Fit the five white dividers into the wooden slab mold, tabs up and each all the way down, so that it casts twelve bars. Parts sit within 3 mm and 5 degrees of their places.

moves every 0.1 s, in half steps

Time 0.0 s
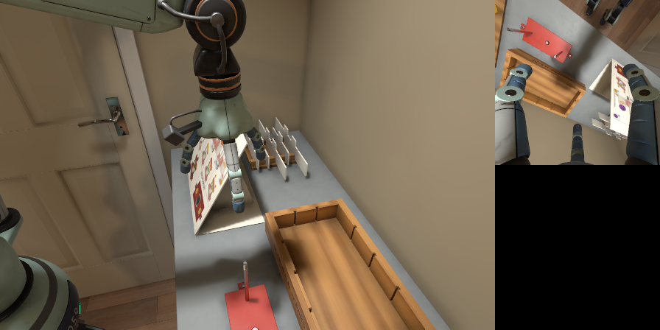C537 R487582350499600500475500597142t500418647i571541647m429541647e403504335

hold
R500492500
R502476500e500478500
R504458500500500498500e500456500
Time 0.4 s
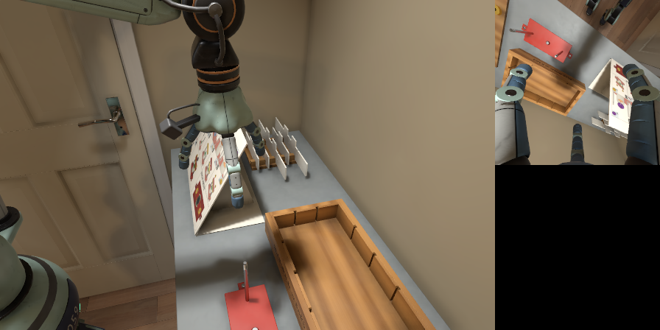C537 R487578350500600500475500597142t500418647i571541647m429541647e403503335

R506452501e500444500
R504462502e502448500
R498474500e504454500
R494494499500500502500e504474500
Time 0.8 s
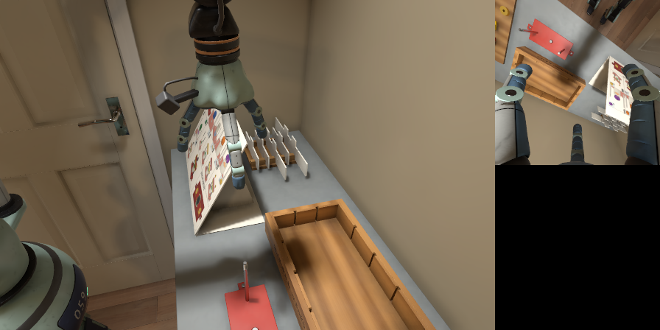C537 R487570350500600500475500597142t500418647i571541647m429541647e403491335

hold
hold
hold
hold
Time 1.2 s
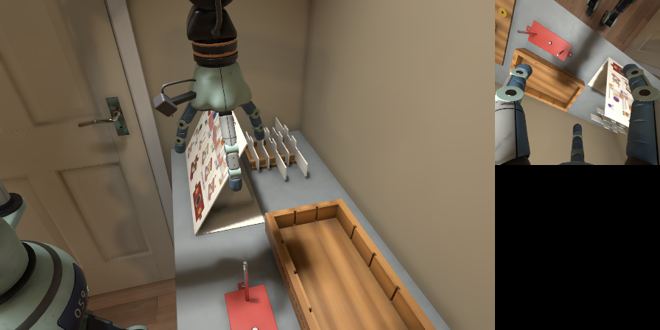C537 R486571350499600500475500597142t500418647i571541647m429541647e403491335

hold
B502503500
B506507500
B511513500
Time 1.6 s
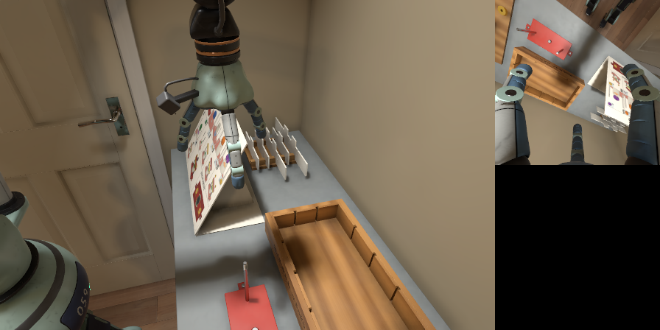C537 R487571352499600500475500597142t500418647i571541647m429541647e404491337

B515519500
B519524500
B522528500
B524531500
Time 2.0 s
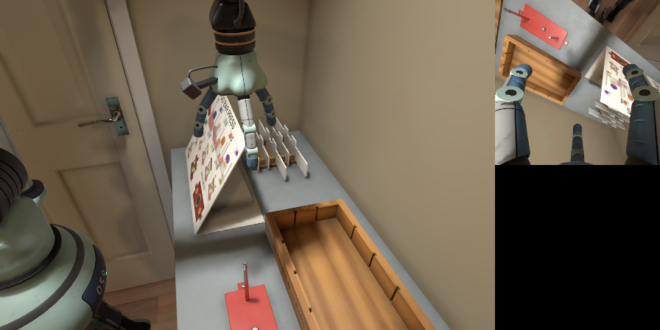C537 R493571365499600500475500597142t500418647i571541647m429541647e409491348

B526534500
B527535499
B528535499
B528535500
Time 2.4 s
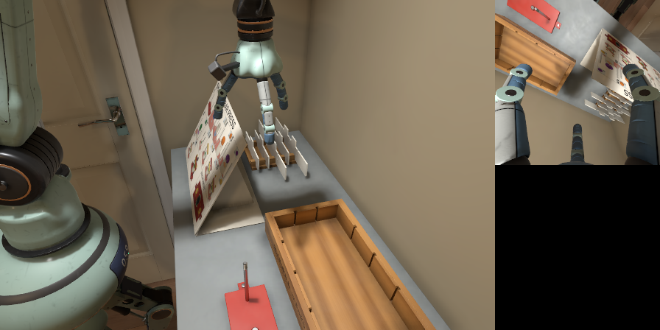C537 R501571383499600500475500597142t500418647i571541647m429541647e417491366

R500500498 B526534500
B524531500
B522528500
B519524500
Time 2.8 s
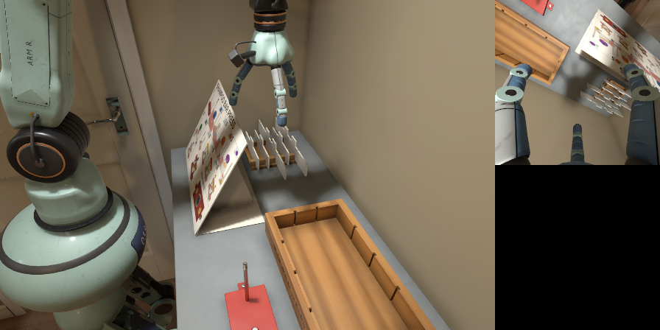C537 R508571398499600500475500597142t500418647i571541647m429541647e424491382

B515520500
B511514500
B507509500
hold
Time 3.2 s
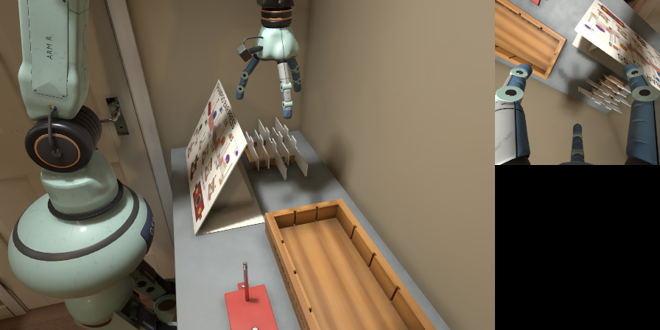C537 R511571405499600500475500597142t500418647i571541647m429541647e427491390

hold
hold
hold
hold
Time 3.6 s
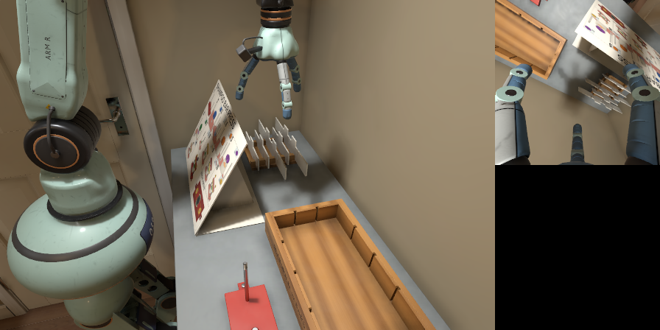C537 R511571404499600500475500597142t500418647i571541647m429541647e427491389

hold
hold
R500502502t500501500i499500500m501500500
R501508512500508500500t500512500i490494500m510494500
R501516526500516500500
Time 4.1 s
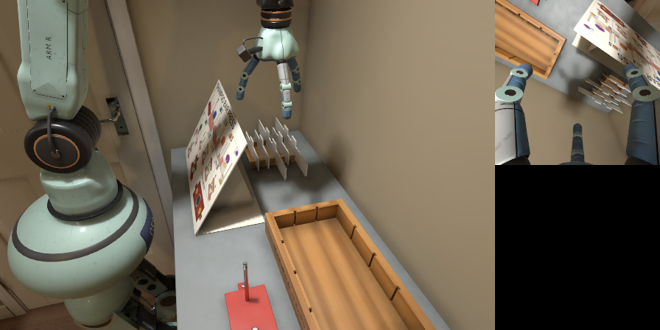C537 R511572405499600500478500597141t500421647i568539647m432539647e428491390

R500528542500524500500t500511499i491495499m509495499
R501536552500530500500t500507499i491495499m509495499
R502540559502534500500t500506500i490495500m510495500
R502540560502536500500t500505500i490494500m510494500
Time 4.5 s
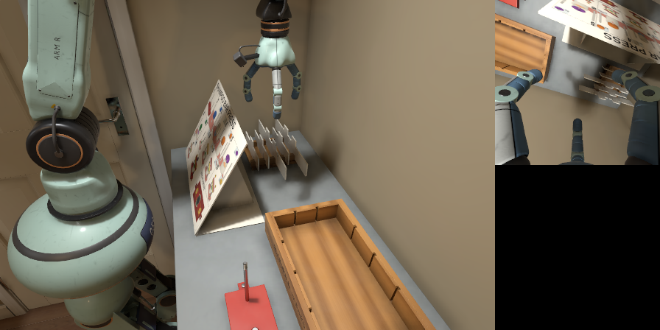C537 R511579416499600500499500600112t500435646i555532646m445532646e431492393

R500540562500536500500t500505500i489494500m511494500
R502540562500536500500t500507500i490494500m510494500
R502542562502536500500t500508500i490494500m510494500
R502540560502536498500t500509500i490494500m510494500
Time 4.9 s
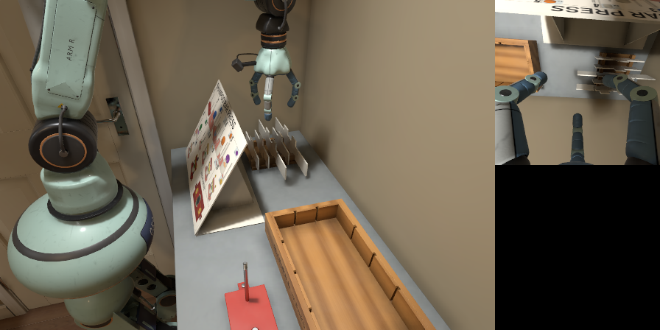C537 R512588430499600499526501596088t500442647i543525647m457525647e437495398

R500540560502536498500t500509500i490494500m510494500
R500540560502536500500t500509500i490494500m510494500
R502542562502536500500t500510500i490494500m510494500
R502542560500536500500t500512500i490494500m510494500
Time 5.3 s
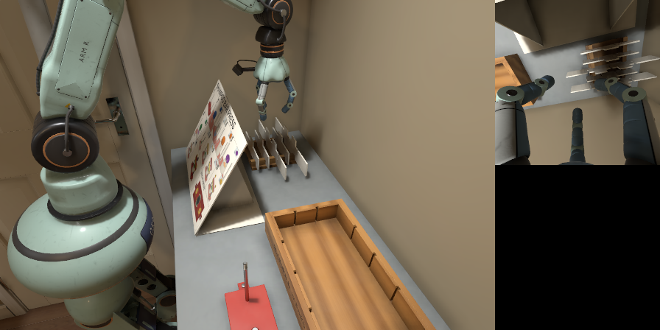C537 R512597443499600500552500586063t500454647i531518647m469518647e442499405

R502540560500536500500t500512500i489494500m511494500
R502540562502536500500t500512500i491495500m509495500
R500540562502536500500t500512500i495497500m505497500
R500542560502536500500t500512500i497498500m503498500
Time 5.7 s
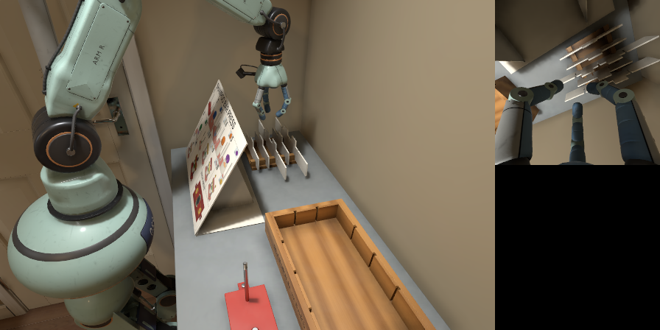C537 R512606456499600500573501568037t500469647i521512647m479512647e447505413

R502542560502536498500t500503499i495497498m505497498
R502540560500536498500t500510496i484491493m516491493
R500540560500536500500t500503499i496498498m504498498
R500542560502536500500t500510497i491495495m509495495
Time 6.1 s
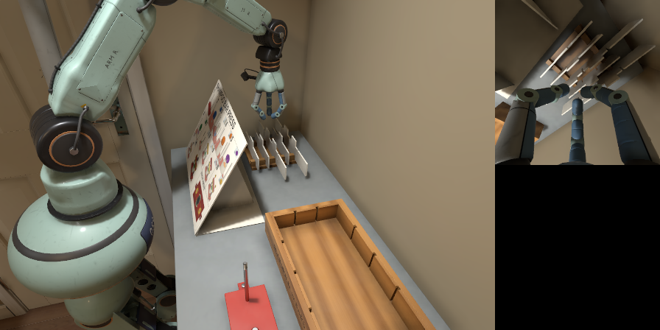C537 R512615470500600499589501546014t500479644i511506643m489506643e452512422

R502542559502534500500t500499503i508505504m492505504
R503540553502530500500t500500501i501500501m499501501
R500540538500522498500t500496502i508505504m492505504
R500536522500514498500
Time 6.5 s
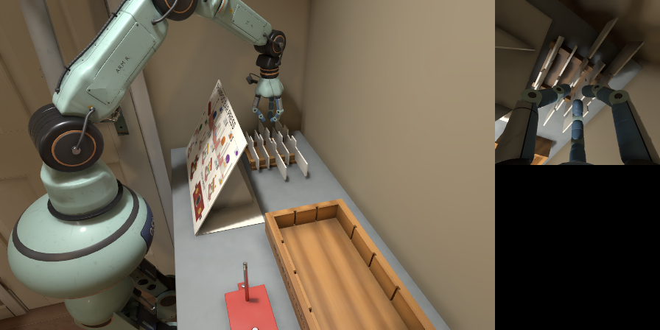C537 R513624481500600499597500525020t500479646i514508645m486509645e455520430

R499524510t500499501
R500512502
hold
hold
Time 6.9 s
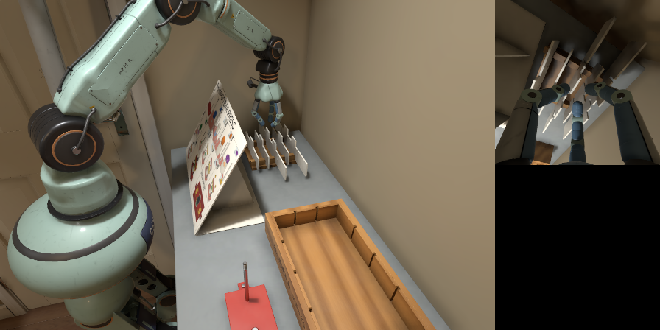C537 R513627482500600500597500522027t500478647i518511646m482511646e456522431

hold
R502512500
R502526498
R502532498
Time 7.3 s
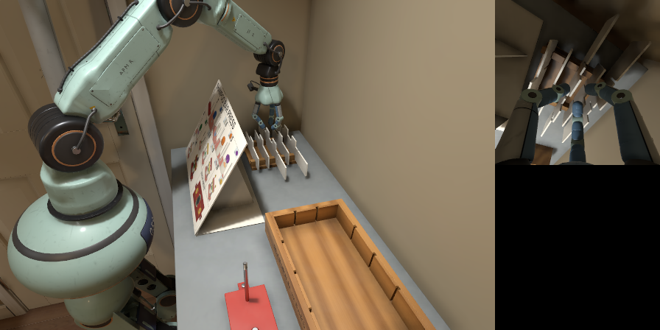C537 R513631482500600500597500523027t500478647i518511646m482511646e457523431

R500534498502500500500t500505500i496497500m504497500
R500530500
R500526500t500505500
R500514500t500505500i496497500m504497500
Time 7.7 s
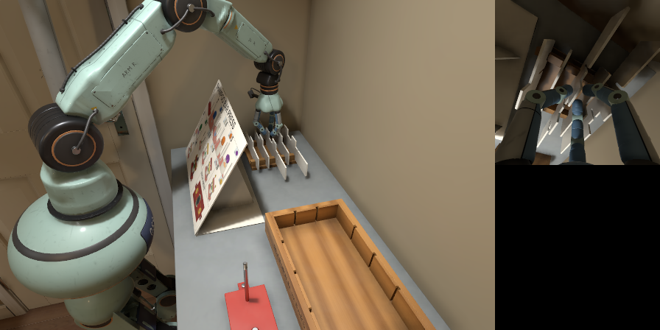C537 R513637482500600501597500522018t500483647i515508646m485508646e459526433

Rt500505500i496498500m504498500
R500500500t500505500i496498500m504498500
Rt500505500i496498500m504498500
Rt500505500i496497500m504498500
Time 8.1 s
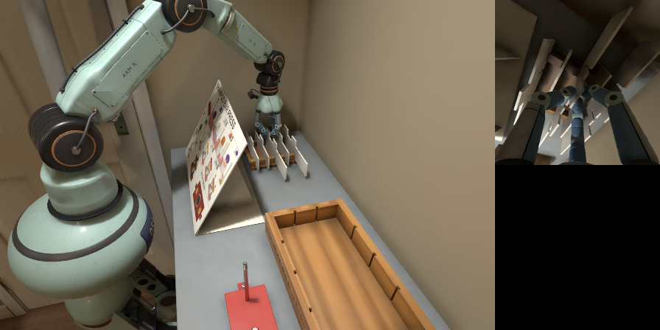C537 R513637482500600501597500523008t500489647i511507647m489507647e459526433

Rt500500499i495497500m500499500
Ri495497499
Ri494496499
Rt500508497i492495495m508495496
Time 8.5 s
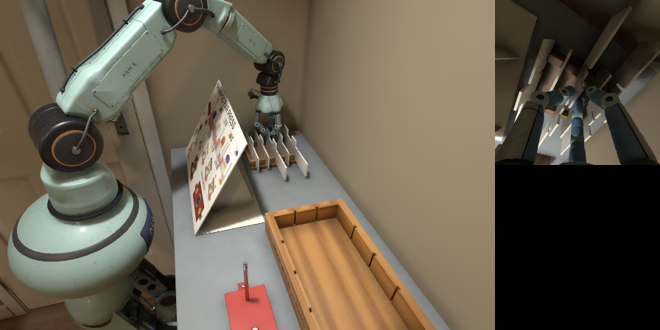C537 R513637482500600501597500523006t500487647i507505647m489506647e459526433

Rt500519491i481488485m521488486
R500496500t500527483i472482473m531483475
R500478500t500528481i470481470m530482473
R500456500i471481471
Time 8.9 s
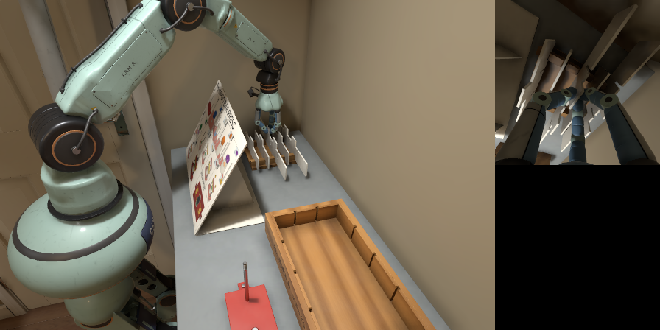C537 R513634482500600501597500523000t500491646i504505645m494505645e458525432

R500434500i472481472m529482473
R500418498
R503410488
R507412473
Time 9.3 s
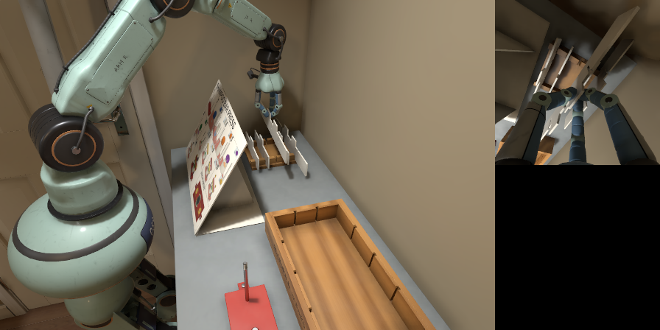C537 R514616480500600501597499523000t500491646i504505645m494505645e454518428

R514440443
R522472414
R528492400
R528498396
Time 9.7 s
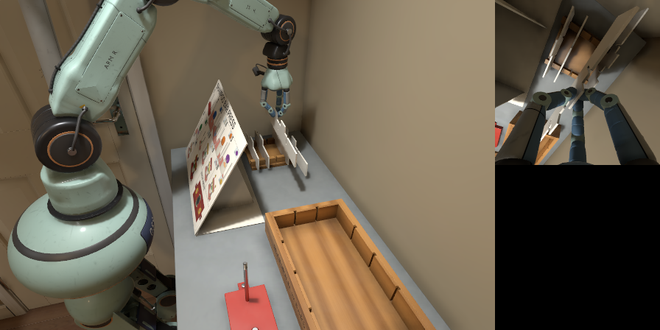C537 R518610461500600501597500523000t500491646i504505645m494505645e453511418

R526500398
R526500398
R528500398
R528500398
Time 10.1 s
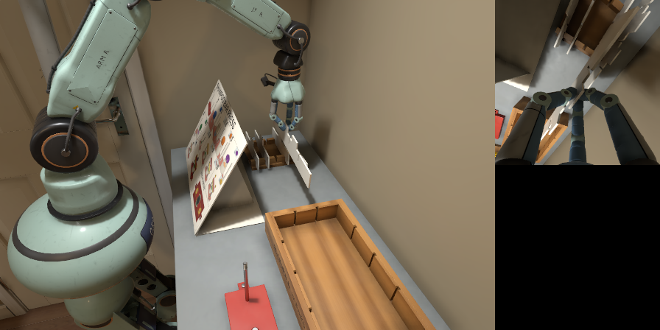C537 R524610439500600501597500523000t500491646i504505645m494505645e454507408

R526500396i473480473
R526500398
R526500398
R526500398
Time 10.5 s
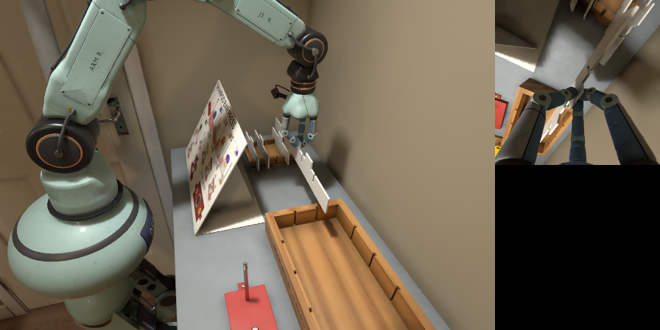C537 R530610417500600502597500523000t500491646i504505645m494505645e455506399

R526500398
R528500398
R528500400
R526500398
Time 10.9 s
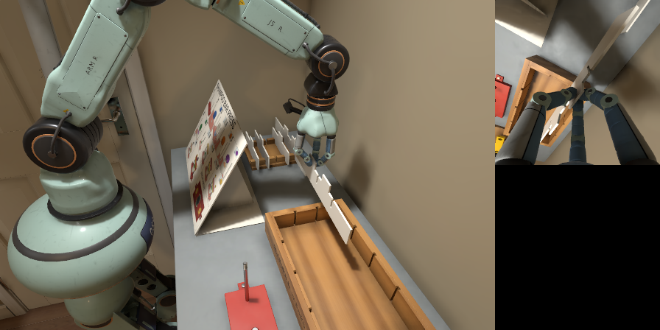C537 R536611394500600502597500523000t500491646i504505645m494505645e458507390

R526500398
R526498398
R526500398
R526500400
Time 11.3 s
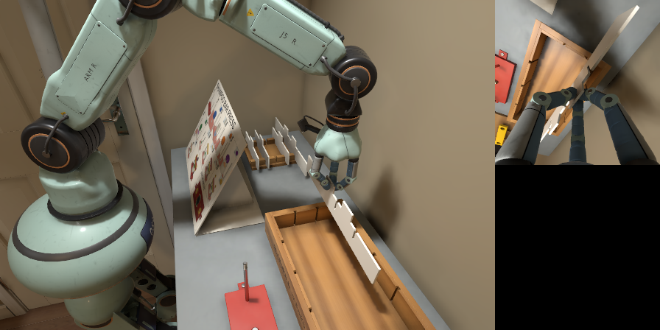C537 R541610372500600502597500523000t500491646i504505645m494505645e462511381

R525504408
R522508418498500500500
R516518441t500527481i473480474
R510524463
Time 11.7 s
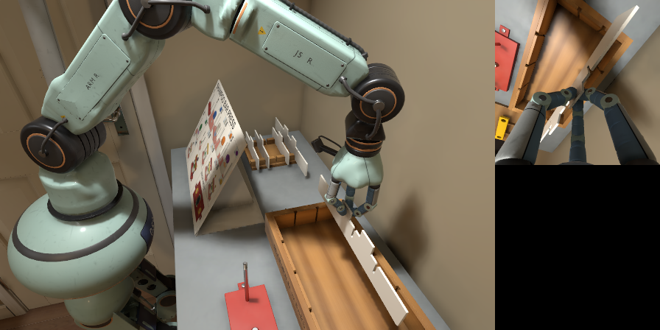C537 R546613356499600502597500523000t500491646i504505645m494505645e467516373

R504520484
R500512496
R500506500
R500504500
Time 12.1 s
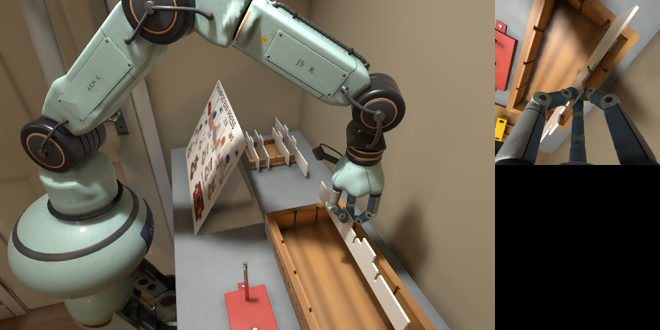C537 R546616355500600501597500523000t500491646i504505645m494505645e468518372

hold
hold
hold
R500510504
R499520506500498502500t500528480i474480475
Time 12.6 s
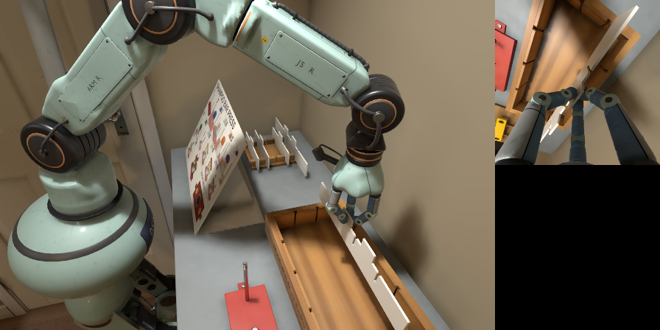C537 R546617355500600501597500523000t500491646i504505645m494505645e469518372

R500522504
R500520502500498500500
R498520500
R500518500
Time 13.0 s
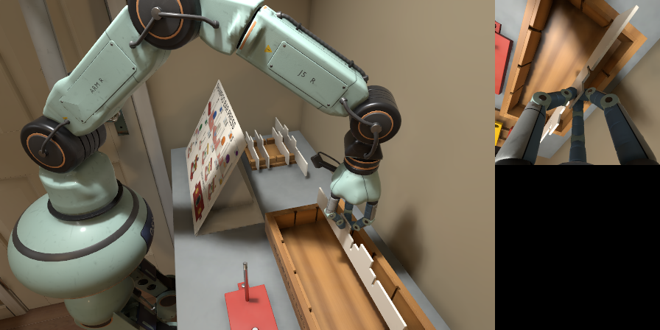C537 R546622356499600501597501524000t500491646i504505645m494505645e470520372

R502516496498500500500
R503514494496500500500
R500516498
R498516500496500498500
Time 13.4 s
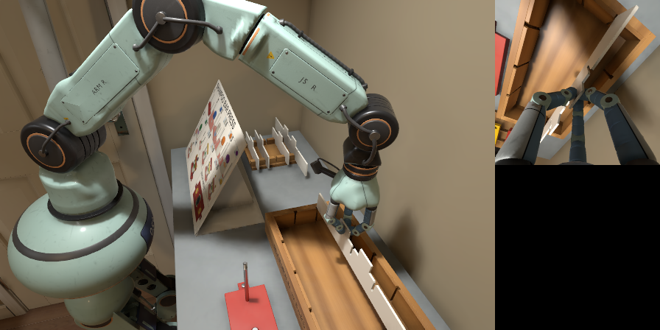C537 R546625355499600500597501524000t500491646i504505645m494505645e471521372

R500520500494500497500
R500524502
R500528502498500500500
R500530502
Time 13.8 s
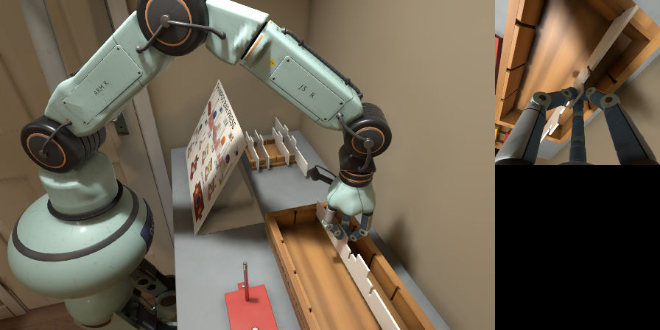C537 R546630356500600497597501524000t500491646i504505645m494505645e473522373

R498532502
R498530500i475480476
R500520500
R500510500
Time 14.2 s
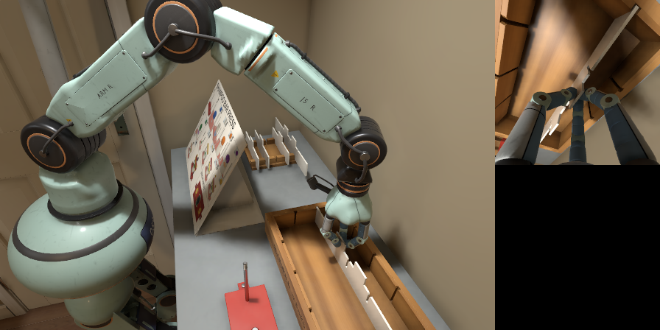C537 R545636356500600497597501524000t500491646i504505645m494505645e475525372

R500504500
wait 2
R500502500t500515492i486489490m516490489
R500500500t500500501i499500500m501500500
Rt500498500i502501500m498501500
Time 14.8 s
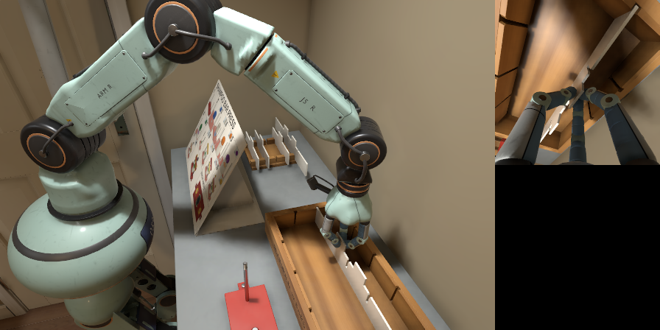C537 R546636356500600497597501524002t500489647i505506646m493506646e475525372

R500496502t500496499i503502499m497502499
R500478502t500492499i509504500m493503500
R500456504t500491500i509503501m493503501
R495444528t500494500i508503501m493503501
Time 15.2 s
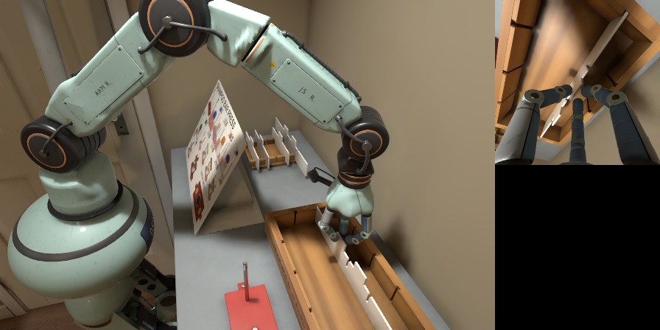C537 R545630357500600497597500524018t500481646i513509646m487509646e473523373

R493444556t500498501
R490462585
R488486603
R485500609502500500500i501500500m499500501
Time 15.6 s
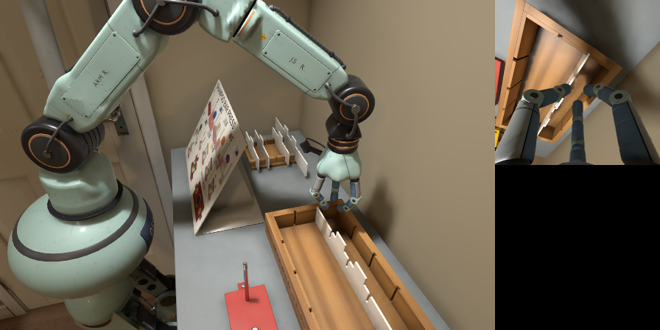C537 R543623376500600496597500524022t500480647i516510646m484510646e468516381

R487500611
R487500609
R485500609502502502500
R485500611
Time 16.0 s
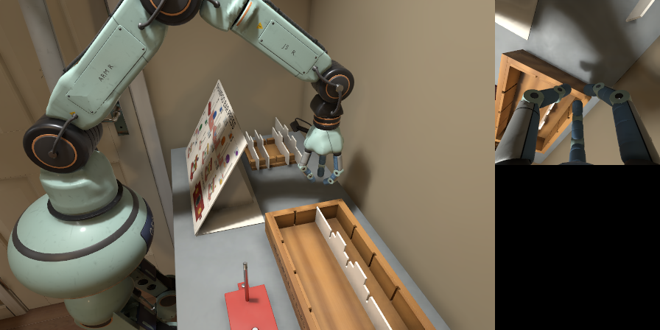C537 R540623400500600497597501523023t500480647i517510646m483510647e466515392

R487500609502500500500
R485500609
R485500609504500500500
R487500609
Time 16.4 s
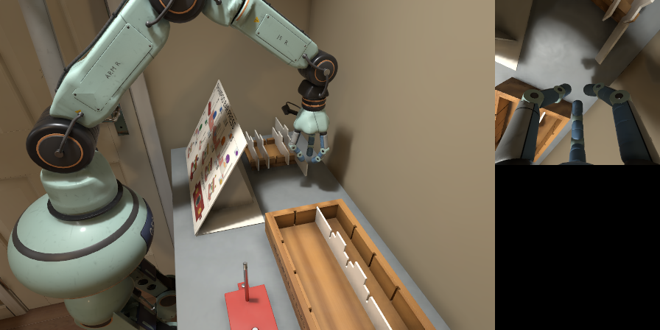C537 R537623424500600498597500523023t500480647i517510646m483510647e465516402

R487500609
R485502609
R485500609502500500500
R485500609
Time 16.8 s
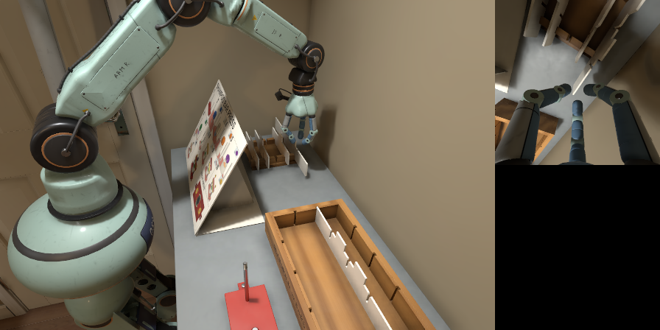C537 R534623448500600498597501523023t500480647i517510646m483510647e465520414

R487500609
R487500609502500500500
R485500609
R486504603
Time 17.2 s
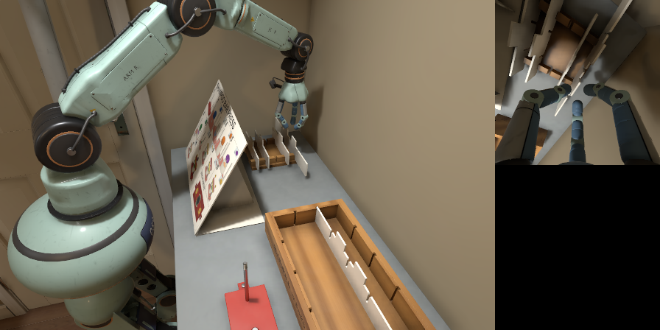C537 R531623472500600499597501523023t500480647i517510646m483510647e465527425

R489508591502502500500
R491516567
R494520542502500500500
R498516520
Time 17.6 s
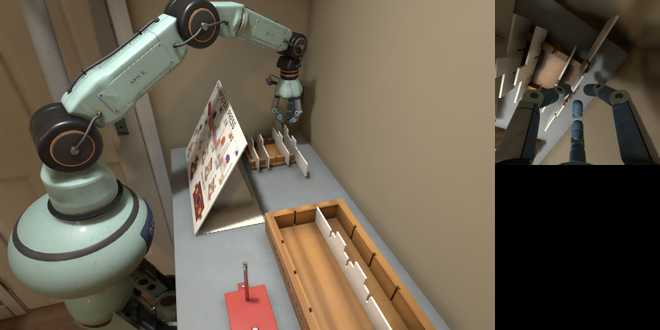C537 R529627485499600499597501522023t500480647i517510646m483510647e465535434

R501510506
hold
hold
hold
R500512498
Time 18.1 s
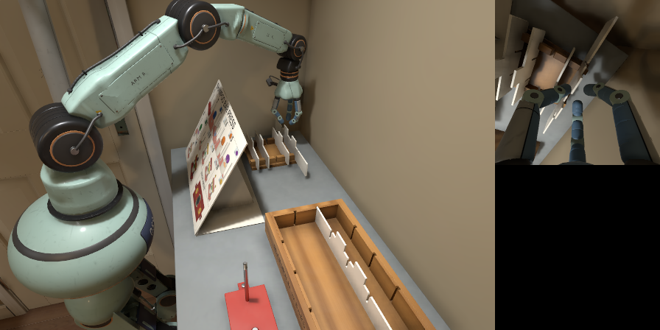C537 R530628485500600500597500522023t500480647i517510646m483510647e466536434

R502526500502500498500
R502532500
R502532500t500506500i496497500m505497500
R500530500
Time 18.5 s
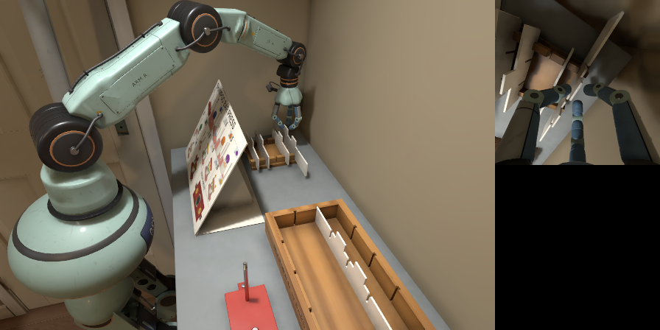C537 R530634485500600500597500522021t500481647i516510647m484510647e467538435

R500526500t500506500m505497500
R500514500t500506500i496497500m505497500
R500506500t500506500i496498500m505497500
Rt500506499i496498500m505497499
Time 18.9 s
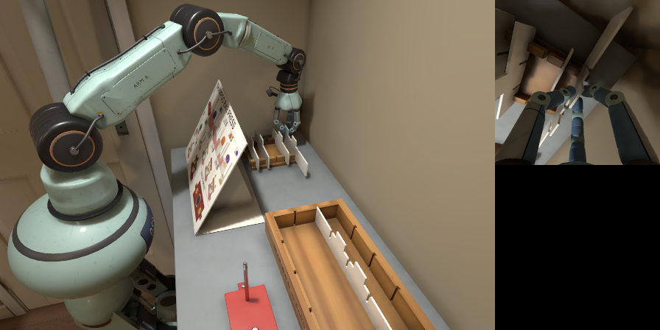C537 R530637485500600500597500522008t500489647i512507647m489507648e467540435

Rt500501499i495497500m502499499
Rt500500499i495496500
Ri494496499
Rt500507497i493495496m506495496
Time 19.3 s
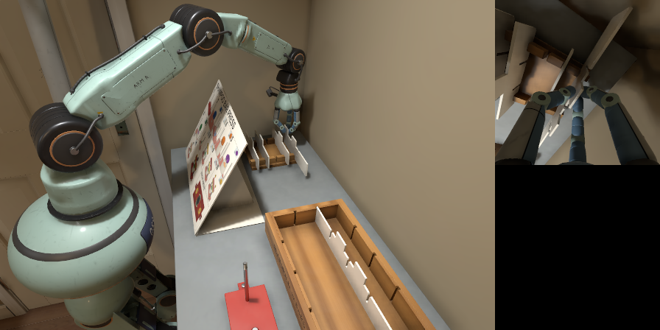C537 R530637485500600500597500522005t500488647i508505648m491506647e467540435

Rt500518490i482489486m519488487
R500496500t500527483i472482474m529482476
R500478500t500529480i470481470m530481472
R500456500i471481472m529481473
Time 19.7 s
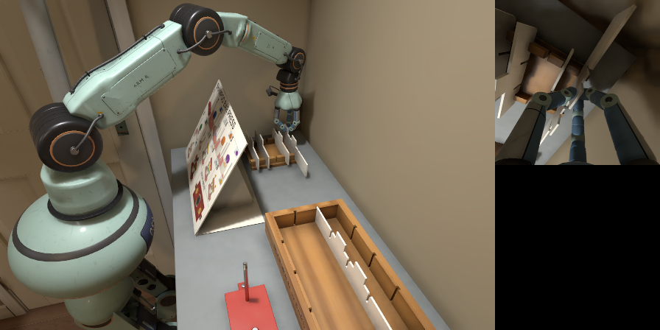C537 R530636485500600500597500522000t500491646i505505646m494505645e467539435

R500432500
R500414498t500527481m530482472
R499406488i472480472
R499410472
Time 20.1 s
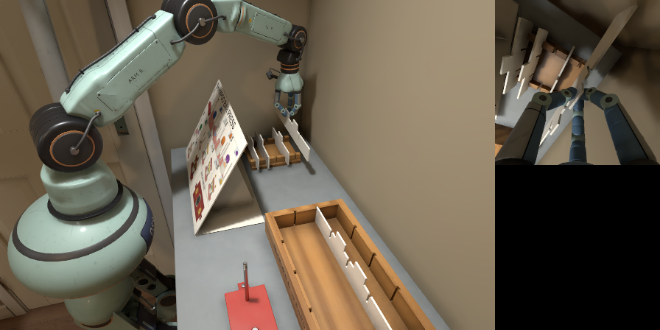C537 R530619485501600501597499522000t500491646i505505646m495505645e464532432

R500438438
R501472408
R502492394
R503498392
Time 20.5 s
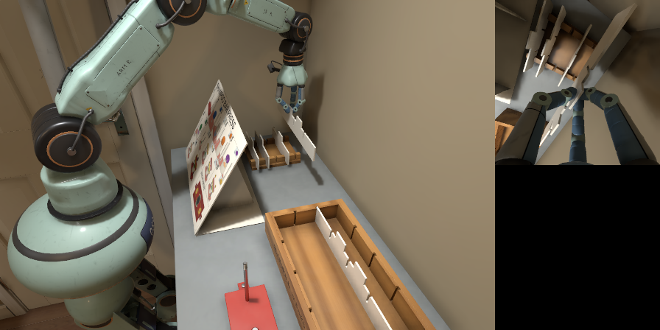C537 R530610467501600501597499522000t500491646i505505646m495505645e460519421

R500500394
R500500394
R502500394
R503500392
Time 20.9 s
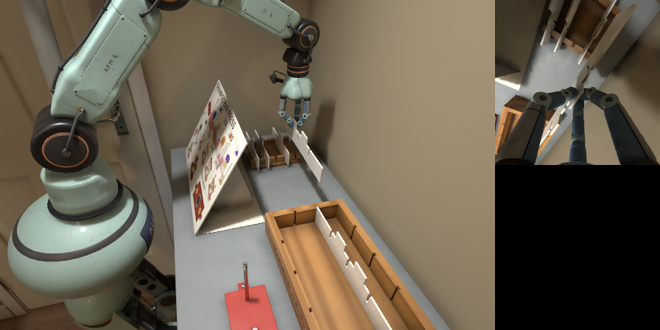C537 R530610443500600501597499522000t500491646i505505646m495505645e458511410

R501500392i473479473
R501500392
R502500394
R502500394
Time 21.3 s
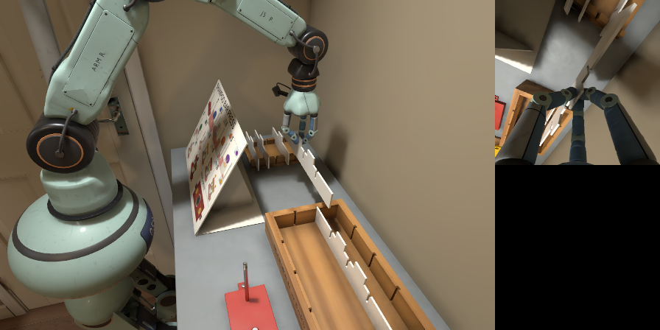C537 R530610420500600502597499522000t500491646i505504646m495505645e456507399

R500500394
R501498392
R502498394
R500500394
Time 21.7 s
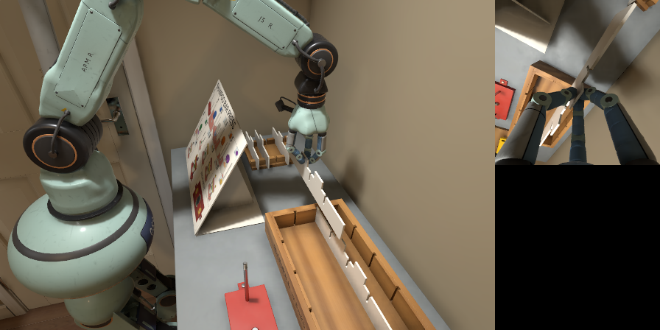C537 R531610396500600502597499522000t500491646i505504646m495505645e455505390

R500500394
R500500394
R502500394
R502500394
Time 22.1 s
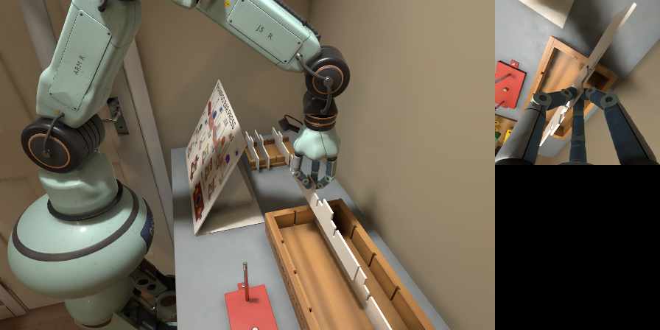C537 R531610373500600502597500522000t500491646i505504646m495505645e455505381

R502504402
R500510414t499527481i473478473
R500518438
R500524462
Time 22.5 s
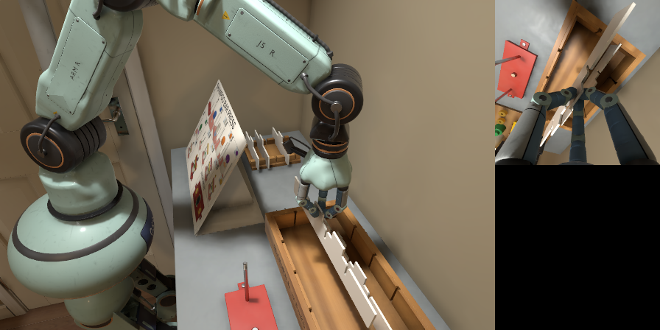C537 R531612354500600502598500522000t500491646i505504646m495505645e457507373

R502520482
R501512494
R500508500
R500504502
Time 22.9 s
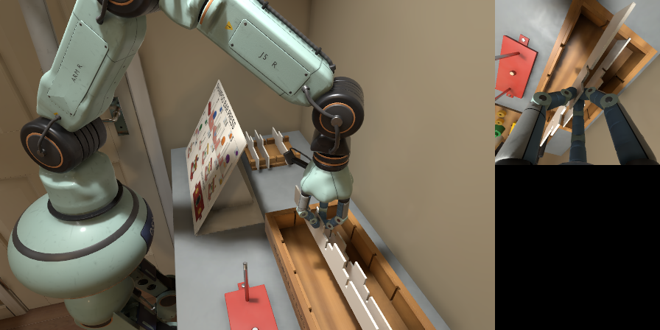C537 R531616352500600501597500522000t500491646i505504646m495505645e459509372

hold
hold
Rt499527481i474477473
Rt499527481
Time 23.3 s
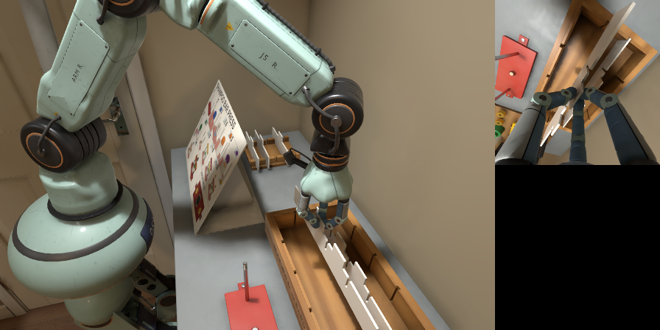C537 R531616352500600501597500522000t500491646i505504646m495505645e459509372

R500502500500500502500t499527481
R500508500500502502500t499527481
R500516502500504502500t499528481
R500520502t499528481
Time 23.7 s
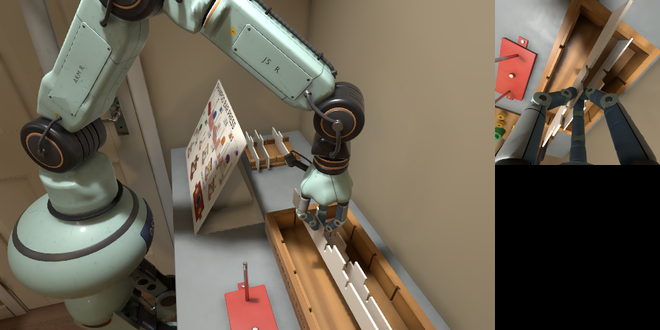C537 R531618352499600501598501521000t500491646i505504646m495505645e460510372

R500520500t499528481
R500520500t498528480
R500520500t498528480i474477473
R500516496498500500500t498528481
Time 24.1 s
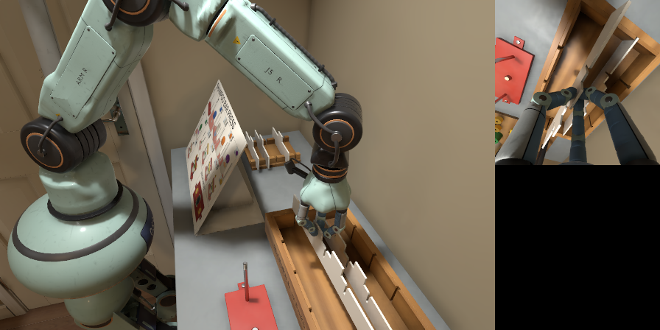C537 R531623352498600501598501521000t500491646i506504646m495505645e462511371

R503514494t498528481
R500514496496500500500t498528481
R500516500496500500500t498528480
R497522506496500500500t498528480
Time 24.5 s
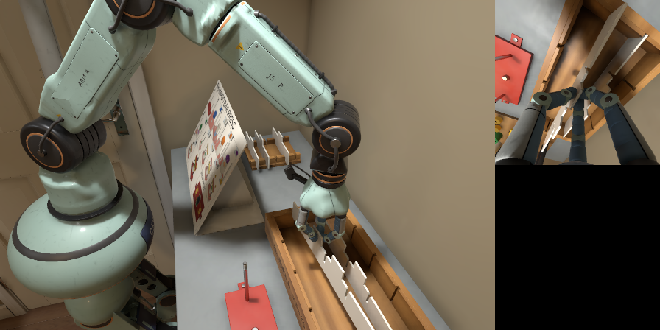C537 R531626352499600499598502521000t500491646i506504646m496505645e463512371

R499524506496500500500t498528480
R500526504t498528481
R500532504t498528480
R498534504t498528480i475477473
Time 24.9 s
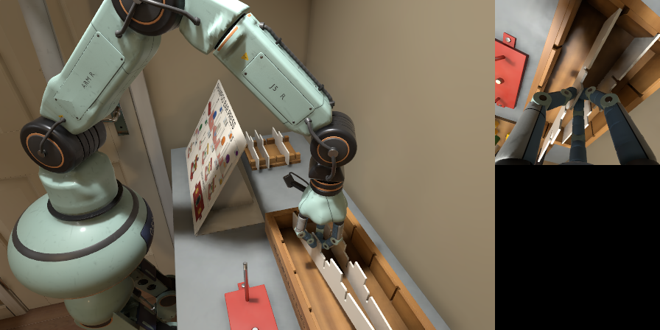C537 R531632352499600497598502520000t500491646i506504646m496505644e465515371

R498532504t498528480
R498532504t500527482i470482471m528481474
R498534504
Rt500526483
R500532502
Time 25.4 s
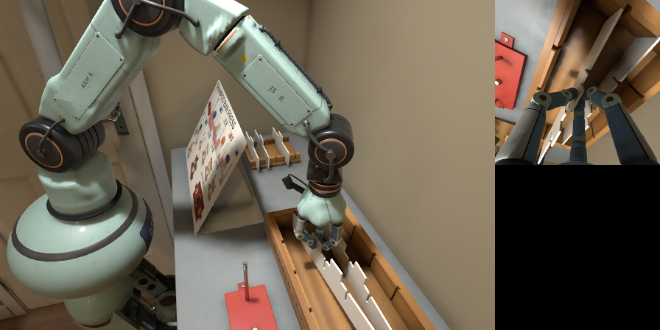C537 R531632352500600497598501521000t500492645i505505645m496506644e466515371

hold
hold
R500524504504500502500
R500518504508502503500
R500512502510502501500
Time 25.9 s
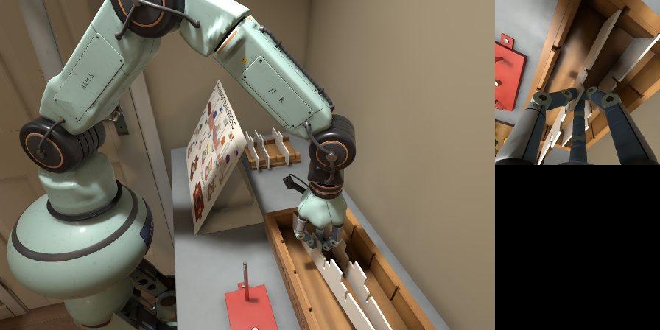C537 R531632352499600500598501520000t500492645i505505645m496506644e466515371

R500504504510502501500
R500498504510502501500
R500492504510502501500m528481473
R500486504510504501500t500526482
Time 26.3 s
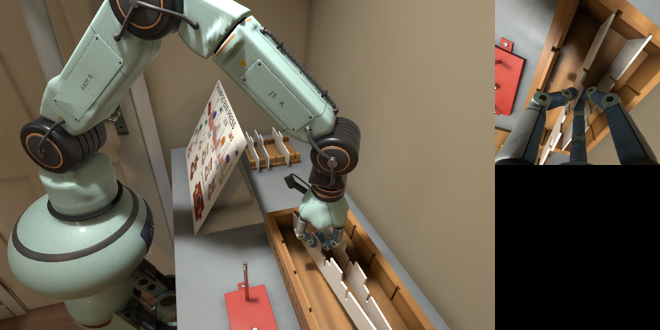C537 R531631352499600506598500519000t500492646i506505645m496506645e466515369

R498482504510502501500
R498482502510502501500
R500480502510502501500
R500472502510502503500
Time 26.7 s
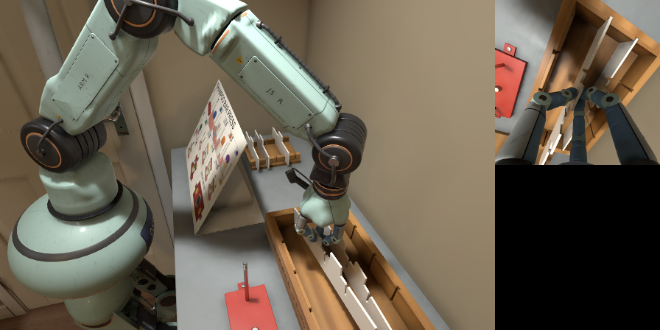C537 R531627353498599513599500517000t500492646i506505645m496506644e465515368

R500464502508502503500
R498462500506500501500
R498466500506500501500
hold
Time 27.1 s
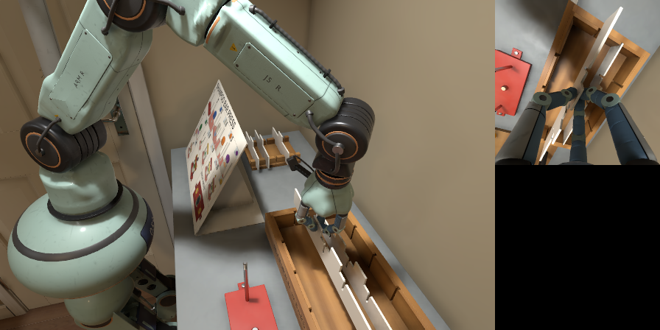C537 R531619353497599517599500516000t500492646i506505645m496506645e462512367

R500500498
R500508498
R500506500
R500502500
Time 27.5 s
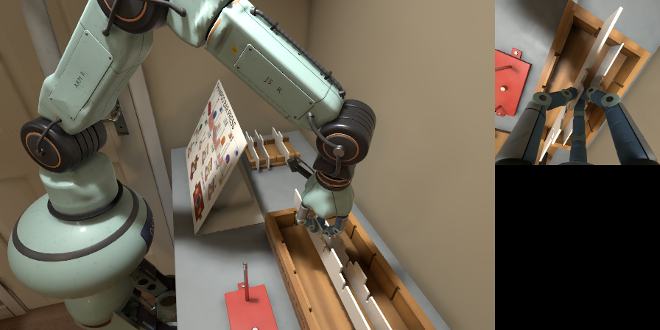C537 R531620353497598517599500516000t500492646i506505645m496506645e462513367

hold
hold
R502502498498500502500
R502502498496500504500
R502502498496502504500
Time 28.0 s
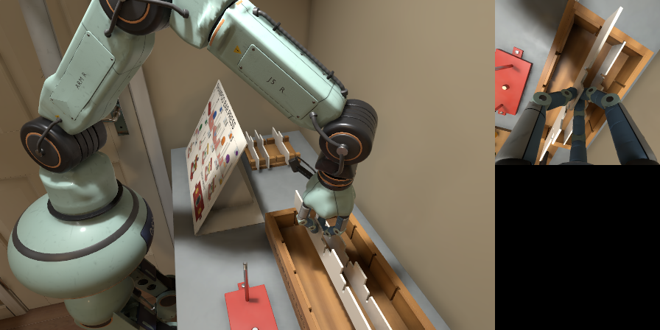C537 R531621352496599515599502516000t500492646i506505645m496506645e463513367

hold
R500502498
hold
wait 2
R500508500
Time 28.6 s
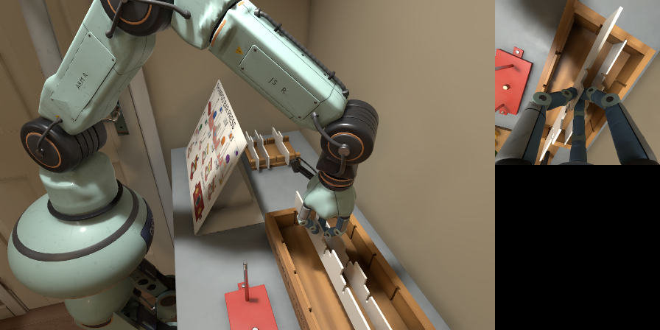C537 R531621352495599515599502516000t500492646i506505645m496506645e464514367

R498516500498500500500
R500516496
R501514494496500500500
R500514496496500498500
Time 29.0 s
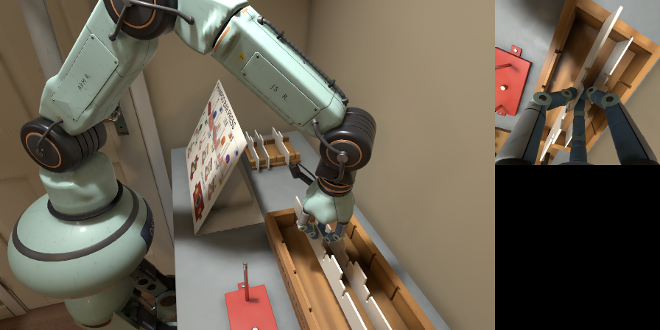C537 R531625352495599513599502515000t500492646i506505645m496506644e465515367

R500516500496500498500
R500520500496500500500
R500524502496500500500
R500528502
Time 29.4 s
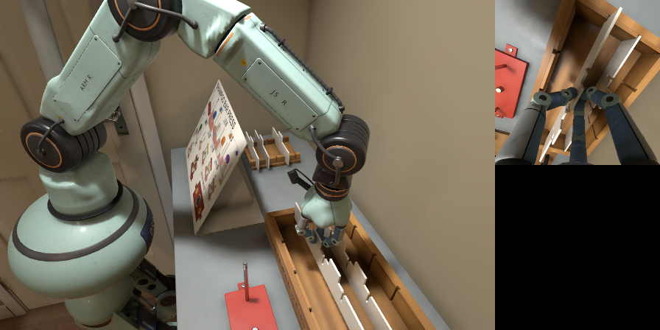C537 R531629352496599510599502515000t500492646i506505645m496506644e466516367

R500532502
R500534502
R500530500
R498520500
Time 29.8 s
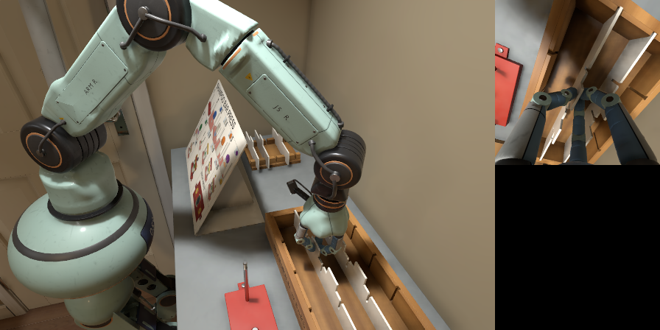C537 R531636352496599510599502515000t500492646i506505645m496506645e468519367

R500510500
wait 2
Rt500514492i483489488m515489488
R500500500t500500499i499500500m501500500
Rt500498500i502501500m498501500
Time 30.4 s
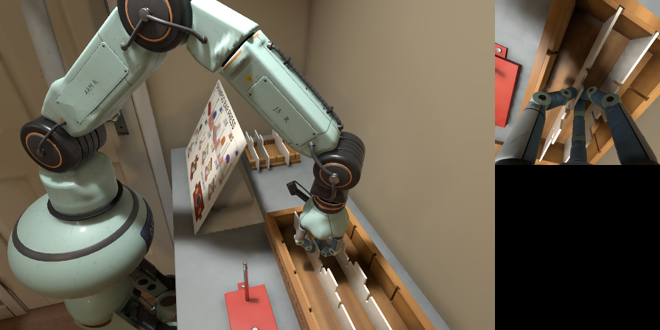C537 R531636352496599510599502515002t500490646i507506646m495507645e469519367

R500496500t500496500i503502500m497502500
R498478500t500492500i507504499m492503500
R498458504t500490500i507503500m491503501
R493444527498498500500t500494500i507502500m491502501
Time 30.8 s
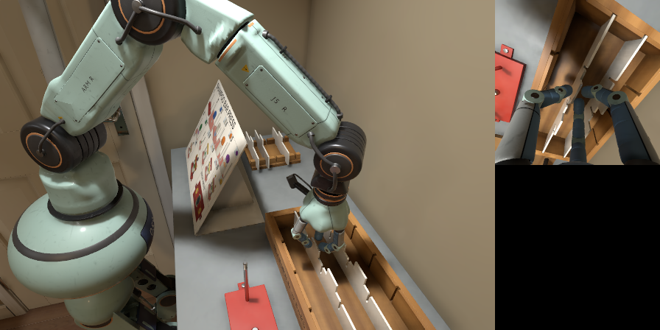C537 R530630353496599510599502515018t500481646i513509646m488509646e467517367

R489442555t500498501i504501501
R484462585498498500500m497500501
R480486603
R477498610498498498500i501500500
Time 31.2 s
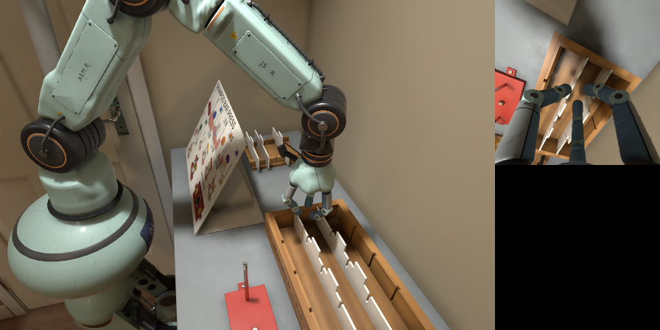C537 R527624372497600508599502517022t500480647i516510646m483510647e461509377

R477500610
R477500610498498500500
R477500610498498500500
R477500610
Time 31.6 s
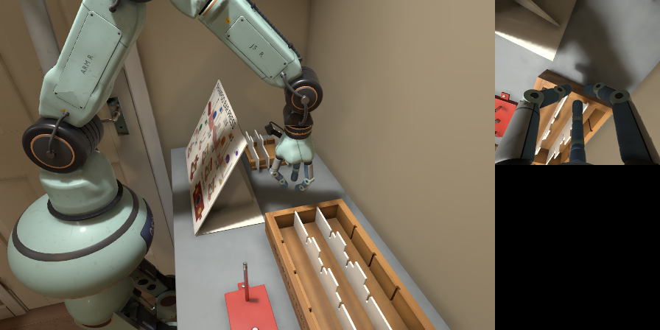C537 R522624396498600506598501518023t500480647i517510646m483510647e456506388

R477500608498498500500
R477500610
R477500610500498498500
R477500610500498498500
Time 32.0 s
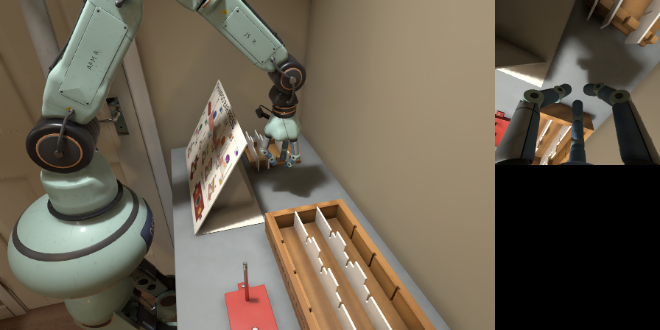C537 R517624420499600504598500520023t500480647i517510646m483510647e454505398

R475500610498498500500
R477500608498498500500
R477500610
R477500610500498500500
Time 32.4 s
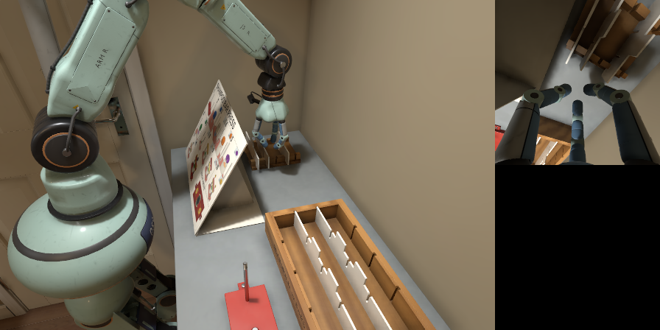C537 R512624444499600502598500521023t500480647i517510646m483510647e452507409

R477500608498498500500
R478502602498498498500
R479506594
R485512571500498500500
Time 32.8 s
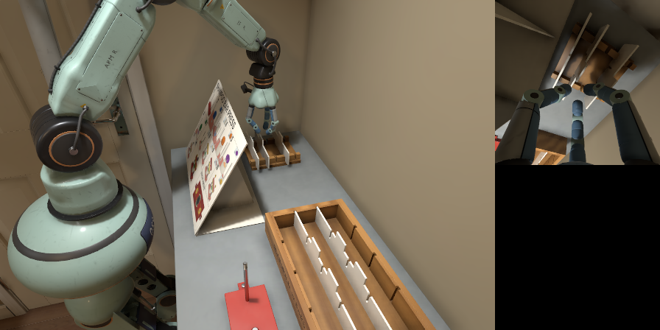C537 R507625466500600500598500522023t500480647i517510646m483510647e451511420

R492518545
R496516522
R499510506
hold
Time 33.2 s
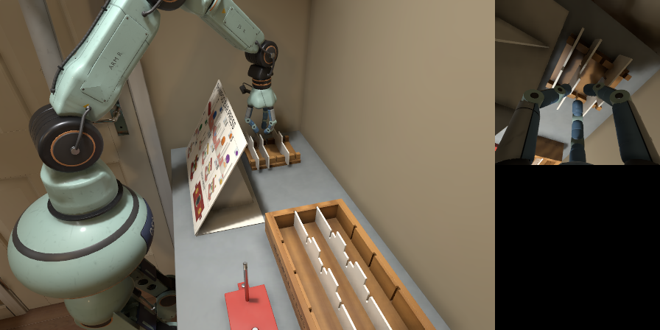C537 R506627470500600500597500523023t500480647i517510646m483510647e452514424

hold
hold
R498518496
R499536492t500506500i496498500m504497500
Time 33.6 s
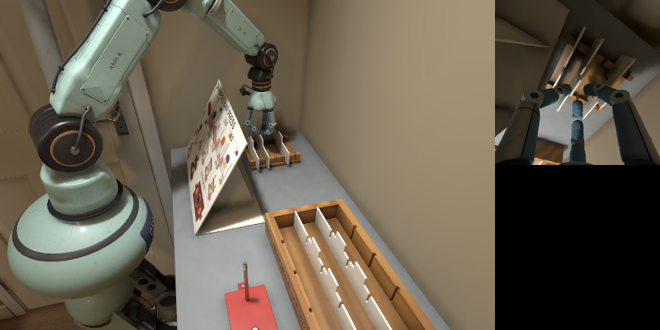C537 R506630469500600500597500523022t500481647i517510646m483510647e453514424

R501542494
R500536498t500506500i496498500m505497500
R500522498t500506500i496498500m505497500
Rt500506500i496498500m505497500
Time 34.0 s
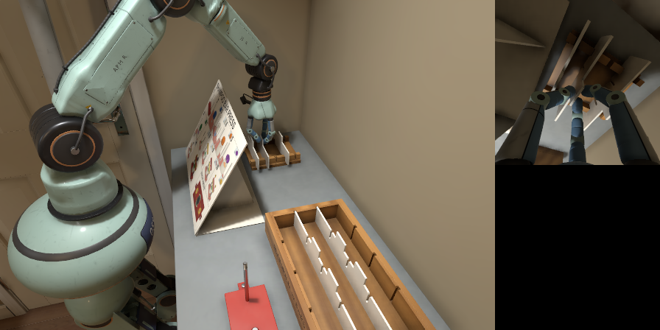C537 R506636468500600500597500523010t500488647i512507647m489507647e455517426

R500500500t500506500i496498500m505497500
Rt500500499i496497500m500500499
Ri495497500
Ri495496500
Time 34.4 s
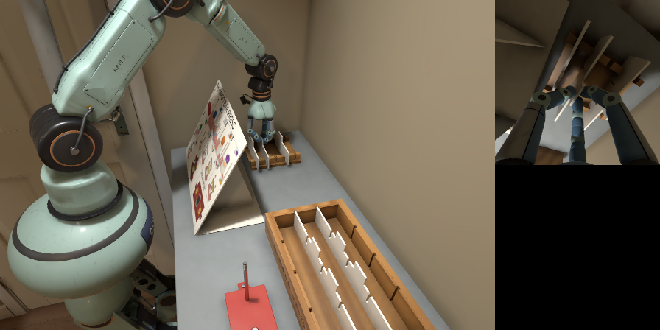C537 R506636469500600500597500523007t500488647i509506648m490507647e455517426

Ri494496499
Rt500507497i492495495m508495496
R500496500t500518490i480488484m520488487
R500478500t500527483i472482473m529483476
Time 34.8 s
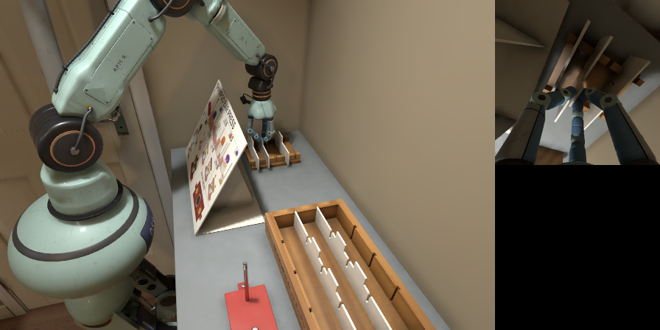C537 R506636468500600500597500523000t500490646i504504646m493505645e455517426

R500456500t500528481i471481471m529482474
R500432500m529483474
R500414496i472481472
R504408482500494500500
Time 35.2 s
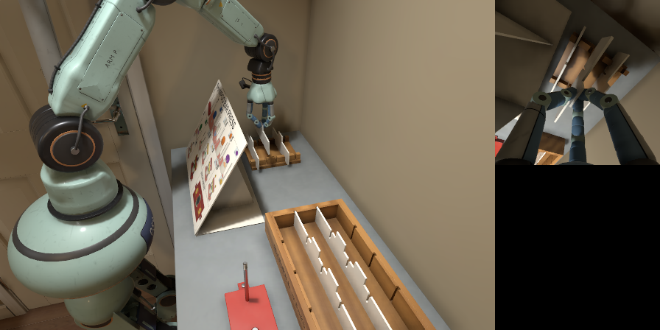C537 R506620468500600500597500523000t500491646i504505646m494505644e450511422

R510416463500488500500
R519446433500480502500
R525478408500472502500
R530496396500468502500
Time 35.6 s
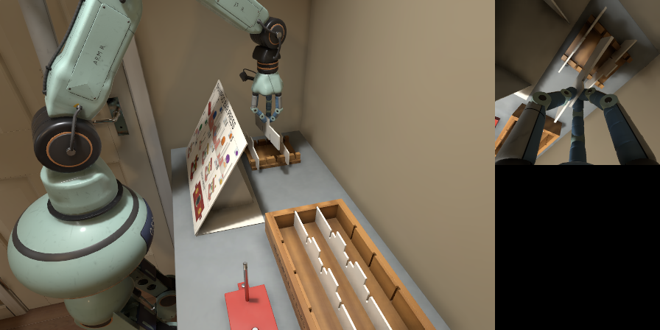C537 R511610452499600501592500539000t500491646i504505646m494505644e447504412

R530500394500466502500i471481471
R530500394500466502500
R528500396500466502500
R528500394500466502500
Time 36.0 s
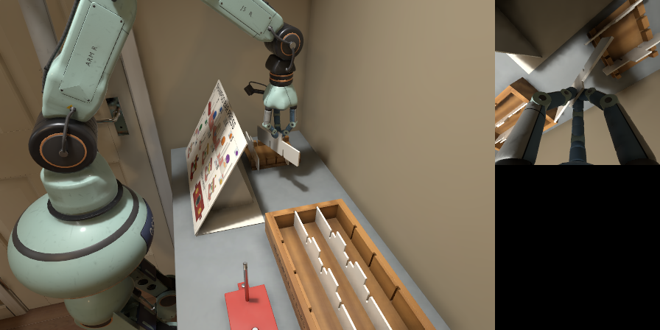C537 R517610429497600502579501562000t500491646i504505646m494505644e449502403

R530500394500466500500
R530500394498468500500
R528500394498468502500
R528500394500466502500
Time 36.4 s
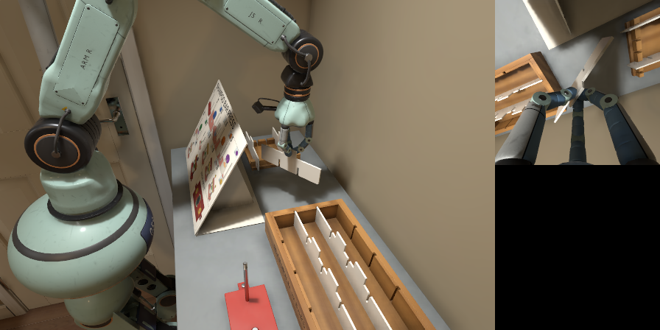C537 R523610406496600502561501579000t500491646i504505646m494505644e451503394

R530500394500466500500
R528502396498466500500
R528500396498466502500
R530500394500466502500
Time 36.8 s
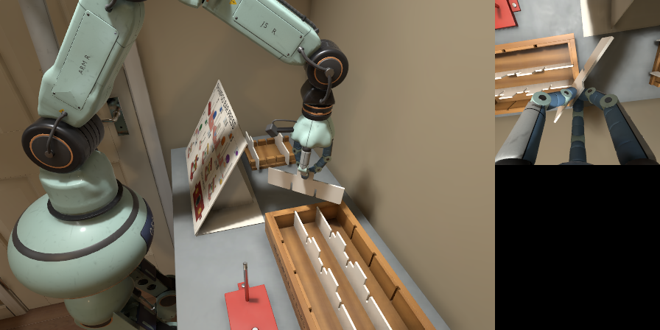C537 R529610383494600501539501592000t500491646i504505646m494505644e456505386

R530500394500468502500
R528500396498468500500
R528500396498466500500
R528500396500466502500
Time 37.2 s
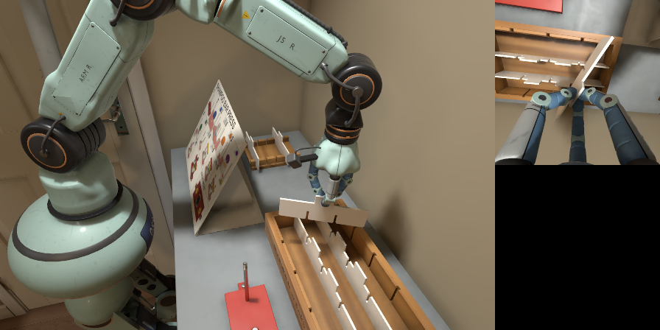C537 R536610360493600500515501599000t500491646i504505646m494505644e462510376

R528500396500468502500
R528500394500468500500
R528500398500466500500
R528504402500468502500
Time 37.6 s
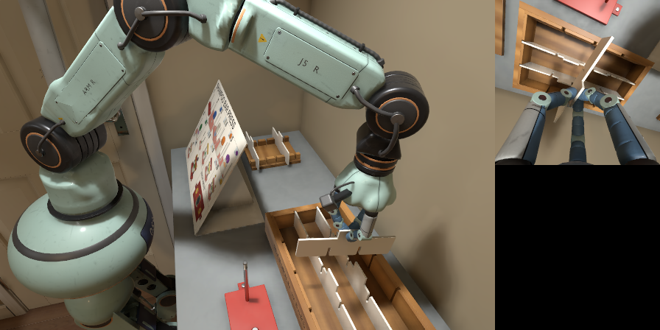C537 R542610337492600500490499599000t500491646i504505646m494505644e468519366

R525508412498472502500
R518516435498480500500
R510520459500486500500
R506518482
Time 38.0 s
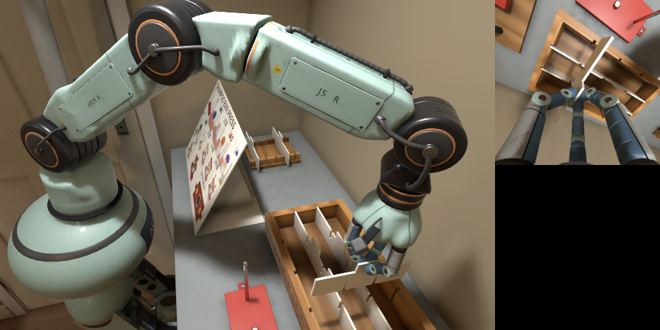C537 R545614324491600499476499597000t500491646i504505646m494505644e473528358

R502512496
R500508500498500498500
hold
R500502500
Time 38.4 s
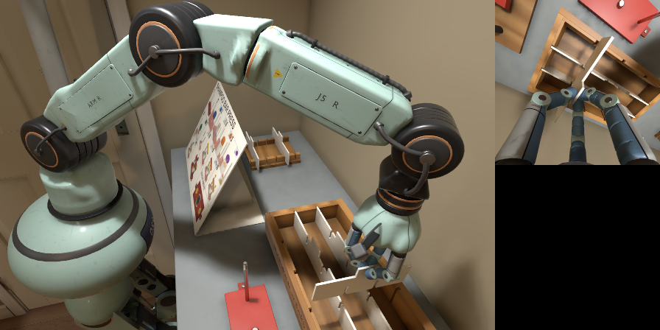C537 R545615324492600498476500597000t500491646i504505646m494505644e473529358

hold
hold
hold
R500510504498500502500
R500520504498502502500
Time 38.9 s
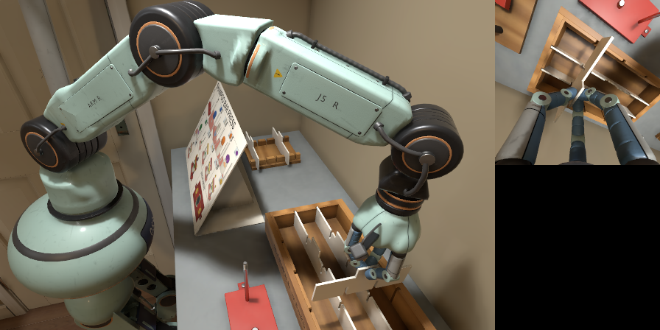C537 R545616325491600497476500597000t500491646i504505646m494505644e474529358

R502524504498502502500
R500520500
R500520500
R500520500
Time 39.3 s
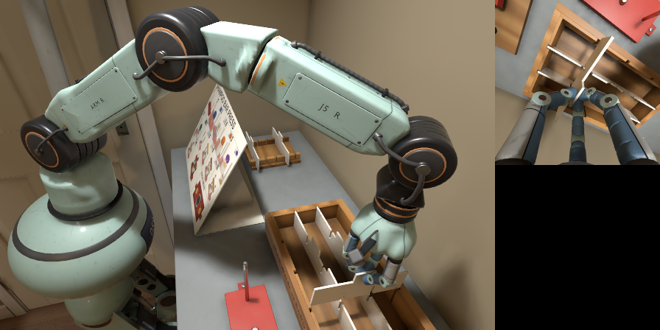C537 R546621325491599497477501597000t500491646i504505646m494505644e475531358

R502516500500500498500
R504512500500500496500
R502512500501500494500
R496516500503500492500
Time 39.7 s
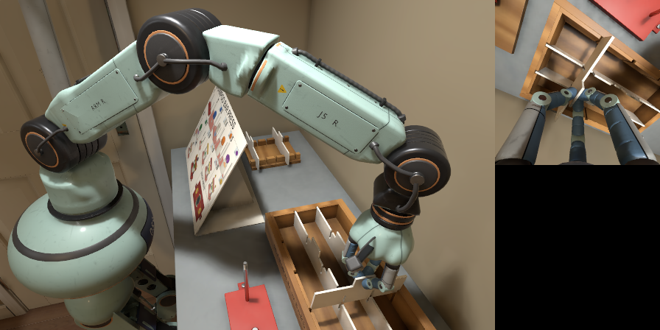C537 R546624325493600497477501597000t500491646i504505646m494505644e475531358

R494518499503500492500
R494522497501500492500t500526482
R496526498
R496530500
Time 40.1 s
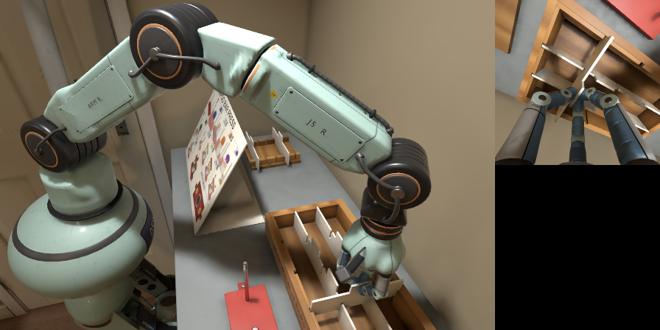C537 R545629325498600498477502597000t500491646i504505646m494505644e474529357

R498534500
R500532500
R500520500
R500510500
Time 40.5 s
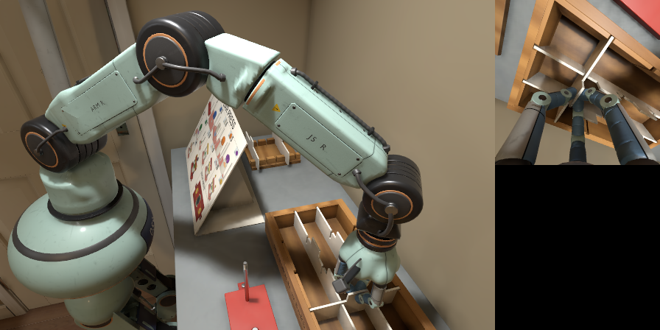C537 R545635325498600498477501597000t500491646i504505646m494505644e475532356

hold
hold
R500500500t500520488i477485480m522486482
R500496502t500507496i491494494m508495495
Rt500499500i501500500m499500500
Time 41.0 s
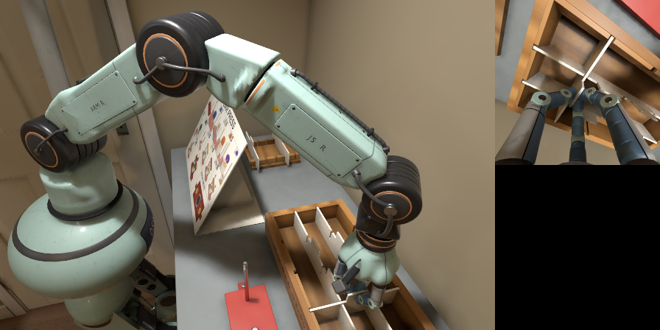C537 R545635325498600498477501597000t500490646i505505646m494505644e475532357

R500494500t500497500i502501500m497502500
R500478500t500496500i504502500m496502500
R500460504t500492500i509504500m492504501
R495448528500492500500t500492500i510504500
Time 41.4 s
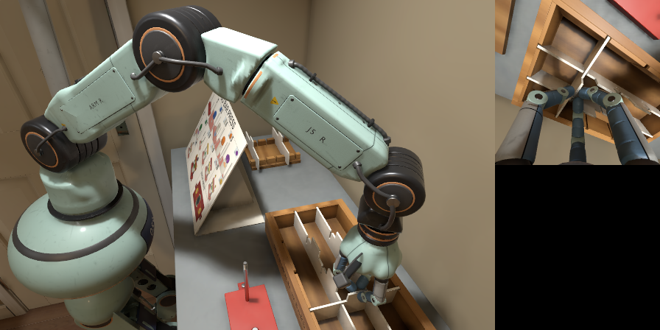C537 R545630325498600498477502597010t500485646i509507646m489507645e474529357

R491448555502484500500t500496500
R488464581502476500500m497501501
R486486599500470500500
R484498605500468502500
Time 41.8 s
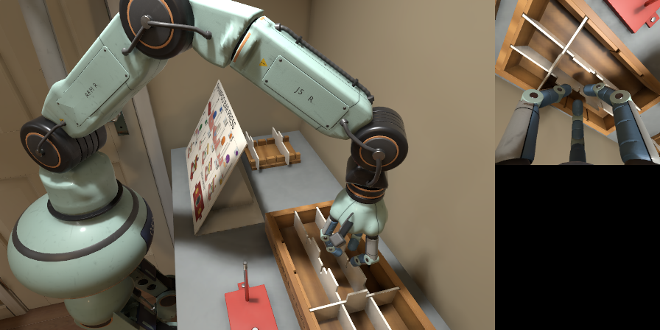C537 R542623341499600498461501592022t500481646i516510646m484510646e469520366

R484500605502468502500
R484500607502468500500m499500500
R484500605500468500500
R484500607500468500500
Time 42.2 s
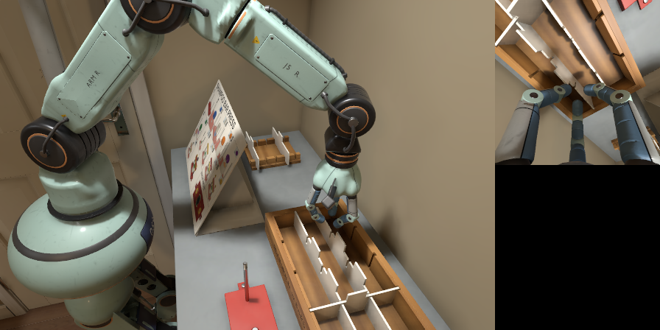C537 R538623365499600498439501580022t500481646i517510646m484510646e466514377

R484500607502468500500
R484500605502468500500
R484500605502468500500
R484502605502468502500
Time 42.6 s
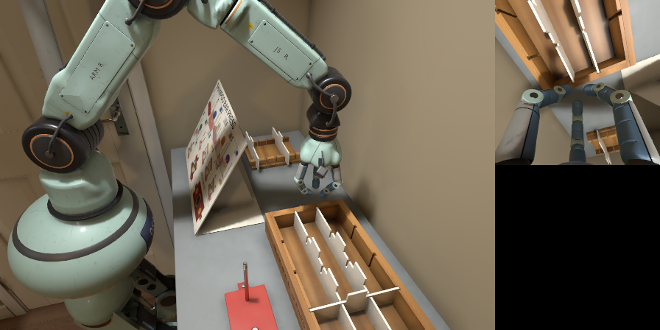C537 R535623388499600498422501562023t500481646i517510646m483510646e463511388

R484500605502468500500
R484500605502470500500
R484500607502468500500
R484500607502468500500
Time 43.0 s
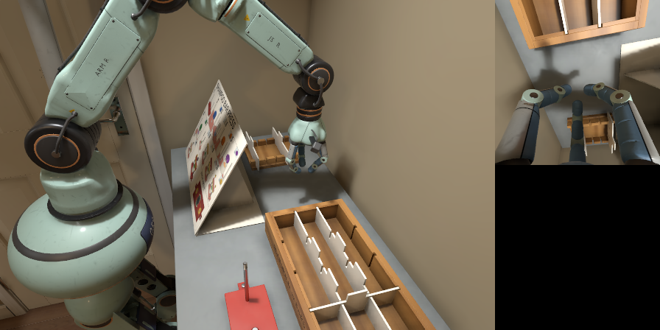C537 R531623411499600498409500542023t500481646i517510646m483510646e461511397

R484500605502468500500
R484500605502468500500
R484500605502468500500
R484500605502468500500
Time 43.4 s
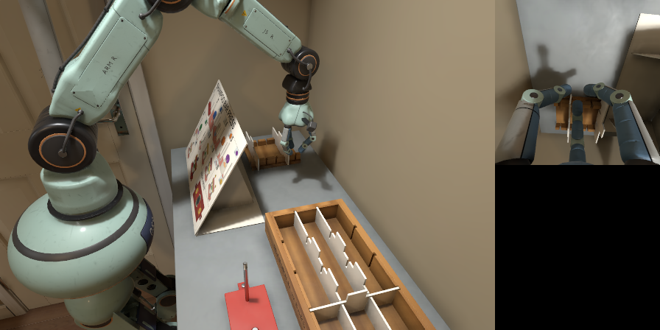C537 R528623434500600499402500518023t500481646i517510646m483510646e460513408

R484500607502468500500
R484500607502468500500
R484500603502470500500
R485502597502472500500
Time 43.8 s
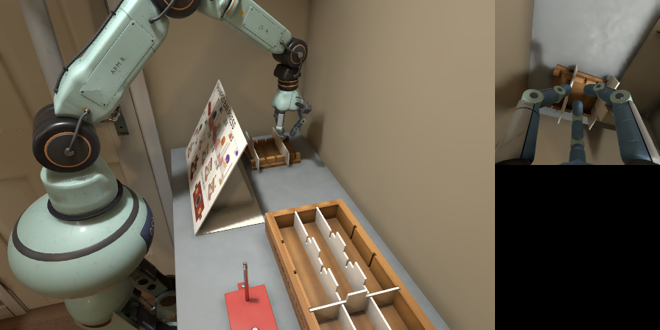C537 R524623457500600499400500495023t500481646i517510646m483510646e460517418

R485506589502472500500
R489512567500480500500
R494518544500488500500
R496516520502494500500
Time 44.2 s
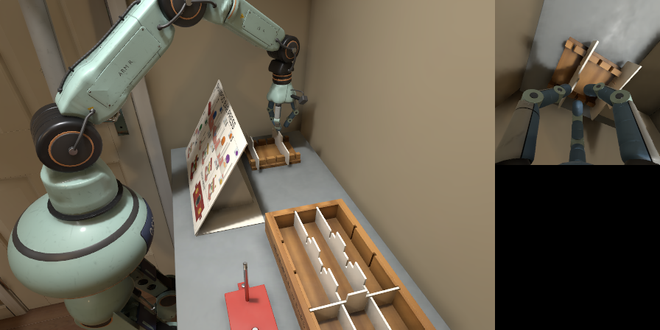C537 R522626472500600499402499479023t500481646i517510646m483510646e460523426

R499508506
R500504500
hold
hold
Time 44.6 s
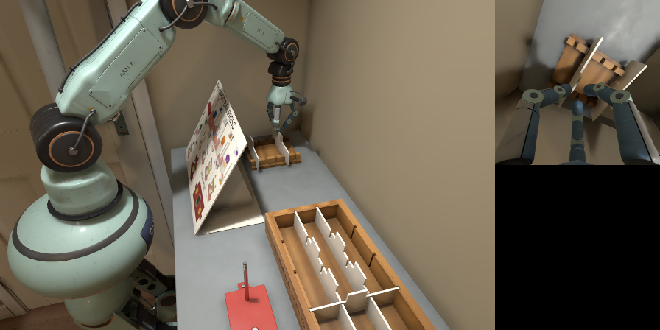C537 R522627473500600500402500478023t500481646i517510646m483510646e461523427

hold
R502512500
R504524500
R504532500500498500500
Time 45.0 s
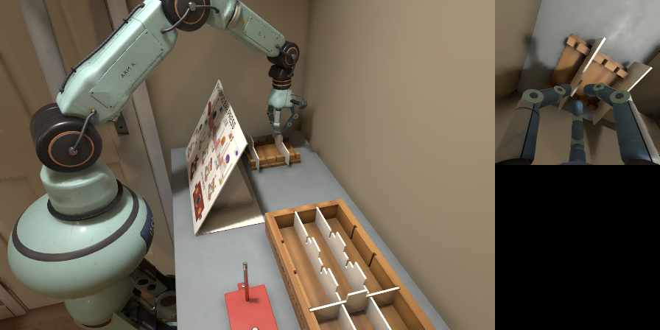C537 R522630473500600500402500478023t500481646i517510646m483510646e461525427

R502530500t500504500i497498500m504498500
R500530500
R500524500t500504500i497498500
R502514500t500504500i496497500m504498500
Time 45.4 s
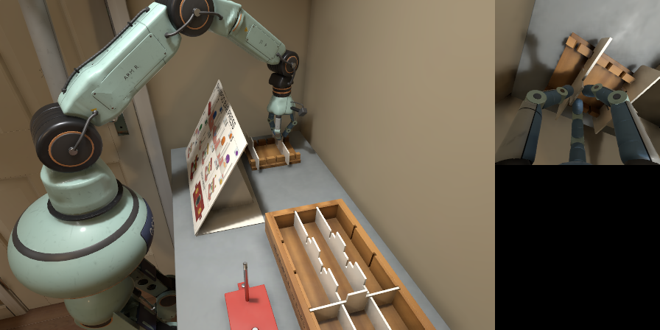C537 R522636473500600500403500477015t500485646i514508646m487508646e463528429

Rt500504500m504498500
R500500500t500504500i496498500m504498500
Rt500504500i496498500m504497500
Rt500499500i496498500m504497500
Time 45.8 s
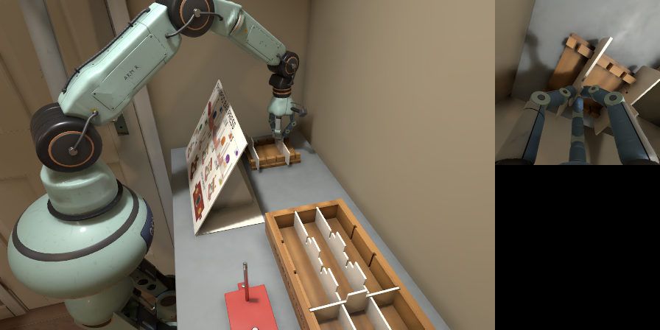C537 R523636473500600500403500477007t500488647i510506647m490506647e463528429

Rt500499500i496497500m500499500
Ri495497500
Ri495497500
R500498500t500507497i492495495m509495495
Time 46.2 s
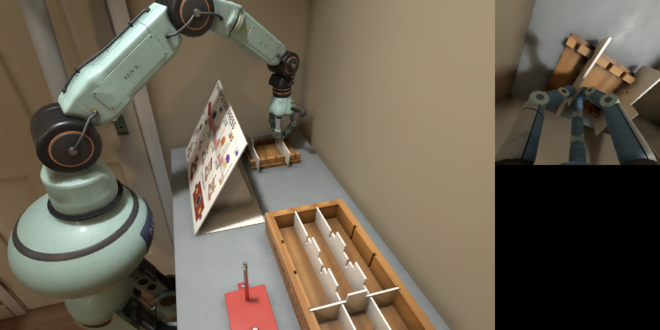C537 R523636473500600500403500477005t500487647i506504648m490505647e463528429

R500480500t500518490i481488484m522487485
R500458500t500527483i471482472m532482473
R500432500t500527482i470482470m532482471
R498416498500502500500
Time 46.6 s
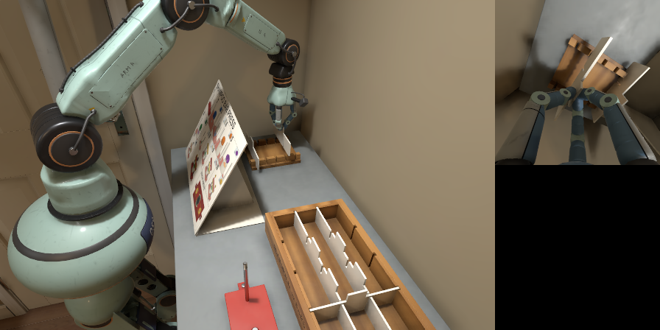C537 R523625473500600500403500478000t500490646i504504646m494504645e461524427

R501410486500506500500
R503414468500510500500
R508444438498520502500
R513476411498532502500
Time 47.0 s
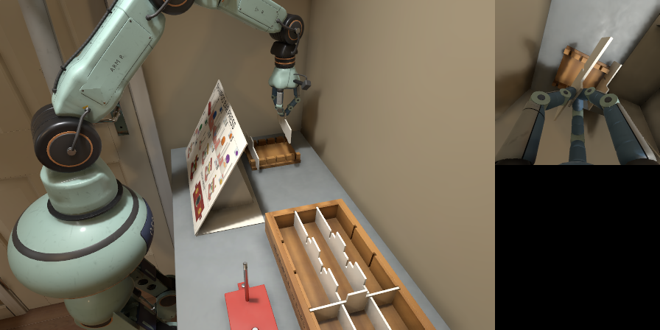C537 R524610463500600499401500490000t500490646i504504645m494504645e457515420

R516496399498536502500
R516500397498536502500
R516500399498536502500
R516500399498536500500
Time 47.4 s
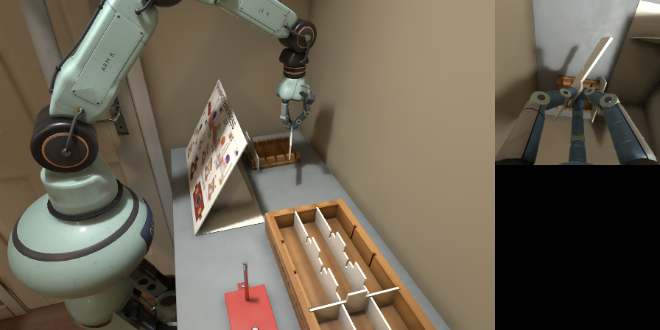C537 R527610441499600499402499517000t500490646i504504645m494504645e456510410

R514500399498534500500
R514498399498534502500
R516500399498536502500
R516502397496536502500
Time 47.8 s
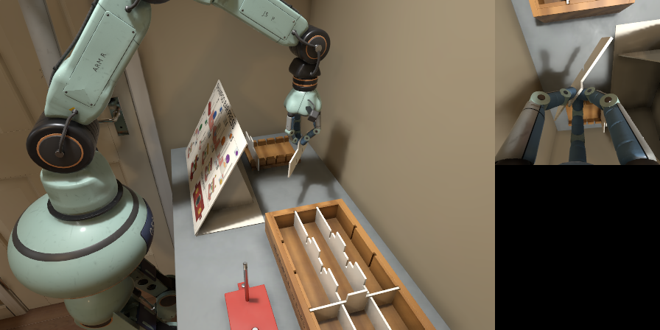C537 R530610419497600499410498543000t500490646i504504645m494504645e457508401

R516500399496536500500
R514498399498536500500
R514498397498536502500
R514500399498536502500
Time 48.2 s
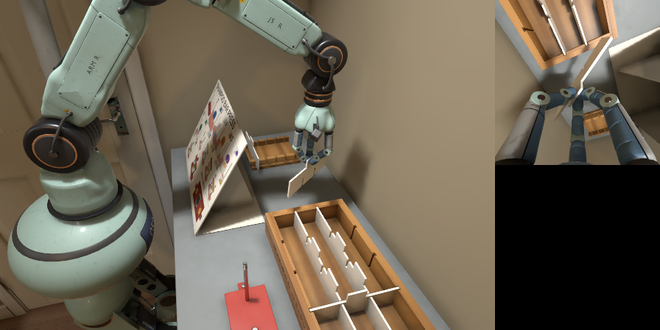C537 R533610396496600498425498566000t500490646i504504645m494504645e458507392

R516500401498536500500
R516500399498536500500
R514500399498534502500
R514500397496536502500
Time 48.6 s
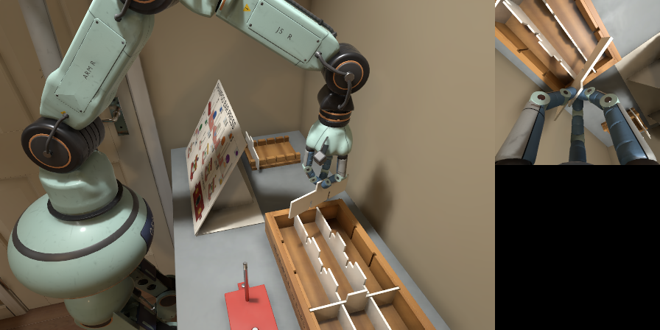C537 R536610374495600498445499584000t500490646i504504645m494504645e461509383

R516500397496536502500
R514502401498534500500
R513504405498532500500
R512506415498530500500
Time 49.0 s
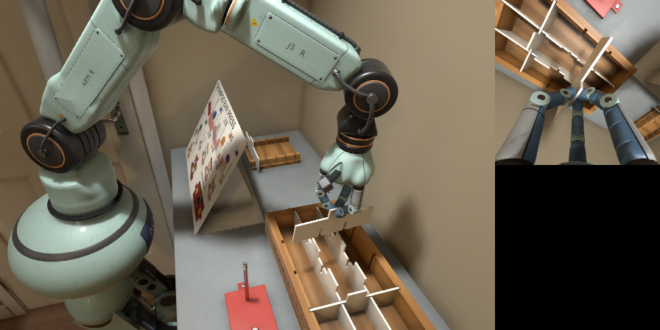C537 R539611353494600498469500595000t500490646i504504645m494504645e465513373

R510514437498522500500
R506522462498514500500
R502520482
R501512494
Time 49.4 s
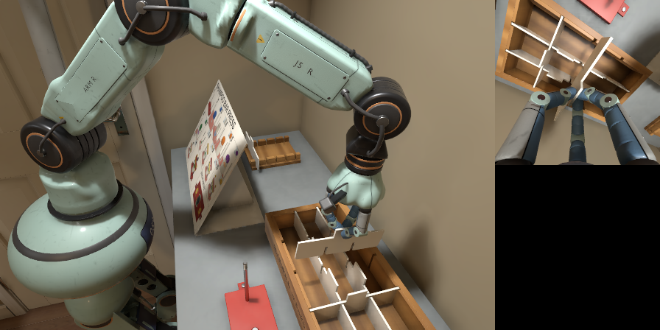C537 R540614345494600498477500597000t500490646i504504645m494504645e467517369

R500506500
R500504502
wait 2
R500500500
hold
R500502500
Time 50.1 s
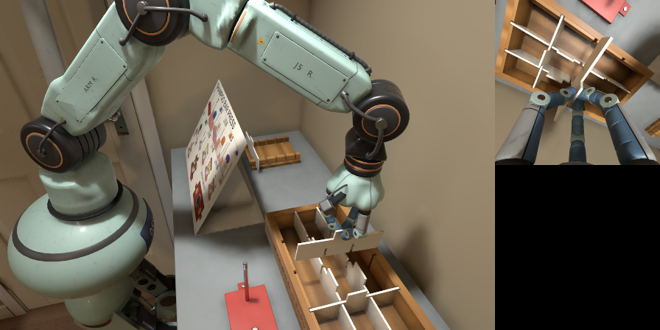C537 R540615345494600498477501597000t500490646i504504645m494504645e468517369

R500510498
R498518498498500500500
R498520498
R500520500
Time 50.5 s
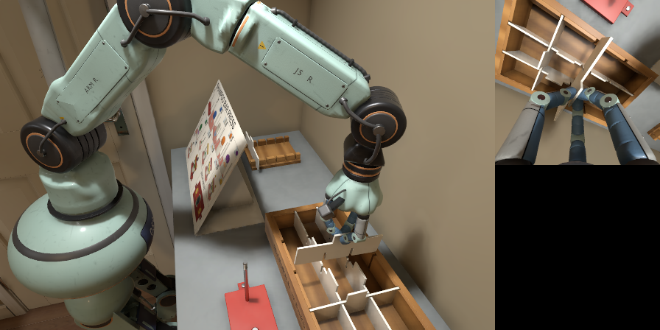C537 R540618345494600497477501597000t500490646i504504645m494504645e468518368

R500520500
R502520500
R504516500500500498500
R504514500500500496500
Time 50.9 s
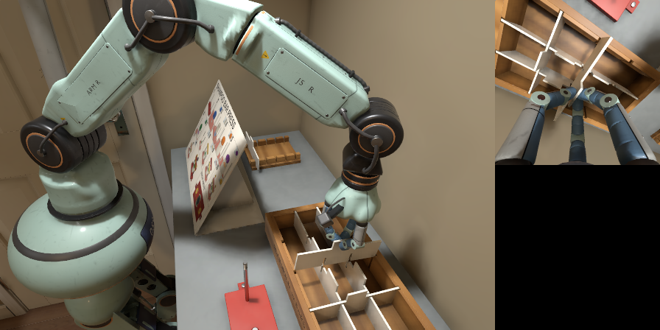C537 R541623345494600497477501597000t500490646i504504645m494504645e470520368

R500514500501500494500
R496514500501500492500
R494516499503500492500m530482472
R494522497503500494500
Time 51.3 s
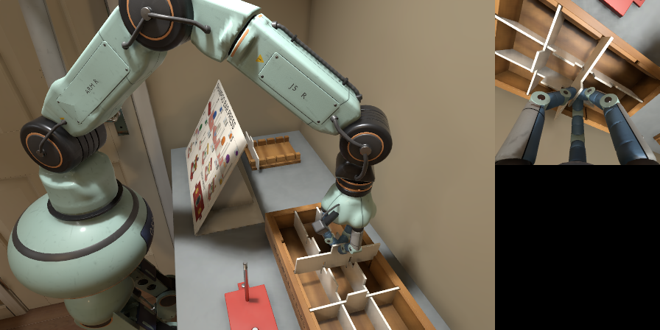C537 R540626345499600498477501597000t500490646i504504645m494504645e469519368

R496528498500500496500
R496530500i471482471
R498528500
R500528500
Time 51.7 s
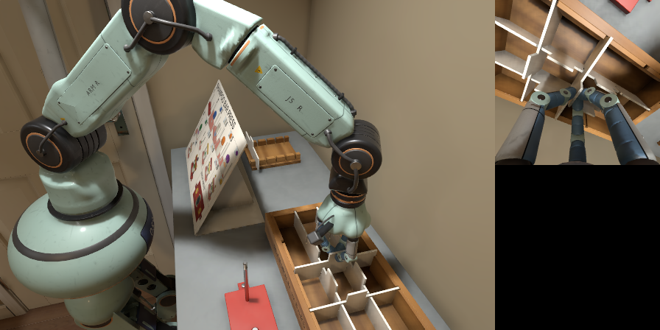C537 R540632345501600499477502597000t500490646i504504645m494504645e470520367

R500520500
hold
hold
hold
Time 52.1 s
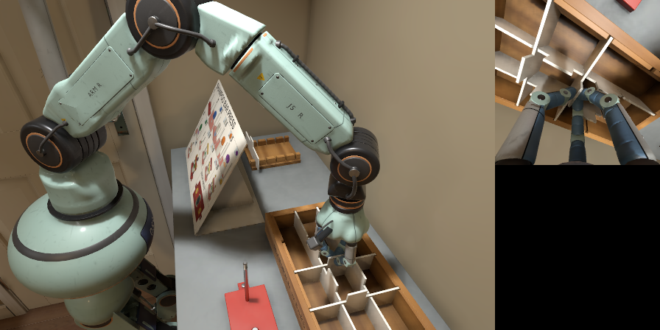C537 R539635345501600499477502597000t500490646i504504645m494504645e471522367

Rt500514493i483490488m517490488
R500498500t500501500i499500500m501500500
Rt500498500i502501500m498501500
R500494500t500496499i503502499m497502499
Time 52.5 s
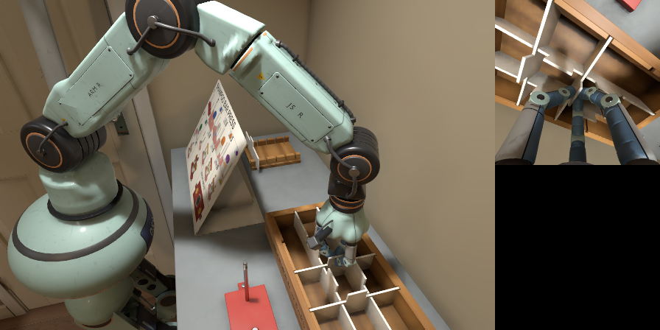C537 R539634345501600499477502597004t500487647i506505646m493505646e471521367

R500478500t500492499i509504499m492504499
R498460504500498500500t500491500i509504501m492504501
R487450531500488500500t500495501i508504501
R478452562500478500500t500500501m496502501
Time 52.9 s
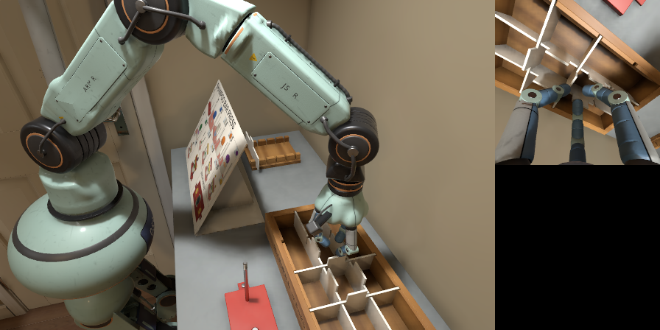C537 R538626349502600499471502596021t500479646i515509646m485509646e467517369

R472470586500470502500
R466490597500464502500t500501500
R464500603502462502500i501500500
R464500603502464500500
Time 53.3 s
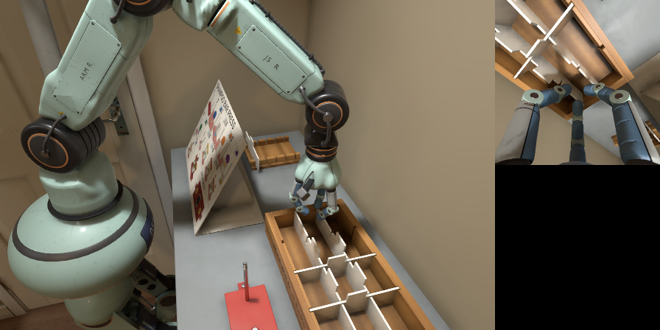C537 R531623370501600499447502585022t500481647i516510646m484510646e461509379

R464500603500464500500
R464500603500462502500
R464500603502462502500
R466500601502462500500
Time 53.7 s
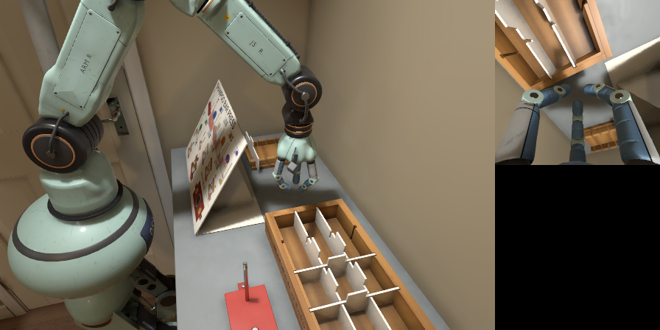C537 R523623393501600499425502567022t500481647i517510646m484510646e456505388

R466500603502462500500
R464500603502462502500
R464500603500464502500
R464500603500464500500
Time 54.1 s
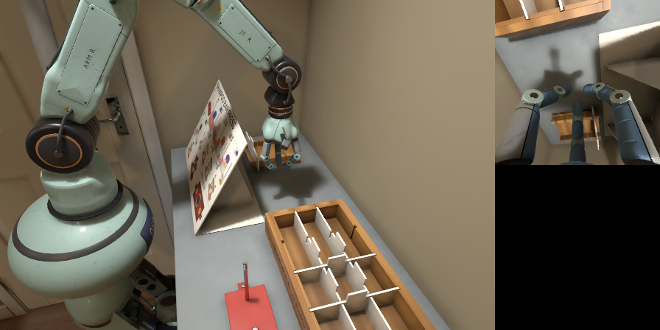C537 R515623416501600499410501543022t500481647i517510646m484510646e451503397

R464500603502462500500
R464500601502462502500
R464500603502462502500
R464500603502464500500
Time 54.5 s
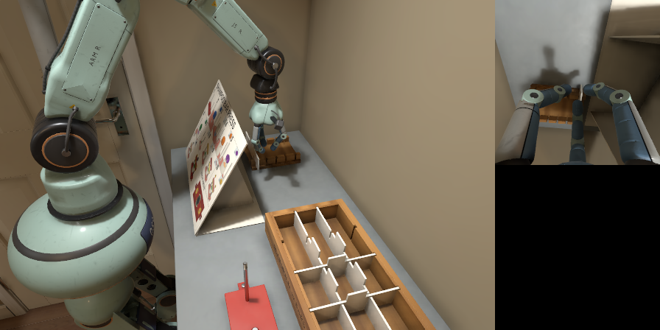C537 R507623438501600500401501515022t500481647i517510646m484510646e449503406

R464500603502464500500
R464500599502464502500
R467502595500464502500
R469506587500468500500
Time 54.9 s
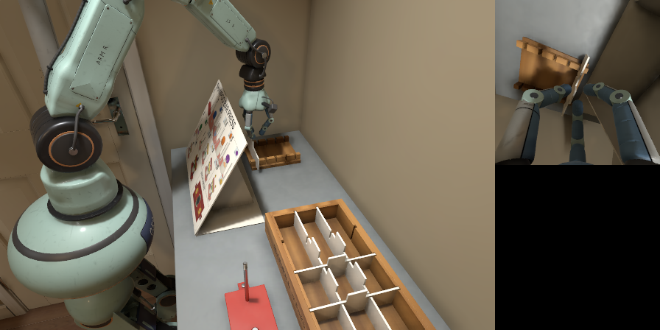C537 R499623459500600499401500488022t500481647i517510646m484510646e447506416

R477512566502476500500
R484518545502484500500
R494514522502492500500
R497508506
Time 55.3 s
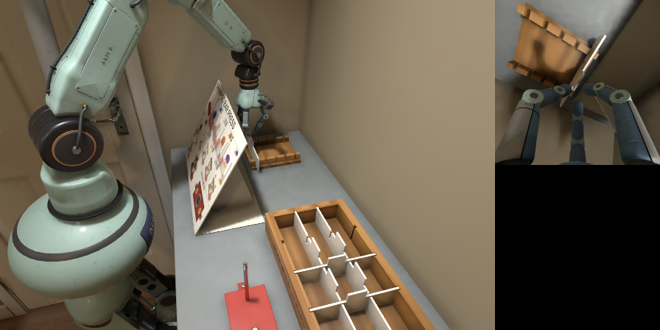C537 R497626468500600500403500478022t500481647i517510646m484510646e447508422

R500504500
hold
hold
hold
R500512496
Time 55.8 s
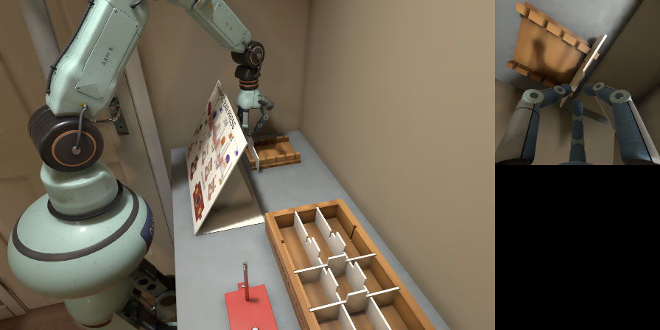C537 R497627468500600500402500478022t500481647i517510646m484510646e447509422

R501524492
R501532494
R500532496t500505500i496498500m503498500
R500532498
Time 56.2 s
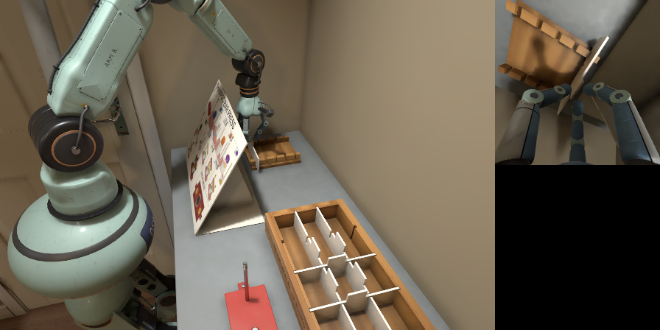C537 R497633466500600500402500478021t500481647i516510646m484510646e449511423

R500526498t500505500i496498500m503498500
R500514500t500505500i496497500m504498500
Rt500505500i496497500m504498500
R500500500t500505500i496497500m504498500
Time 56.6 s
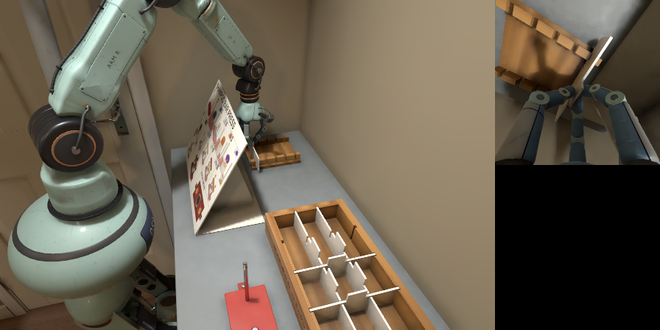C537 R497636466500600500402500478010t500488647i512507647m488507646e451513424

Rt500501500i498499500m504497500
Ri500500499m504497500
Rm505497499
Rt500500499m505496499
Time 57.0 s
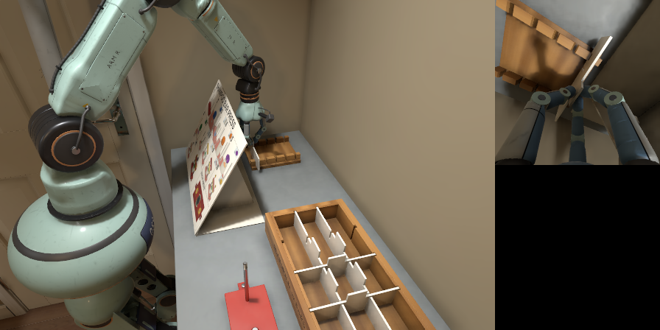C537 R497636466500600500402500478007t500488647i511506646m491506647e451513424

Rt500502499i499499500m502498499
R500496500t500513494i487492493m513491491
R500480500t500523487i475485482m524485480
R502458498t500528481i470482473m531481470
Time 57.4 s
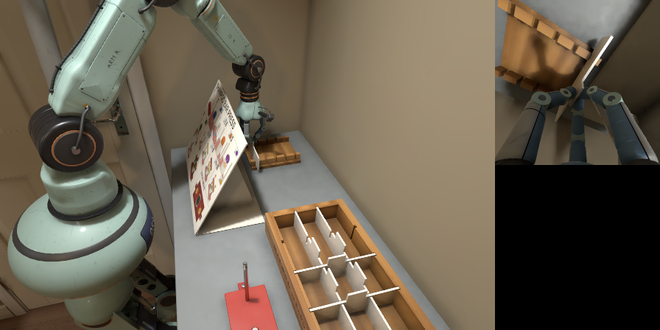C537 R497635466500600500402500478001t500490646i507505645m495505646e450512424

R509440487500506500500i473483475
R519430472498512500500i472483474m529480472
R535440447498522502500
R549456426498530502500
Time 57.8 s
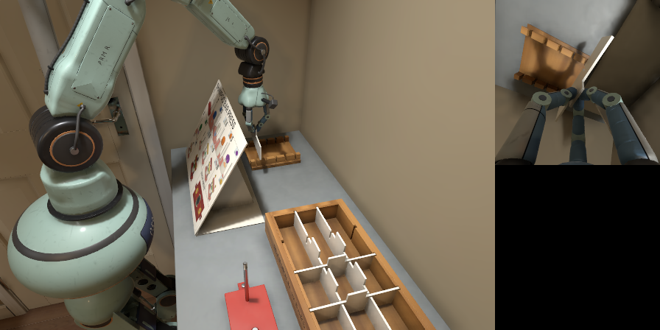C537 R501621460500600500401500487000t500491646i506505644m495505645e447506417

R558464417498534502500
R559464415498534502500
R555468415498534502500
R551472415498536500500
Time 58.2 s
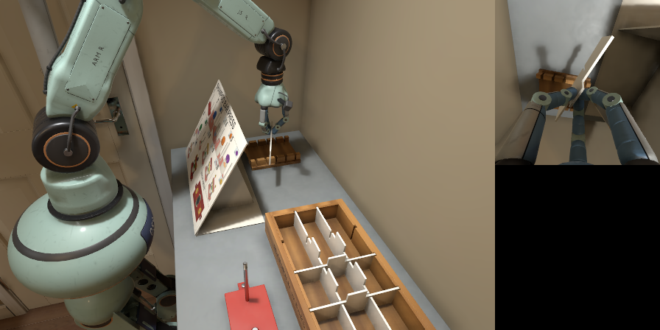C537 R513614442498600499401498513000t500491646i506505644m495505645e449504408

R544478418498536500500
R538484419498536502500
R530490421496536502500
R524496422496536500500
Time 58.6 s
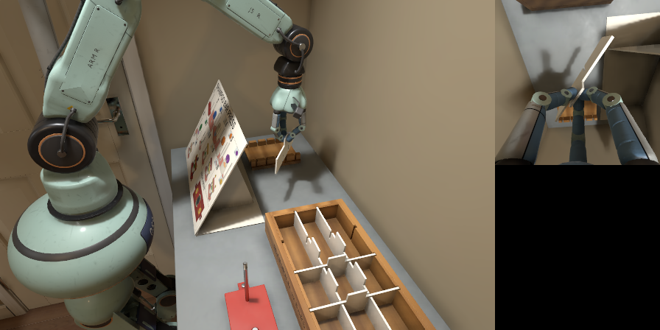C537 R522610424497600498408498540000t500491646i506505644m495505645e452504401

R520500422498536500500
R520500422498536502500
R520500422498536502500
R520500422498536500500
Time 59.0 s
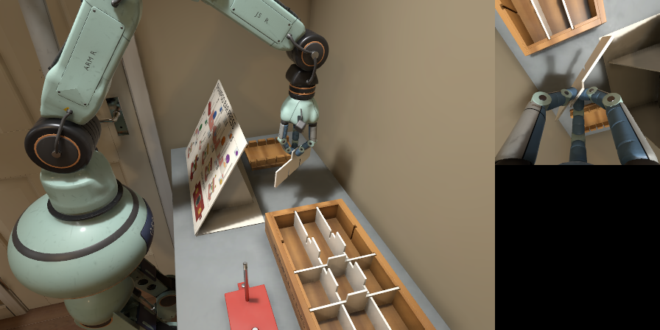C537 R526610407496600498423498563000t500491646i506505644m495505645e454504394

R520500422498536500500
R520500424498536502500m528479472
R520500424498536502500
R520500422496536500500
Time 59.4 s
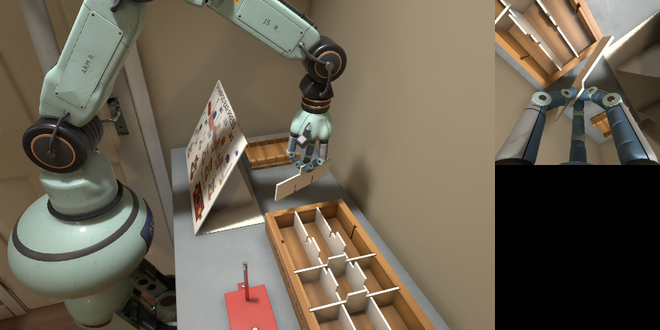C537 R530610390494600499443498582000t500491646i506505644m495505645e457506388

R520500422496536500500
R520502424498536502500t500526482m530481472
R517504427498534502500
R517508433498530500500
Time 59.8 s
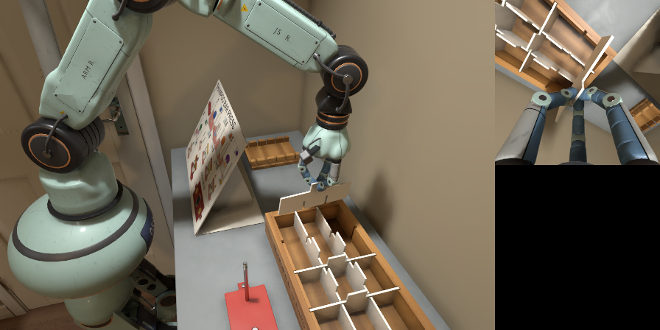C537 R534610373493600498467499594000t500491646i506505644m495505645e461509381

R513516451498522500500
R509522469498514500500
R504520484498508500500
R500512496
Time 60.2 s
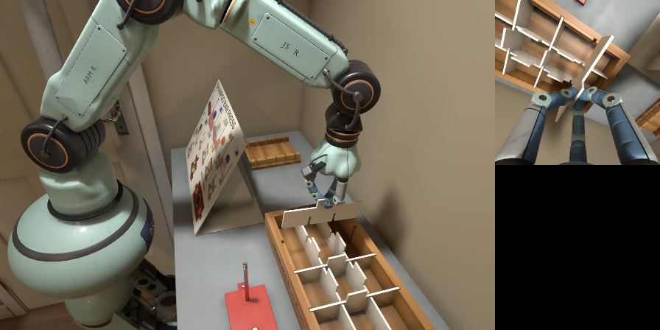C537 R536614365493600498479500598000t500491646i506505644m495505645e464512378

R500508502
hold
R500502500
hold
hold
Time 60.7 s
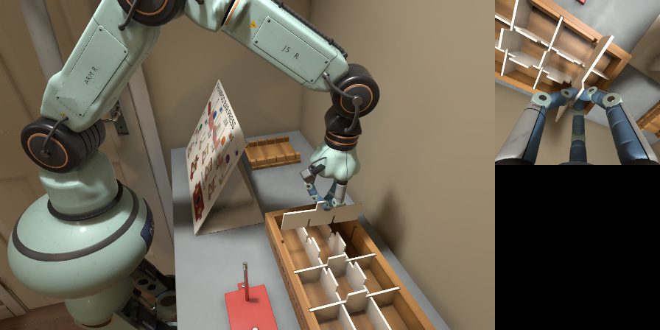C537 R536615365493600498479500598000t500491646i506505644m495505645e464512378

hold
R500510498
R500520496498498498500
R500522498
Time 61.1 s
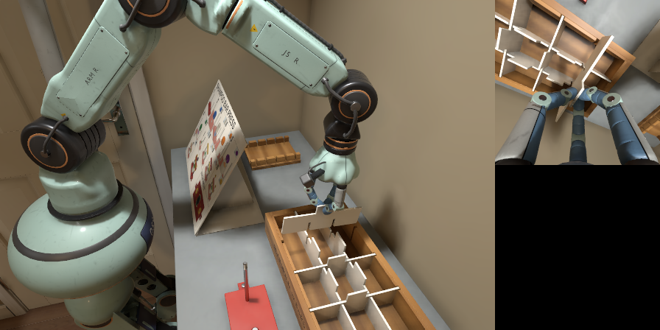C537 R536618364494600497478501598000t500491646i506505644m495505645e465513378

R502518500
R500520500
R500520500
R502518500500500498500
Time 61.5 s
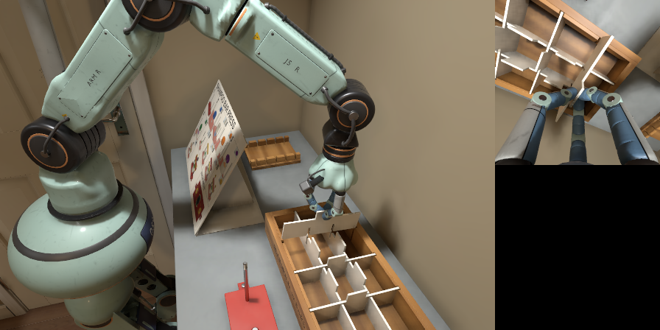C537 R536622365494600497478501598000t500491646i506505644m495505645e466515377

R504514500500500496500
R502512500501500494500
R498514500503500492500
R494518499503500492500
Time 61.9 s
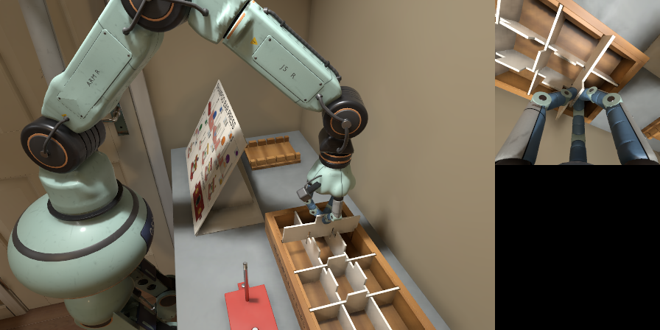C537 R536626365499600499478501598000t500491646i506505644m495505645e466514377

R494522497501500494500
R494526499500500496500
R496530500
R498532500
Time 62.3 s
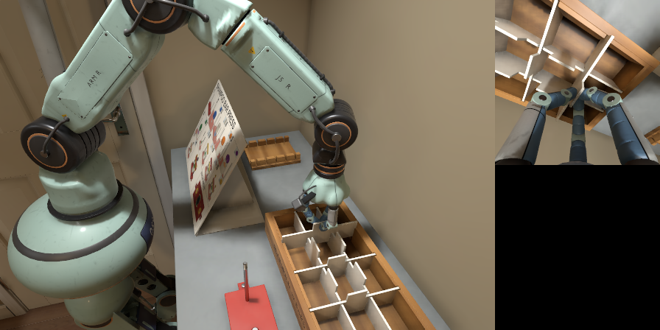C537 R535632364501600499478501598000t500491646i506505644m495505645e467515377

R500532500
R500522500
R500510500
R500502500
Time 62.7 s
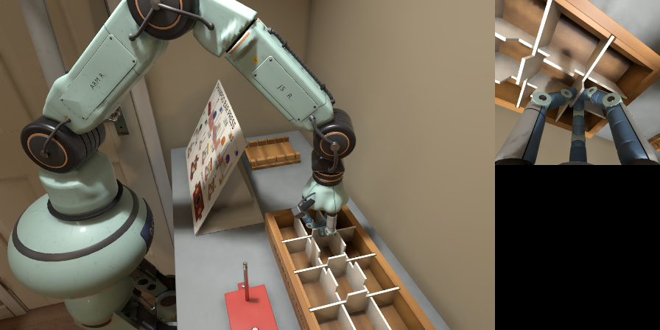C537 R535635364501600499478501598000t500491646i506505644m495505645e469517376

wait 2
R500500500t500514492i485490489m517489488
R500498500t500500501i499500500m501500500
R500496500t500498500i502501500m498501500
R500494500t500500499i500500499m500500499
R500484500t500499499i501500499m499500499
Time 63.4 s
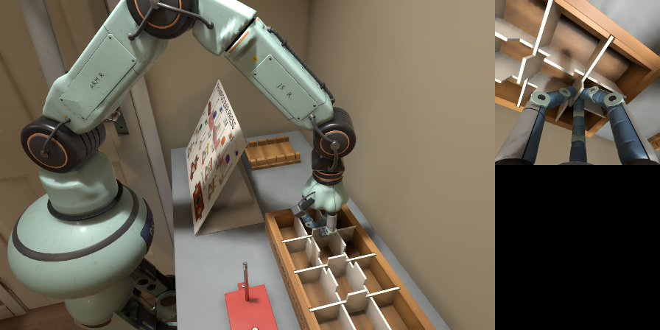C537 R535635364501600499478501598004t500488646i507507645m494507646e468517376

R500468500t500497499i503501499m497501499
R500448500t500482499i515508501m484508500
R500432500t500476500i519509502m480510501
R498426500t500483500i517508502m482508501
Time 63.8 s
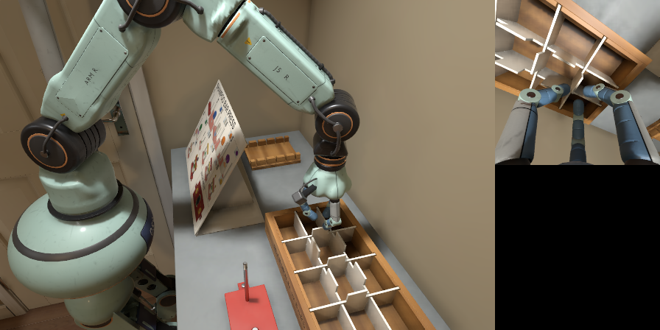C537 R535624364501600499478501598030t500474646i518512645m482512646e464512377

R498426500t500493501
R500428500
R500432500
R500446500
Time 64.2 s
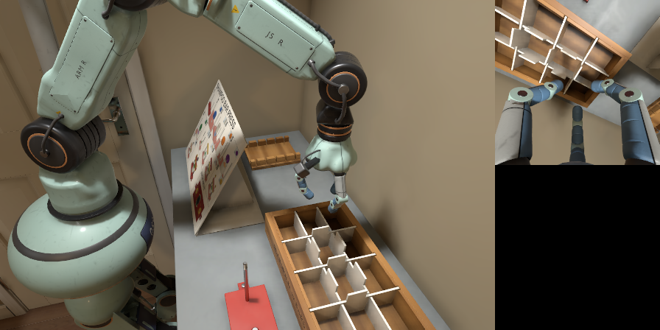C537 R535608364501600499478501598049t500466647i528516646m472516646e458507378

R500460500
R500480500
R500492500
hold
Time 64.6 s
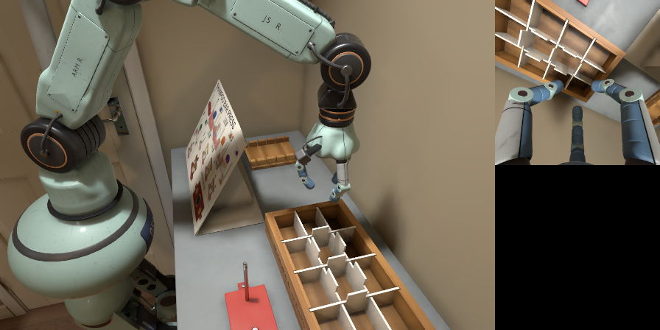C537 R535603364501600499478501598049t500466647i528516646m472516646e456505378

hold
hold
hold
hold
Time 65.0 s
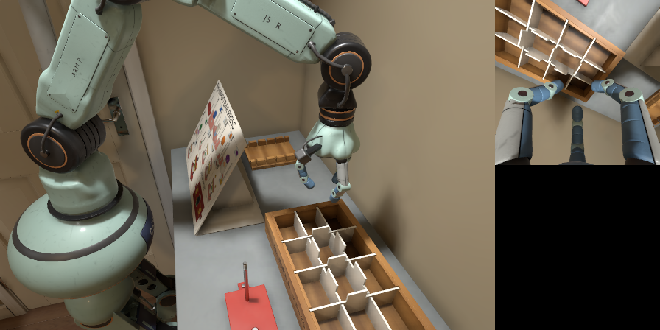C537 R535603364501600499478501598049t500467647i528516646m472516646e456505378

hold
hold
hold
hold
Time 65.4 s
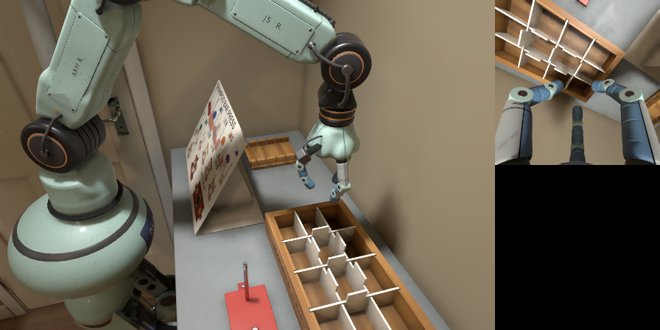C537 R535603364501600499478501598049t500467647i528516646m472516646e456505378

done
